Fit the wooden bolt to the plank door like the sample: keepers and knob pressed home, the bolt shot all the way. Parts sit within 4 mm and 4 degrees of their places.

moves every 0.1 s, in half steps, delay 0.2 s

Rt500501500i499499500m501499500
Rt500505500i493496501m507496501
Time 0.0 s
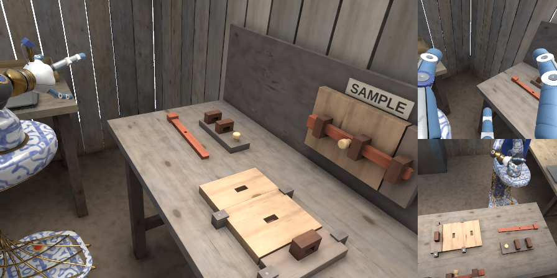C530 R394580477523514596589537474142t500418647i571541647m429541647e319521438

Rt500513503i477487506m523487506
Rt500514503i474485505m526485505
Rt500514502i474485503m526485503
Rt500511501i474485500m526485500
Rt500510500i474485497m526485497
Rt500510499i476486495m524486495
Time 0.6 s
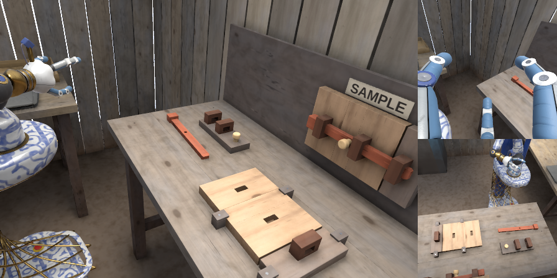C530 R394580477523514596589537474099t500433650i546526652m454526652e319521438

Rt500511497i482490495m518490495
Rt500510497
hold
Rt500503499
hold
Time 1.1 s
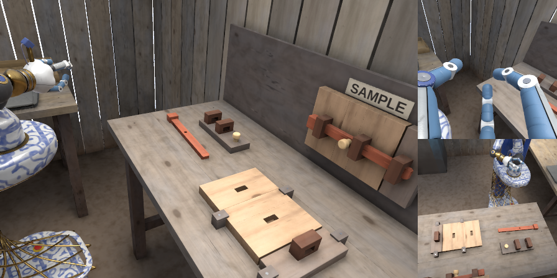C530 R394580477523514596589537474041t500450647i515509647m485509647e319521438

hold
B503498498
B511492493
B521484487
B530477481
B538471475
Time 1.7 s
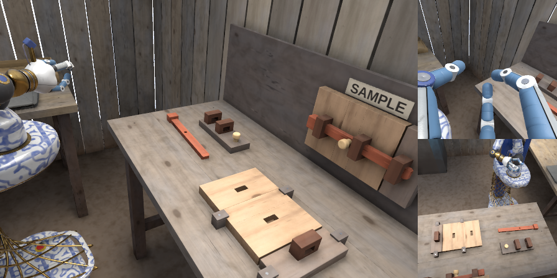C530 R397579476524514596589537472036t500453646i513508647m487508647e321521438

B543467472
B545465471
B545465471
B541468473
B535473477
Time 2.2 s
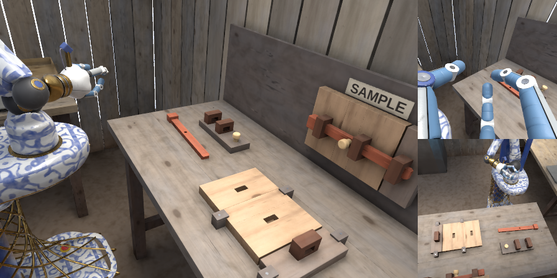C530 R426580470533514593586537464036t500453646i513508647m487508647e345521439

B527479482
B518487488
B508495495
hold
hold
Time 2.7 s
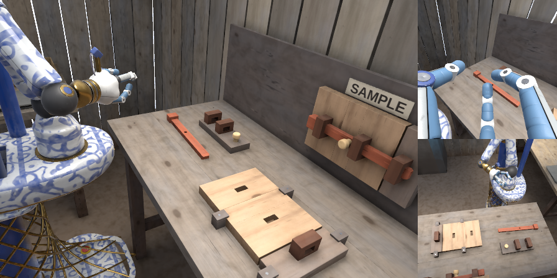C530 R446580463539514591583537458036t500453646i513508647m487508647e365521438

hold
hold
hold
hold
R506502500500500502500
R516504504498502506500
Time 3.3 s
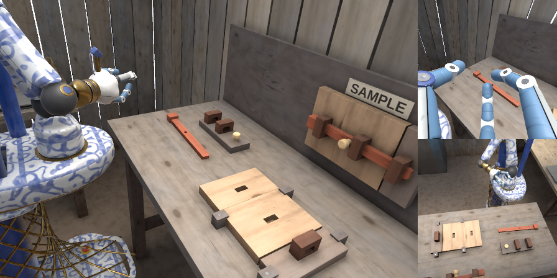C530 R445580463540514591583537458036t500453646i513508647m487508647e365521438

R532510507494504510500
R550518511490506514500e553482523
R566526516488508518500e571478532
R581534524485510522500e583478546
R589540532481512525500e590480560
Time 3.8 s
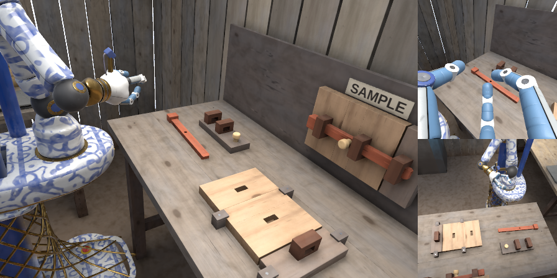C530 R454583465540521589578542454036t500453646i513508647m487508647e372519441

R597548542477514525500e594486578
R603556551473516523500e592496596
R604562561468516519500e587506610
R600564571466516515500e573518622
R594564582466516509500e559530635
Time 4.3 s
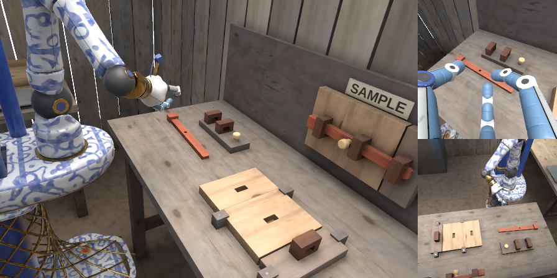C530 R478595475542548577563546437036t500453646i513508647m487508647e397515460

R586562592466516503500e538542641
R575560598466514497500e518554644
R561558604468512493500e500564642
R547552607472510491500e483572632
R535546603476508487500e471574617
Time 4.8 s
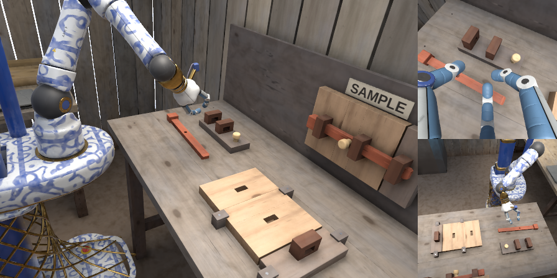C530 R502612498546571553552527419036t500453646i513508647m487508647e412524495

R524540597480506485500e465574601
R514536588484504486500e460570583
R508528574490502486500e462562565
R503522558492500488500e467550549
R501516542494500492500e475536533
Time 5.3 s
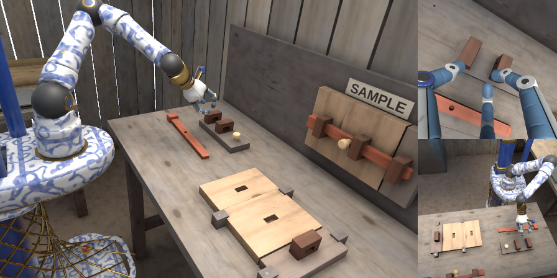C530 R509623523556574536549506413036t500453646i513508647m487508647e405543525

R499510524498500496500e484522518
Re492506506
R500498500500500498500
hold
R500500500
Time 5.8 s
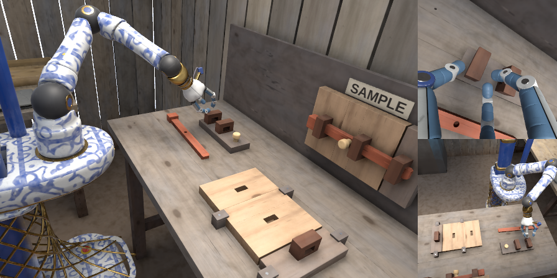C530 R510626531560573534549500413036t500453646i513508647m487508647e399551532

R502502500
R506510504
R512520508
R520534511
R526542515502500500500
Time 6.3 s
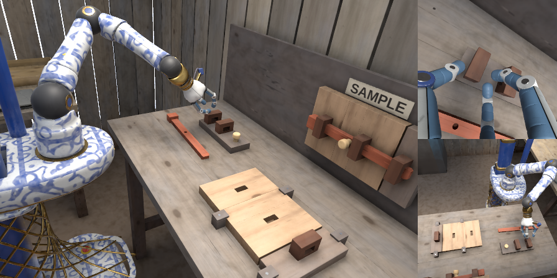C530 R511627531560572534549500413036t500453646i513508647m487508647e400552532

R524540513
R516532510
R510524506
R506520502
hold
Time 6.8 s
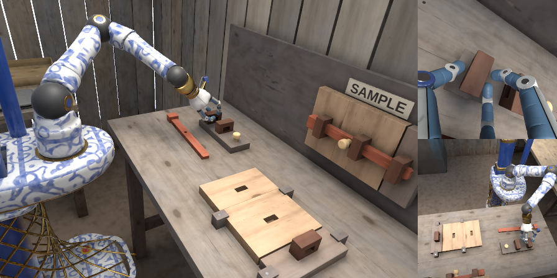C530 R516637535560572534549500413036t500453646i513508647m487508647e407559535

R500502502
Re498506504
hold
hold
Rt500503500i499499500m501499500
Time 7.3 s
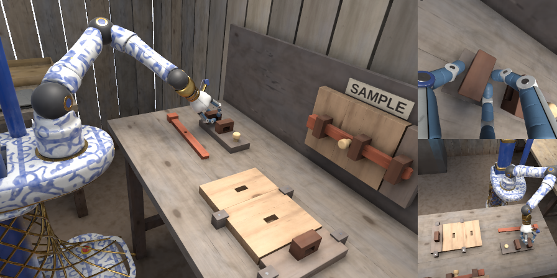C530 R517639535560572534549500413036t500453646i513508647m487508647e408561536

Rt500508500
Rt500512500
Rt500512500
Rt500502500i499499500m501499500
Rt500513495i481489488m519489488
Rt500528488i466480471m534480471
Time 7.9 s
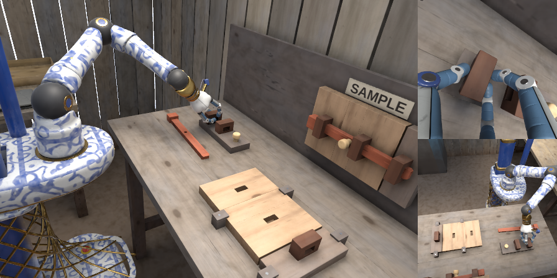C530 R517639535560572534549500413029t500462647i512508647m487507647e408561536

Rt500540479i461476457m539477456
Ri466478460m534479461
Rt500540480i465477460m535478461
Rm535478461
hold
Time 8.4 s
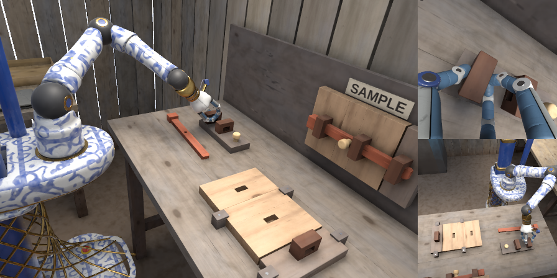C530 R517639535560572535549500413018t500464646i505506643m495505643e408562536

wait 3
R500498498
hold
hold
R500480498
R500460498
R500434496
R502418494e483454476
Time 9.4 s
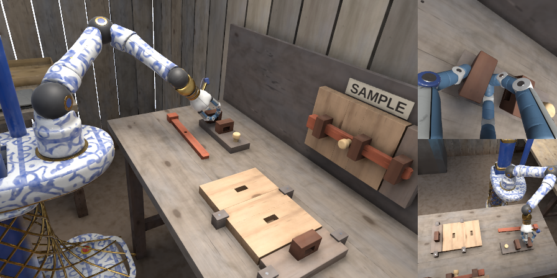C530 R517636535560572535549500413018t500464645i505506643m495505643e407560536

R507414478e489456474
R511422458e503460470
R520446427e525468469
R526472405e545478467
R529490393e559484464
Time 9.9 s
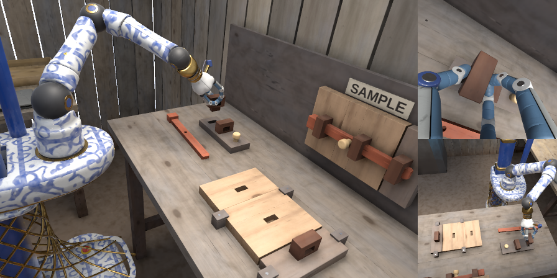C530 R518617528560572534549500413018t500464645i505506643m495505643e405549529

R529500391e565490464
R529502391e571494460
R529504391e571500458
R529504389e573504452
R529504389e573506448
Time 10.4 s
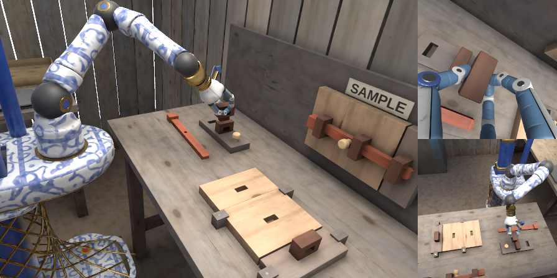C530 R526615500560572535549500413018t500464645i505506643m495505643e420545520

R529504389e571508444
R529504389e570512438
R529504389e568516434
R529502389e566520430
R529502389e562522426
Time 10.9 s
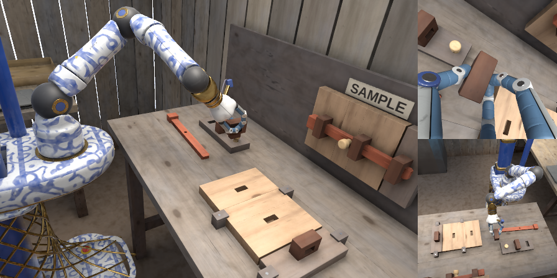C530 R533616470560572534550500413018t500464645i505506643m495505643e439547506

R529504389e558524420
R529504387e554528417
R527504389e548530413
R527502389e544534407
R529502391502502498500e538538405
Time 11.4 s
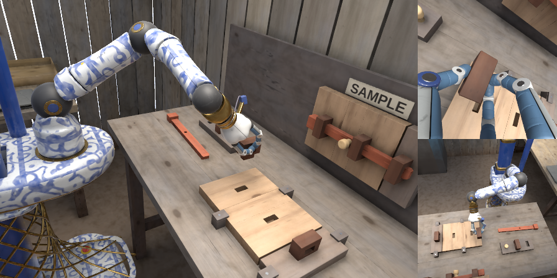C530 R541617440560573534550500413018t500464645i505506643m495505643e455553485

R529502389e531542399
R529506389
R527512393
R525522401
R520536421
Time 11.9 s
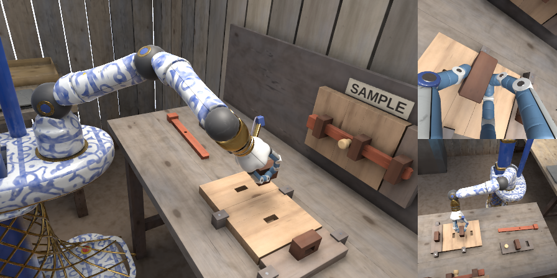C530 R549619411559573535549501413018t500464645i505506643m495505643e465563459

R515546444
R511544466
R506532482
R502514494
hold
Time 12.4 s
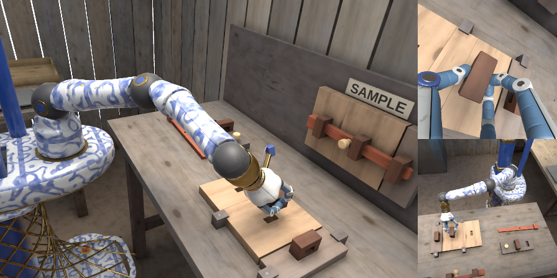C530 R553629395560572535549501413018t500464645i505506643m495505643e465576437

hold
hold
R500500500
hold
R500500502
R500500502
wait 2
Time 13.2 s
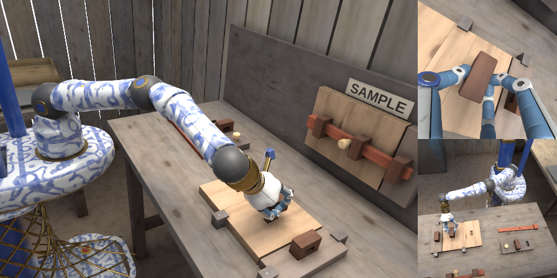C530 R553630394560572534549500413018t500464645i505506643m495505643e465577437

R500502500500498500500
R500504502e504512500
R500508502500498500500
R500510504
R500510502500498498500
R500510502498498498500
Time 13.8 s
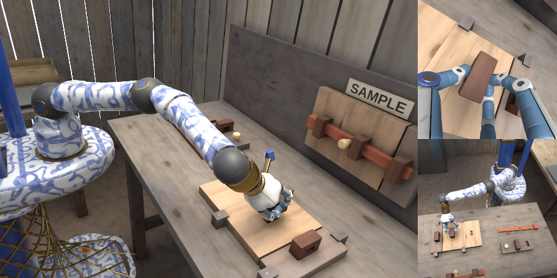C530 R553632395560572535550500414018t500464645i505506643m495505643e466579437

R500510502
R500510502
R500510500
R500510500
R500510500
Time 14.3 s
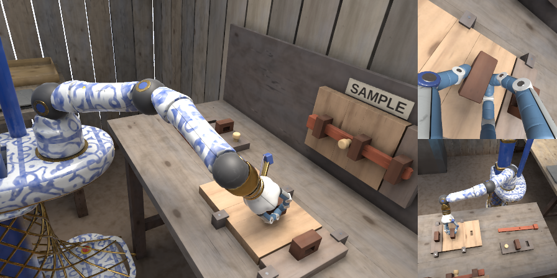C530 R553634395560572535551499414018t500464645i505506643m495505643e466580438

R500512500
R500512500
R500510500
R500510500
R500510500
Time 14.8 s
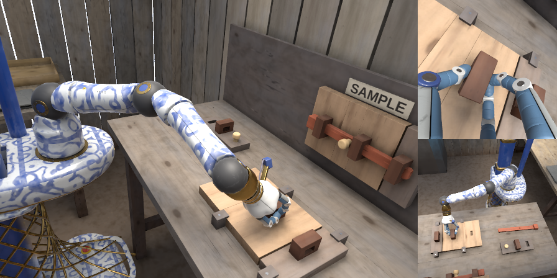C530 R553637395560572535551499414018t500464645i505506643m495505643e466581437

R500510500
R500512500
R500516500
R500520500
R502524500
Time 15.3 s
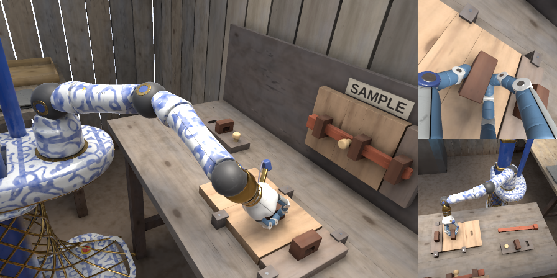C530 R553639395560572535551499414018t500464645i505506643m496505643e467582437

R502500500
hold
hold
hold
hold
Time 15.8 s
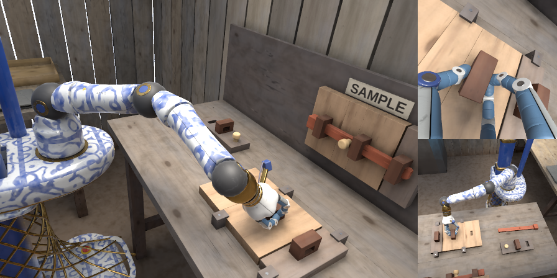C530 R553639395560572535551499414018t500464645i505506643m496505643e467582437

hold
R502498500
R502496500
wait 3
Rt500499499i495494496m505495497
Rt500477499i509502503m491503504
Rt500471497
Rt500472497
Rt500501500i507503502m492503502
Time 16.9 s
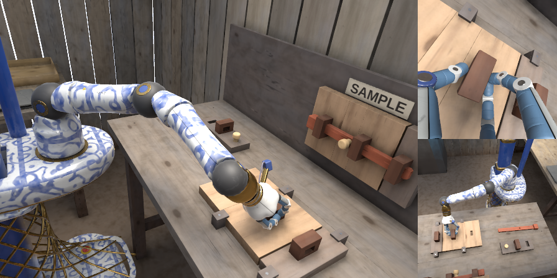C530 R553639395560572535551499414028t500453645i508506645m493505645e466582437

Rt500515502i507502503m497501501
Rt500518502i503501501m499500500
Rt500510502i499499500m502499500
Ri497499499
Rt500501501i497499499
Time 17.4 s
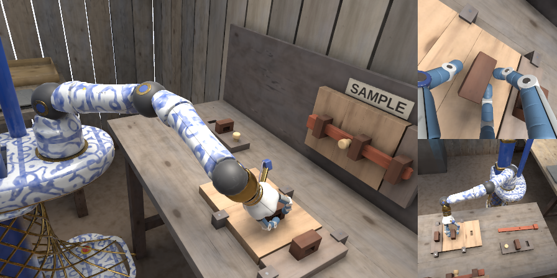C530 R553639395560572535551499414041t500452645i517509648m485508647e467581437

hold
hold
R494484496
R486466492
R476444487
R470430489500498500500
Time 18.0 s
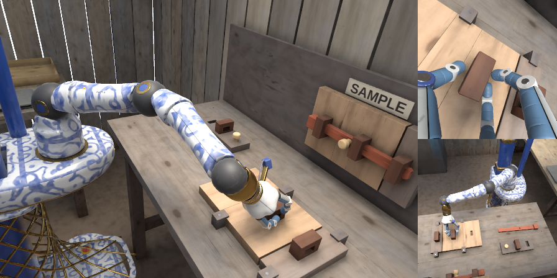C530 R553636395560572535551499414036t500454646i514508647m487507647e466581437

R464434513e495452532
R463448547
R468470583500500502500
R471486603e495448606
R473496611e489456608
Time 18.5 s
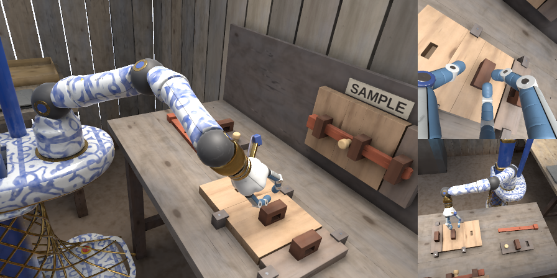C530 R544621399560572535551499414036t500454646i514508647m487508647e465569444

R473498613500500502500e481458605
R473498611e472462599
R473498611e464464593
R473498611e458466589
R473496609500500502500e454468585
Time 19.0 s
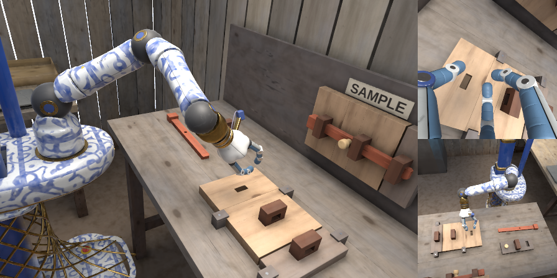C530 R537620428561572534550499414036t500454646i514508647m487508647e460556472

R473496609e450472581
R473498609e444474577
R473498609500500502500e440476572
R475498607e436480568
R475496609e434484564
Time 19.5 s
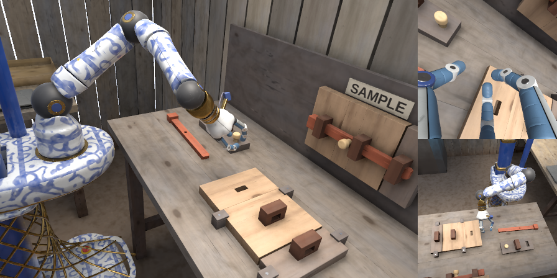C530 R530619457560572534550499413036t500454646i514508647m487508647e447547495

R473496609e431486560
R471496609e427488556
R473500607e429494552
R479508605500502500500e437502548
R485516600e449510543
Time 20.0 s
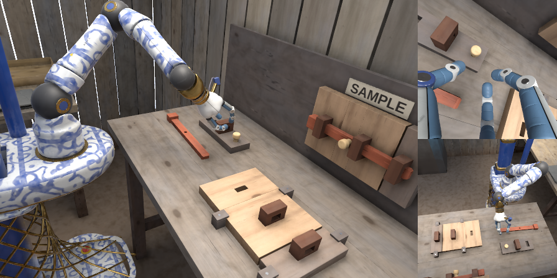C530 R522619486560572534550500413036t500454646i514508647m487508647e429543512

R494528586e469520537
R502536570e485526530
R505532548e497522520
R505522528e500516512
R502510512e502508506
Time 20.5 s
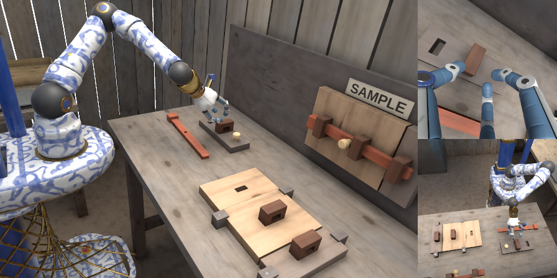C530 R521625509560572534549500413036t500454646i514508647m487508647e417546523

Re502504502
hold
hold
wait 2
R506508504
R512518508
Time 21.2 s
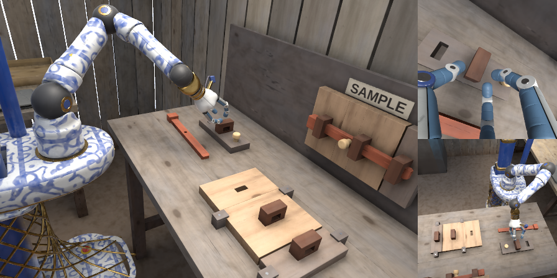C530 R521627511560572534549500413036t500454646i514508647m487508647e417549525

R520530509500500502500
R524538511
R522536511
R516530510
R510522506
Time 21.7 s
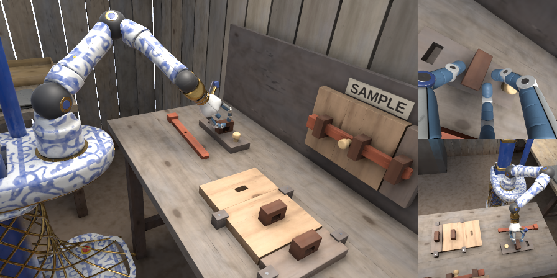C530 R526634514560573534549500413036t500454646i514508647m487508647e422553526

R506518504
hold
R500502500
hold
hold
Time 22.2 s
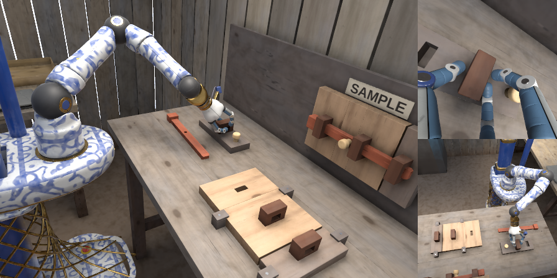C530 R528639515560573534549500413036t500454646i514508647m487508647e425557527

Rt500505500i499499500m501500500
Rt500511500
Rt500512500
Rt500512500
Rt500506498i490494494m511493494
Rt500521492i472483479m528483479
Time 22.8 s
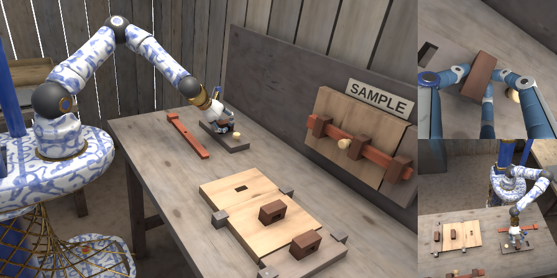C530 R528639515560573534549500413029t500462647i513508647m487508647e425557527

Rt500535483i461476461m539476460
Rt500540479i466477463m534477462
Rt500541479i464477460m536477459
Rt500540479
R500498498i465477460m536477459
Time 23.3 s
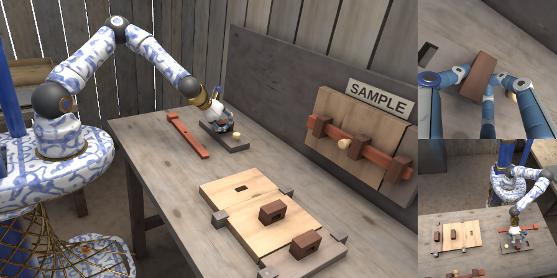C530 R528639515560573534549500413018t500464646i505505643m495505643e425557527

hold
R500498498t500539480
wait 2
R500482498e494496500
R500462498e488484496
R500438498e482468488
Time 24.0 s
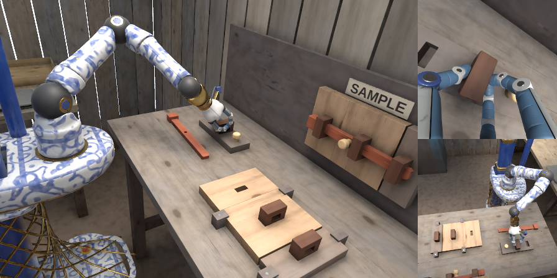C530 R528639515560573534549500413018t500464646i504506643m495505644e425557527

R502422496e478458481
R502416482e481456474
R503422464e493460470
R506444436e513470466
R510468410e533480461
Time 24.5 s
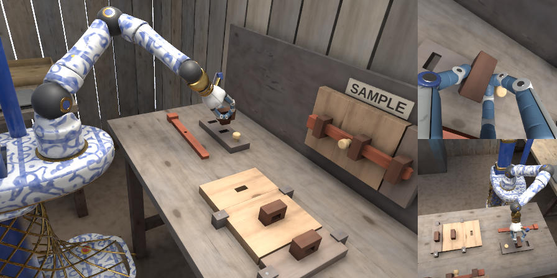C530 R528622513560573534549500413018t500464646i504506643m495505644e420549523

R511490394e547490457
R511500392e555496455
R511506390e557500453
R511506392e559504448
R509506392e559508446
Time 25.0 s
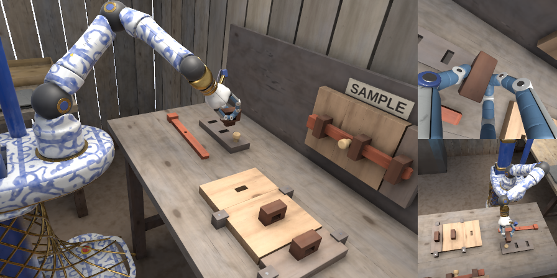C530 R530615490560573534549500413018t500464646i504506643m495505644e429544513

R509506392500500500500e557510443
R511506392e556514437
R511506390e554516433
R509504392e552518431
R509506392e550522427
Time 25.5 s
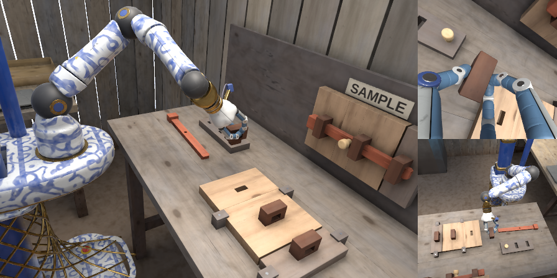C530 R533617461560573534550500413018t500464646i504506643m495505644e444546498

R509516398e546528427
R508528408e542532431
R506540426e537534443
R505548446e531534455
R503542468e521528471
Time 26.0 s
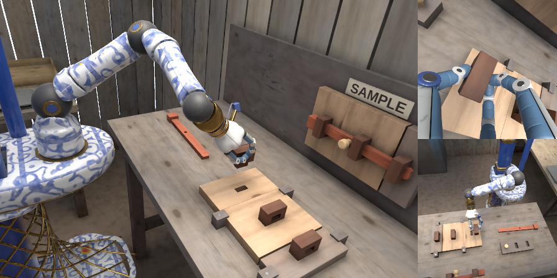C530 R535621433559573534550500413018t500464646i504506643m495505644e457553479

R500528484e512518486
R500512494
R500504498
hold
R500500500502500500500
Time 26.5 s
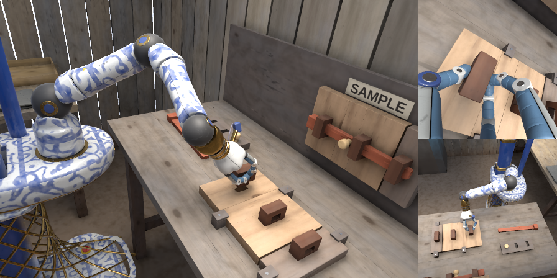C530 R536630425560573534550500413018t500464646i504506643m495505644e462559472

hold
hold
hold
R498502502498500500500
R498506502496498498500
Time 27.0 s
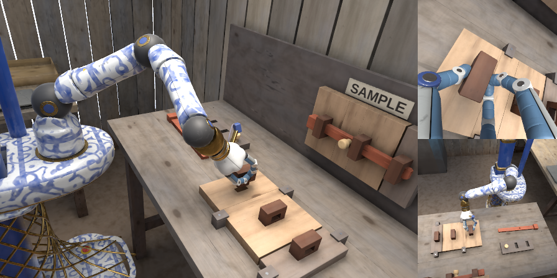C530 R536630425560572534550501413018t500464646i504506643m495505644e462559471

R500508504496498498500
R500510502496498500500
R500510502
R500510502498500498500
R498510500498500498500
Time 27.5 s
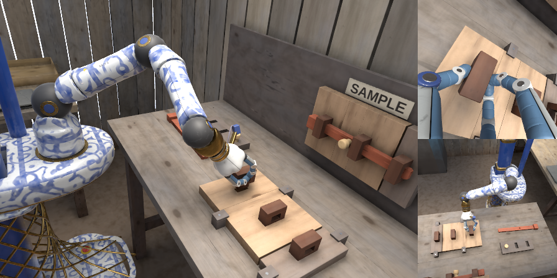C530 R536632425559573533551498414018t500464646i504506643m495505644e462559473

R498510500
R500510500
R500510500
R500510500
R498510500
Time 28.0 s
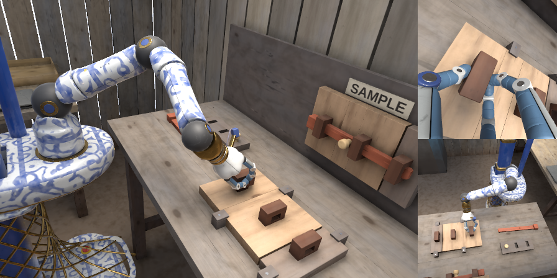C530 R536635426560573532551496414018t500464646i504506643m495505644e462560473

R500510500
R500510500
R500510500
R500510500
R500510498
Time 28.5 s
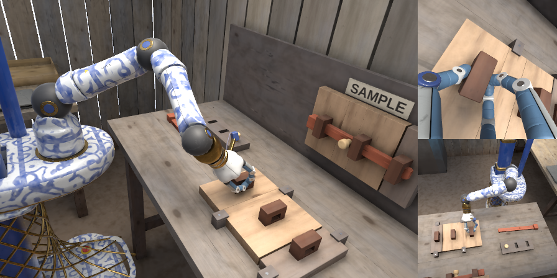C530 R536638426560573532551496414018t500464646i504506643m495505644e463562473

R500514500
R500516500e506514504
R500520500
R502500500
hold
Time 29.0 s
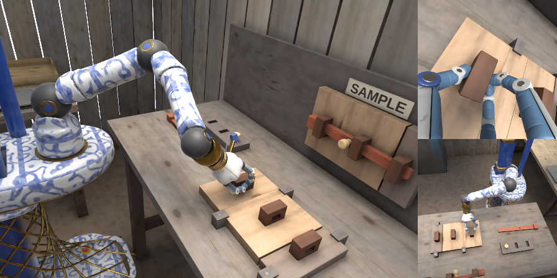C530 R536639426561572533551497414018t500464646i505506643m495505644e464563472

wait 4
R500498500
R500496500
hold
R500496500
hold
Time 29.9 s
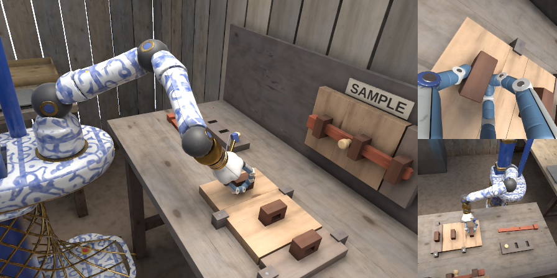C530 R536638426560573533551497414018t500464645i504506643m495505644e464563473

hold
R500498500t500521493i479486483m522486483
R500500500t500501500i499500500m501500500
Rt500499500i501500500m499500500
Rt500499500i501501500m499500500
Rt500499500i501500499m499500499
R498498500t500498500i501501499m499500499
R494486496t500491500i512505501m487506500
R488470492t500485500i527512501m473513500
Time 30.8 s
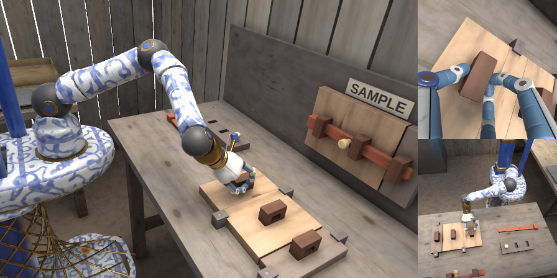C530 R536638425560573532551496414024t500461646i507508644m492507645e464562473

R478448489t500488500i529513502m471515501
R470432489498498500500t500495500i520509501m481510501
R464430503492494498500t500501500i509504501m492504501
R463440527484490496500t500503501
R462460563472482493500t500504501e450458581
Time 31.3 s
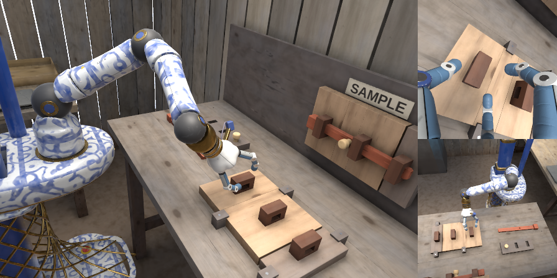C530 R530626423560573532551495414073t500448646i534520646m465521646e460556473

R460480589460474491500t500505500e441468608
R461490601456472491500t500505500e429474616
R461492603456472491500t500505500e417480614
R459494601456472491500t500504500e411492612
R459496601456472489500t500504500e403504611
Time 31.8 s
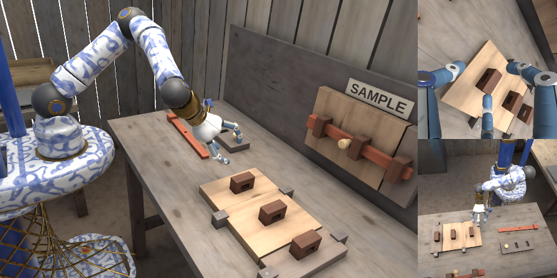C530 R520619443561577520565467432070t500454647i536521647m464521646e445545494

R461498601456472489500e399518605
R461502601456470493500e396528597
R463504601466466507500e414524568
R465508601475462523500e437516542
R465510599481460534500e461512525
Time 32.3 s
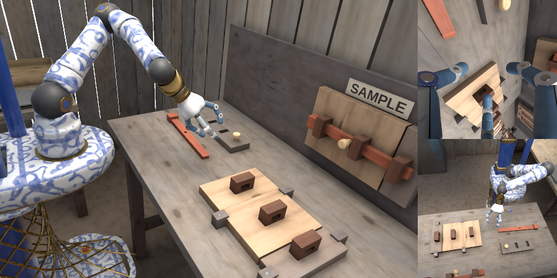C530 R509618469563577506575441470067t500459647i536521647m464521646e420547522

R464512597483458538500e476512519
R464516597483458540500e486514514
R465518599483458540500e494518512
R465520599483460540500e500520512
R466522595485460540500e510522512
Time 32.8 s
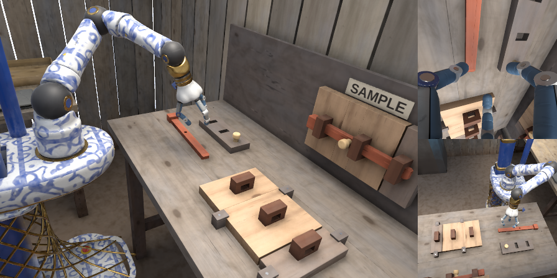C530 R499622496534594508593465511067t500459647i536521647m464521646e408551530

R468532589485462538500e518526512
R472544579487466532500e518530514
R478552561495480520500e508530514
R481556542e496528516
R487544524
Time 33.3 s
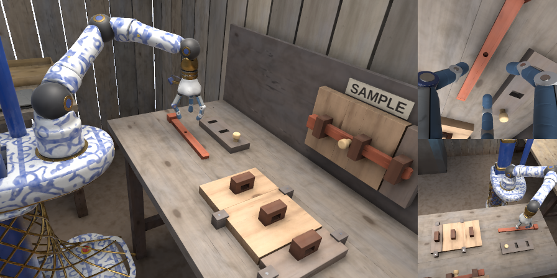C530 R490631519502600500590499545067t500459647i536521647m464521646e409558534

R492528512
R498514504
R500504502500500500500
R500500500
hold
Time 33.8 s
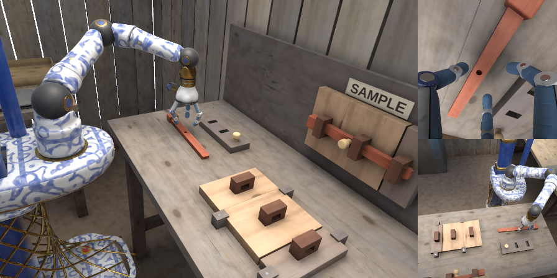C530 R488639524500600500589500545067t500459647i536521647m464521646e408563537

R500502498
R502514500
R504530500
R502542500
R502548498e506526510
R500540500
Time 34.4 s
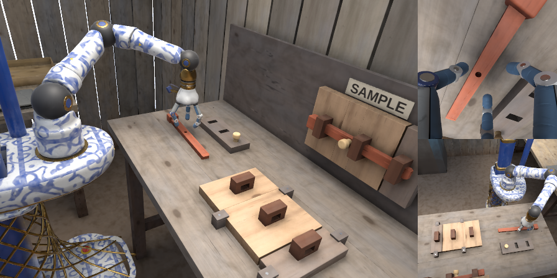C530 R488643524500600500589500545067t500459647i536521647m464521646e409564537

R500526500
R500512500
hold
hold
hold
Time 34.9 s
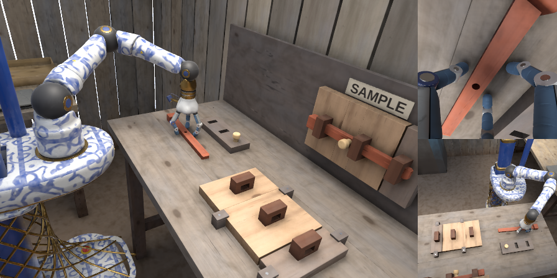C530 R488651524500600500589500545067t500459647i536521647m464521646e411569539

Rt500506500i495497500m505497500
Rt500511500i490495500m509494500
Rt500512500i490494500m510494500
Rt500513500i490494500m510494500
Rt500499500i490494500m510494500
Ri490494500m510494500
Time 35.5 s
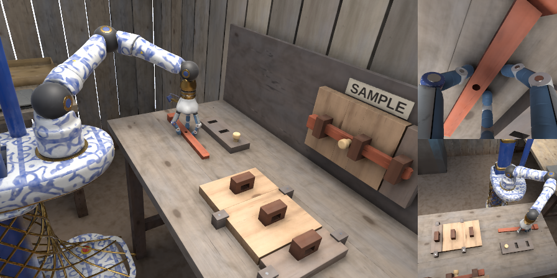C530 R488651524500600500589500545047t500469647i527516647m472516646e411569539

Rt500510497i492495497m507495497
Rt500528489i476486484m524486485
Rt500541478i465479468m535479469
Rt500541474i465475465m535476465
Rt500543472i476474475m524474475
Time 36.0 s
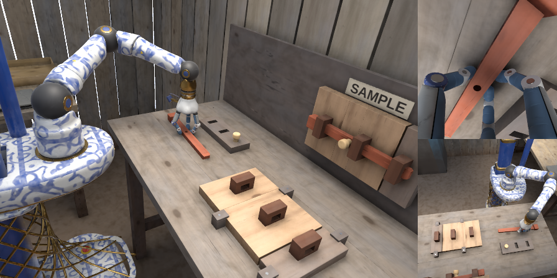C530 R488651524500600500589500545025t500472647i511513643m488512643e411569539

Ri478473476m522474476
Rt500542473m522473476
Ri479472475
hold
R500494500i480472476m521472476
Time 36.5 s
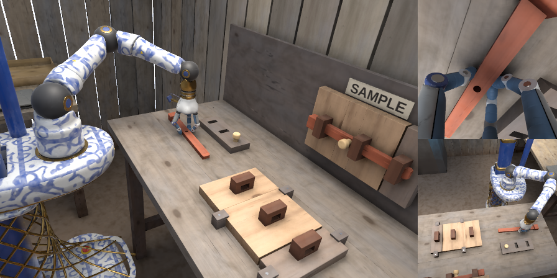C530 R488651524500600500589500545021t500473646i505513641m494513641e411569539

R500486500
R500474500t500542472i481471476m519472476
R500462500
R500462500t500543472i482471477m518471477
R500470498
R500484498t500543471i483470478m517471478
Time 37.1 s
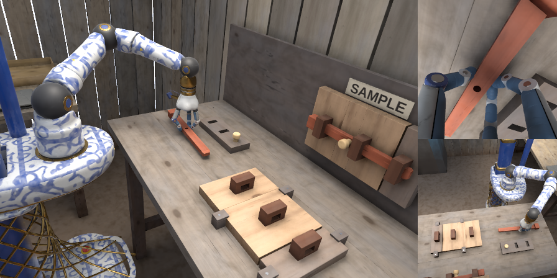C530 R488646524500600500589500545021t500473646i505513641m494513641e410566538

hold
R500498500i484470479m516470479
hold
Rt500543470i486470479m515470479
R500492498e498506502
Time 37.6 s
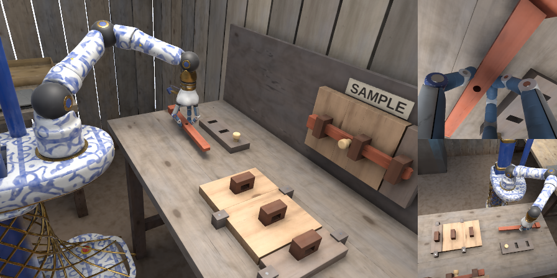C530 R488642524500600500589500545020t500473646i505512641m494512641e409564537

R502480496i487469480m514469480
R510474482498500500500
R521474453498498502500t500544470i488468481m513469481
R532482427498496504500
R538492415498496504500e557496477
R538498411498496502500e559504476
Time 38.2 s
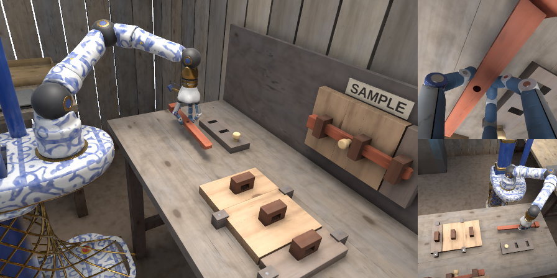C530 R490638519499600499589501546020t500473646i505512641m494512641e412562536

R538500411496496502500e561504472
R538500413496496504500e561502466
R536504421e557506467
R532508431498498502500t500544469i489469482m512469481e549510471
R529512441e543510475
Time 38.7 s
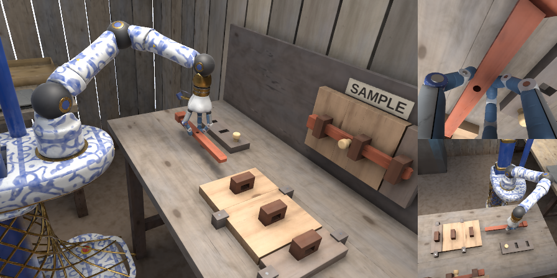C530 R500637495496600497587505549020t500473646i505512641m494512641e428562528

R523514455e532510481
R515512472
R508506486
hold
hold
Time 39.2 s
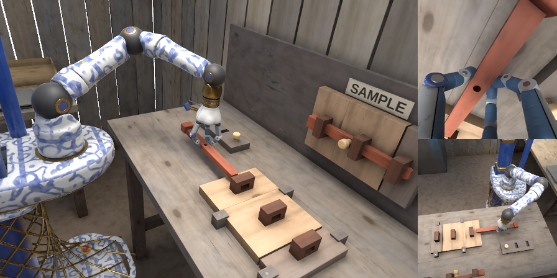C530 R507641482495600496586507550020t500473646i505512641m494512641e439565521

hold
hold
R500500498
R502500496t500544468m511469482
R506502494
R506504494
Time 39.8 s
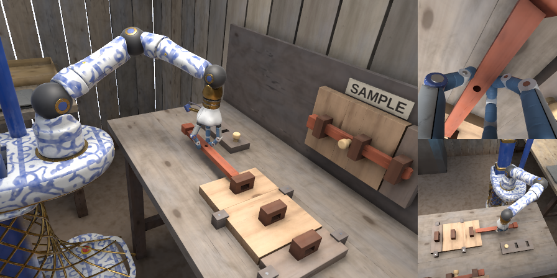C530 R507641481495600496586506550020t500473646i505512641m494512641e439565521

R506504494
R506502494
R506502492
R506502492
R506500492498500498500
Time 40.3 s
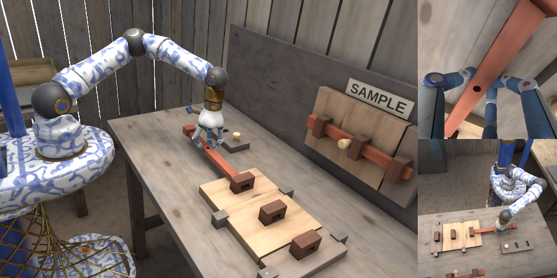C530 R509642479495600496586506550020t500473646i505512641m494512641e441565520

R506498490
R504498490
R504498490
R504498492
hold
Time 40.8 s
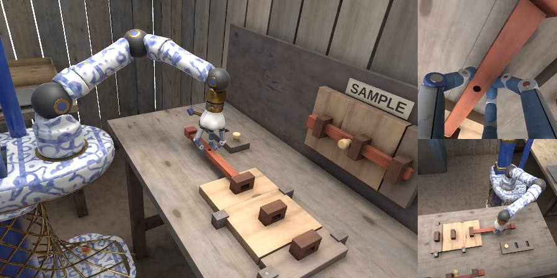C530 R510642477496600495586506550020t500473646i505512641m494512641e442566519

R502500498
hold
hold
R500498498t500542475i474476470m526476470
R508498488
R515498472
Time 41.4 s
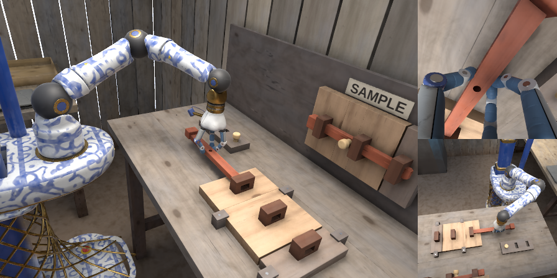C530 R511642476496600495586506550020t500473646i505512641m494512641e443566518

R527498451
R534498437
R540500431
R540500431
R536498435
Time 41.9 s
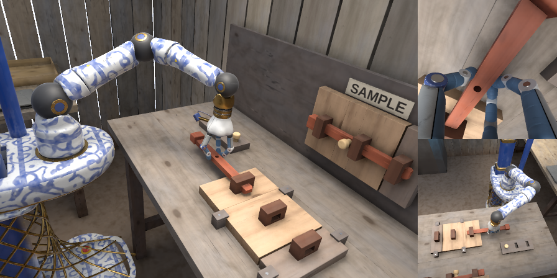C530 R517642464495600495586507550021t500474646i505513641m494513641e450567511

R534498439
R527500451
R519500466
R513498478500500500500
R511498480
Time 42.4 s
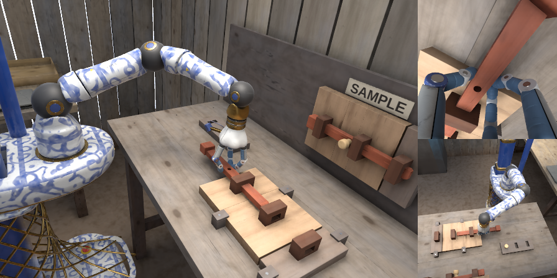C530 R526642449495600495586507550021t500474646i505513641m494513641e460569496

R510500482
R508498486
R506498492
R502500496
hold
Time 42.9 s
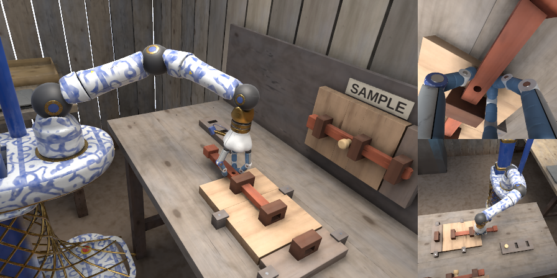C530 R528642444495600495586507550021t500474646i505513641m494513641e463571491

hold
Rt500523490i485487487m515487487
Rt500499500i499500500m501500500
R502500500i501500500m499500500
Rt500498500i501500500m499500500
R500500500t500499500i502501500m499501500
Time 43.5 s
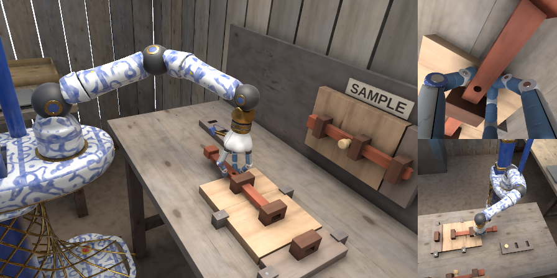C530 R528642444495600495586507550022t500473646i505513641m494513641e463571490

Rt500499500i502501500m498501500
Rt500492500i515505503m486505503
Rt500488500i520505504m480505504
Rt500492500i519503504m481503504
Rt500498500i512501502m487501502
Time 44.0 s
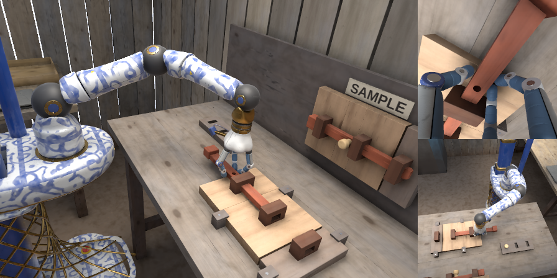C530 R529642444495600495586507550035t500466647i514516643m486516643e463571490

Rt500503500i507500501m490501501
Rt500504500m491500501
R500500498502502500500m491499501
Rm492498501
R502500498
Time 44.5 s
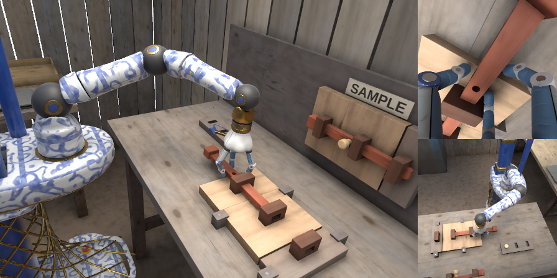C530 R529642445495600495586507550056t500463647i530518646m471520646e463571491

Rm493497500
R502490496
R500474496
R498450498m494497500
R494428506e486470502
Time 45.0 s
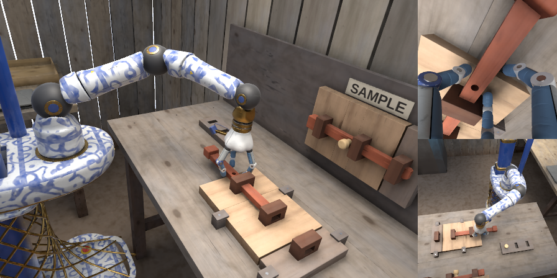C530 R529641445495600496586507550057t500464647i531518646m468519647e463571490

R488430518502504490500e473460525
R481454537503508476500m503501500
R473474551505510468500m505502500
R468486559505510464500
R468492563507510464500e414450570
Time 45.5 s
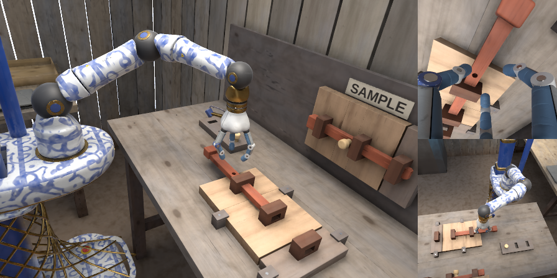C530 R526627450507600497588495547058t500464647i531518646m464517647e456561495

R466492563507510464500m502500500e412456564
R466492563507510464500e407460554
R466494563507512464500
R468494563505512464500
R468494563505510464500e407470532
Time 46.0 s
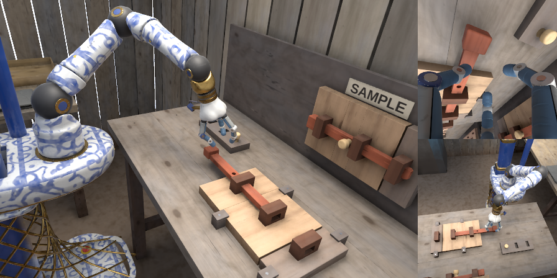C530 R519625467540592502585462537056t500464647i531518646m468518647e433548513

R469500557507510466500e419482528
R473512547505508472500
R483530530503506480500
R490550516
R502552498
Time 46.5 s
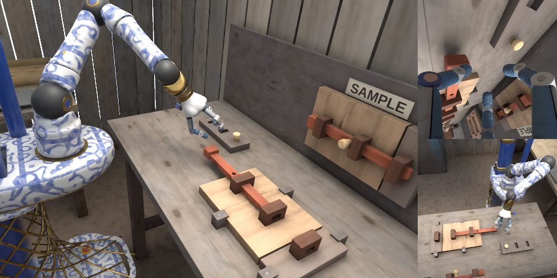C530 R512625482565576501572437528056t500464647i531518646m469518647e411542521

R512536482
R517518470
R521506463
R527500455
R533500441
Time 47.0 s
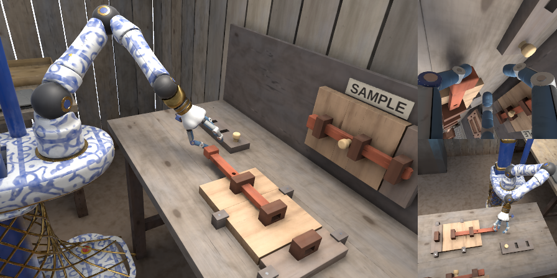C530 R514635478567574501571435527056t500464647i531518646m469518647e417549525

R538500433
R538500431
R538500433
R538500433
R533500443
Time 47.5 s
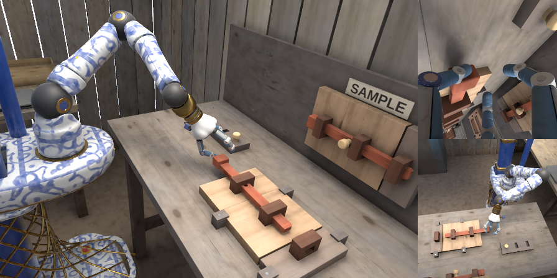C530 R523635462567574501571435527056t500464647i531518646m469518647e432552518

R523498459
R513498476
hold
hold
hold
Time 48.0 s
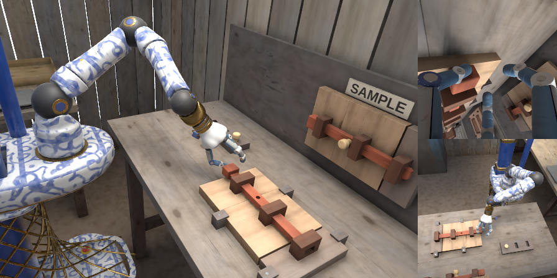C530 R529635451567574501571435527056t500464647i531518646m469518647e443554510

hold
hold
R500500502
hold
R500500502
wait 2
R498484502
R496464506
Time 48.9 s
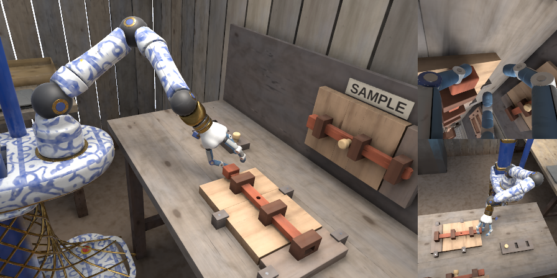C530 R529635451567574501571435527056t500464647i531518646m469518647e442554510

R494442518e464470507
R497432528e454468513
R499446534490490500500
R501468538478480501500
R505488544472476503500
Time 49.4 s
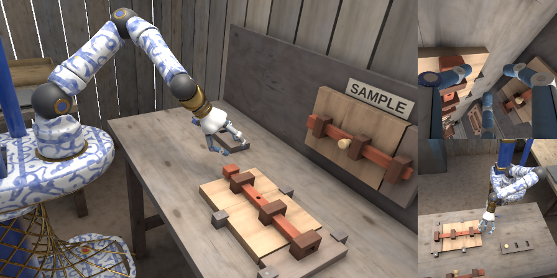C530 R528622456567574501571435528056t500464647i531518646m469518647e436549511

R507496550472476503500
R507500554472474503500
R505502556472474503500
R505502554472476503500
R507500554472476503500e479528537
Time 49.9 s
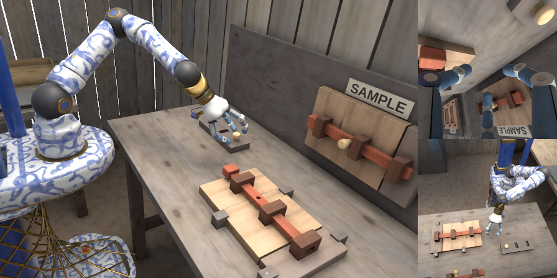C530 R530620468565576497563448558056t500464647i531518646m469518647e428550519

R507502554472474503500
R507502556472474503500
R505502554472474503500
R507502554472474501500
R507502554472474501500
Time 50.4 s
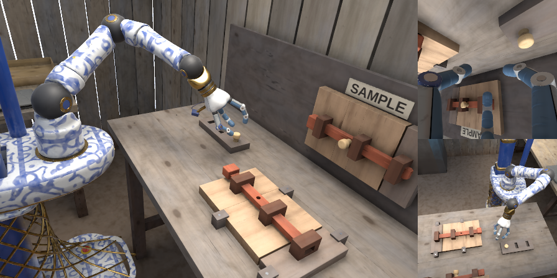C530 R532620483564576492547468582056t500464647i531518646m469518647e423556527

R507502554472474503500e483532526
R505506550472476503500
R505514548474478503500
R505528548482484500500
R505538546490490500500
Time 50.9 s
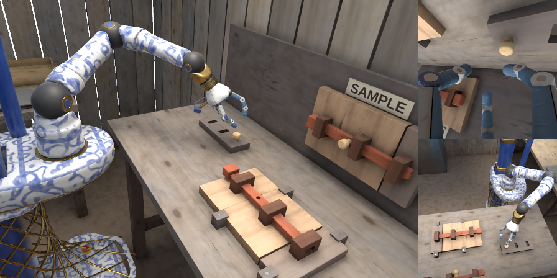C530 R533622497565575487527493596056t500464647i531518646m469518647e418564534

R503534534
R501526520
R500514508
hold
hold
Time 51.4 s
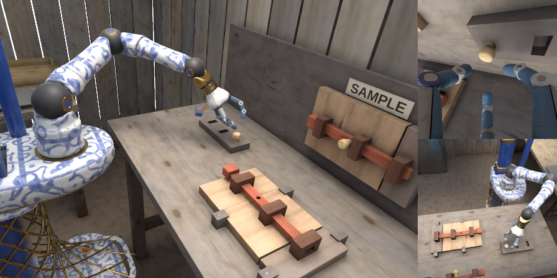C530 R534629506566574486521499598056t500464647i531518646m469518647e416570538

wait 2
Rt500489500i491494500m508495500
Rt500487500i488492501m513493501
Ri487492501m513492501
Ri488493500m512493500
Rm508495499
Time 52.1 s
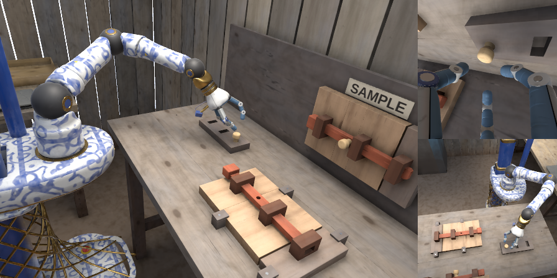C530 R534630506566574487521499598053t500456647i525514647m474515647e416571538

hold
hold
hold
hold
R504512500
R508524502e510518502
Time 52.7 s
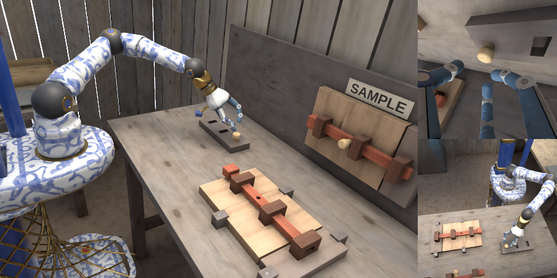C530 R534630506566574487521499598038t500451647i513507647m486508647e416571538

R512536502e512526504
R512542502
R508538500
R504526500
hold
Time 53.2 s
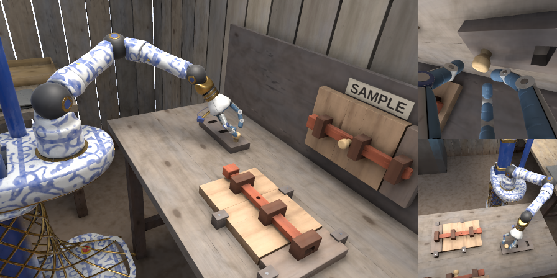C530 R537637506565574486521499598038t500451647i513507647m486508647e419575538

R500502500
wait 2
Rt500515500i488493494m513493494
hold
Ri489494495m511494495
Rt500506500
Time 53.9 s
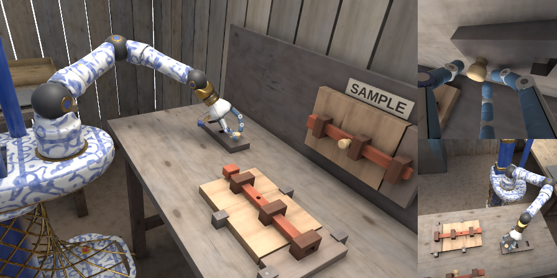C530 R537640506566574487521499598033t500454647i511506646m488507646e420576538

Rt500509499
Rt500512498
Rt500515496
Rt500517495
Rt500517494
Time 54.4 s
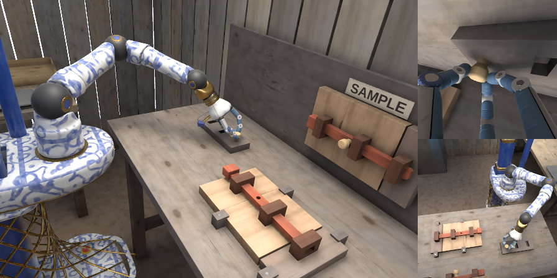C530 R537640506566574486521499598018t500464648i506503644m494504644e420576538

Rt500517493i491493494m509492494
R502502502i486489490m513488491
Ri482485486m515484488
R500500502t500506499i494494496m505494496
R500486500t500523492i479487484m520488484
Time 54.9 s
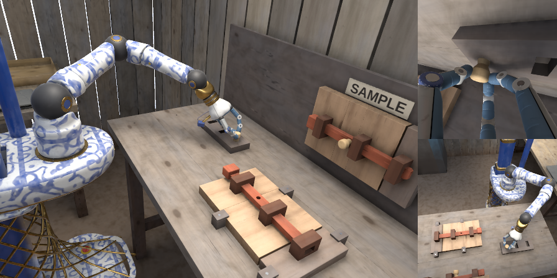C530 R537640506566574486521500598017t500467646i506505645m494506645e420576538

R500466500t500538481i467481465m533481466
R500442498t500543476i463478456m537478457e494480496
R502424492t500541478e494474494
R503422474498504502500i464477457m536477458
R505430454500510502500t500539479
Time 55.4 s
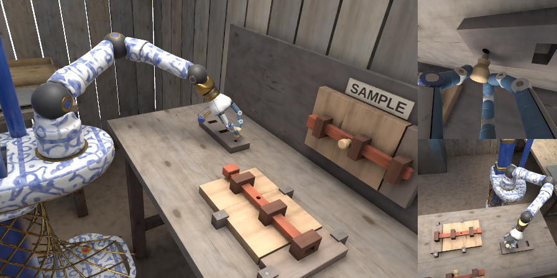C530 R537633506566574487521499598016t500467646i505505644m495505644e419573538

R510450430500520500500
R512470410500528500500e536506485
R513486398500532502500e546516483
R511496394502532502500e549514479
R513498392502530502500e553512473
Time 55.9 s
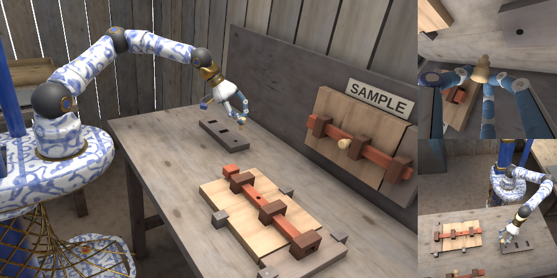C530 R539618492563575478534500594016t500468645i505506644m495506644e423569534

R513500394500530500500e553514471
R511500394500530500500e555516467
R511498394500530502500e559518460
R513498394500530502500e561518454
R513498394500530502500e557516451
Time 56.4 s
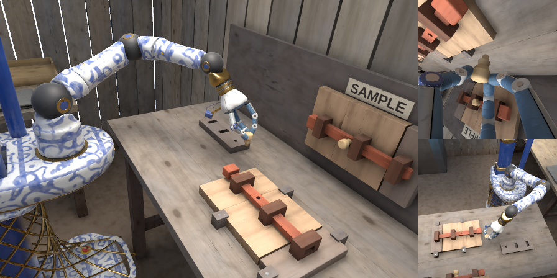C530 R542617463553576463559499581016t500468645i505506644m495506644e437572526

R511498394500530500500e559518444
R511498394500530500500e558520438
R511504396500530500500e556522435
R511512400500528500500e554524431
R510530422502520500500
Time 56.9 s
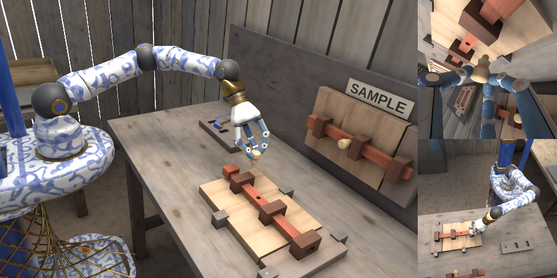C530 R544617434540577450579500562015t500468645i505506644m495506644e453577512

R505544446500510500500
R503540470
R500530486
R500514496
hold
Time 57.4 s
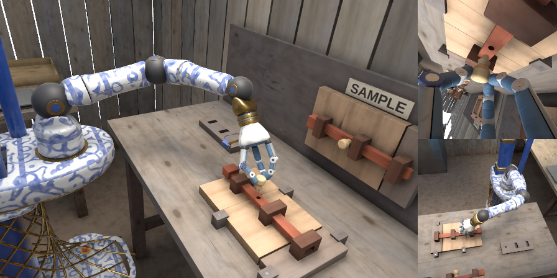C530 R546625415531578445587500549015t500468645i505506644m495506644e462583500

hold
hold
R500500500502500498500
R500504500504500496500
R500508500504500492500
R502508502506500490500
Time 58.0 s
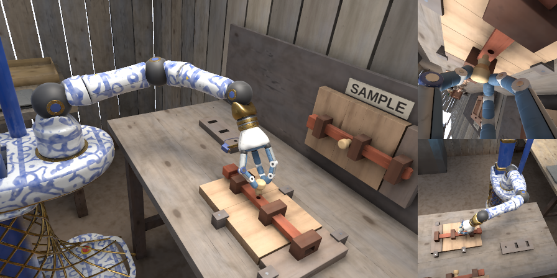C530 R546627415532577445587499549015t500468645i505506644m495506644e462583500

R502508502506500492500
R500510500
R500510500500500498500e500510504
R500510500e500512504
R500510500e500506502
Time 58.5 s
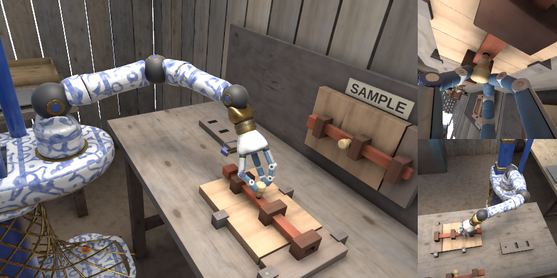C530 R547629415537578448587492549015t500468645i505506644m495506644e462582500

R498512500e502504500
R498512500e500506502
R500510500e500508502
R500510500
R500512500
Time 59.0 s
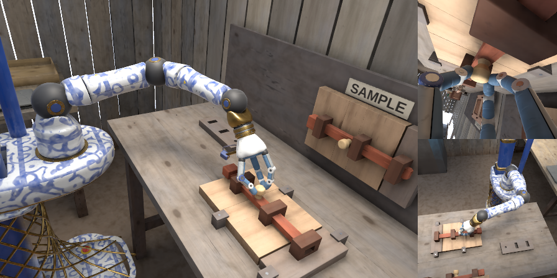C530 R547632415537577448587491549015t500468645i505506644m495506644e462584501

R500516500
R500520500
R502500500500500500500
R502498500502500500500i465476458
hold
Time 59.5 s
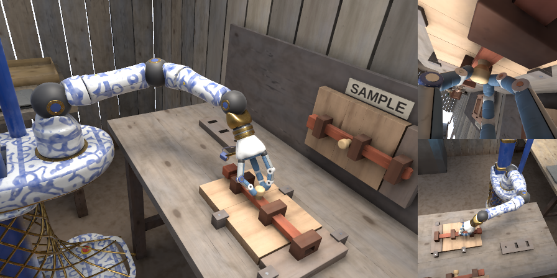C530 R547633415537577448587491549016t500468645i504506644m495506644e462585502

hold
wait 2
R500498500
R500494500
hold
Ri464476457
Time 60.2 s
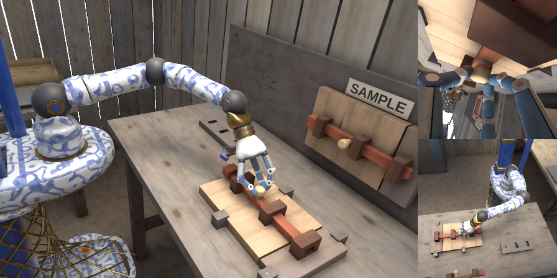C530 R547633415537577448587491549015t500468645i505506644m495506644e462584501

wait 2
R504498494
R510500484
R513502476
R515502472
R515500474
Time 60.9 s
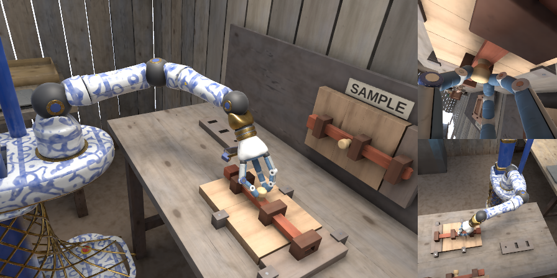C530 R548633413537577448587491549015t500468645i505506644m495506644e463584500

R511500480
R506500488
R504500492500500500500
R504500492
hold
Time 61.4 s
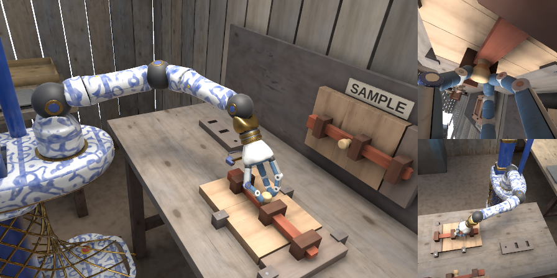C530 R550633409537577448587491549015t500468645i505506644m495506644e465584494

hold
R502500496t500521492i478486482m521486482
R500500500t500499500i499500500m501500500
Ri501500500m499500500
R500500498t500499500i501501500m499500500
Rt500499500i501501499m499500499
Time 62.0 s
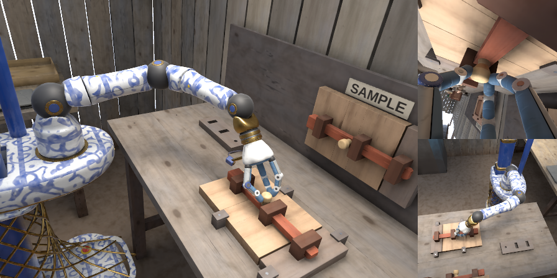C530 R550633409537577448587491549018t500466646i506506645m494507645e465584494

Rt500498500i501501499m499500499
Rt500491500i513506500m488505500
Rt500487501i525511501m479510502
Rt500491501i524511501m478511502
Rt500497500i514507501m485507501
R498496500t500498500i508504501m489505500
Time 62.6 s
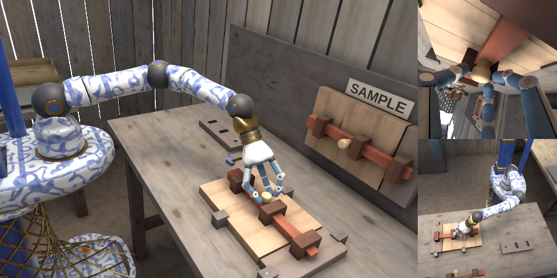C530 R550633408537577448587491549039t500458646i517512645m484511645e465584494

R498484502t500492500i509504501m489505500
R496466504t500487500i512507500m486507500
R494442508t500483500i515509500m484509500
R488426514t500482500i516509500m483510500e488470510
R479420527t500483500i516509500m484510500
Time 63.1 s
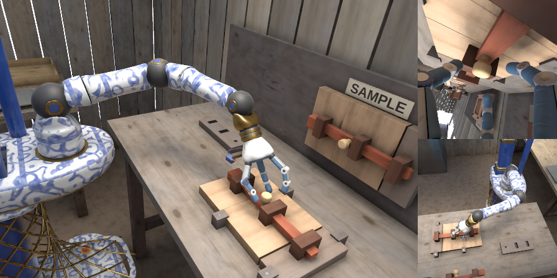C530 R550629409537577448587491549077t500447647i537522647m463521646e465582494

R467424537t500490500
R455432549t500497500
R449442555t500502500e457468555
R451452557t500504500m499500500e455478555
R455458549t500504500e459482547
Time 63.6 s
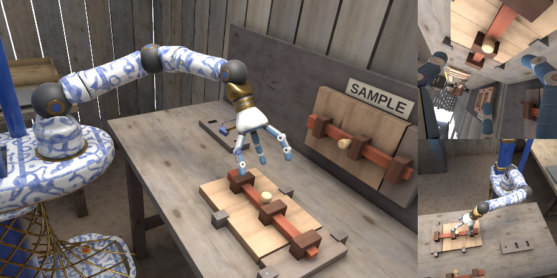C530 R543610417537577448587491549121t500426647i557533647m443533647e458572502

R467470535t500504500e469488533
R479482521e482494518
R490492510
hold
hold
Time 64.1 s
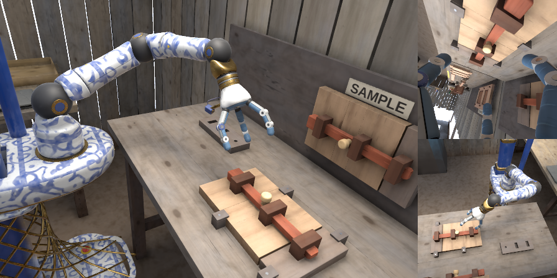C530 R533600428537577448587491549118t500432647i557533647m442533647e449567513

hold
hold
hold
hold
hold
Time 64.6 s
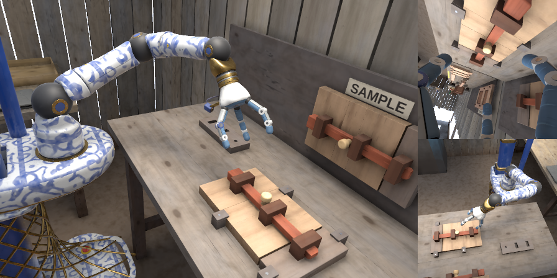C530 R532600428537577448587491549118t500432647i557533647m442533647e448567513

hold
hold
hold
hold
hold
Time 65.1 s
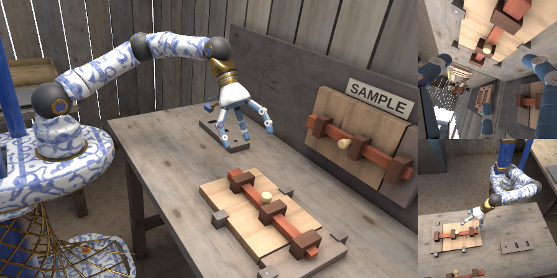C530 R532600428537577448587491549118t500432647i557533647m442533647e448567513

done
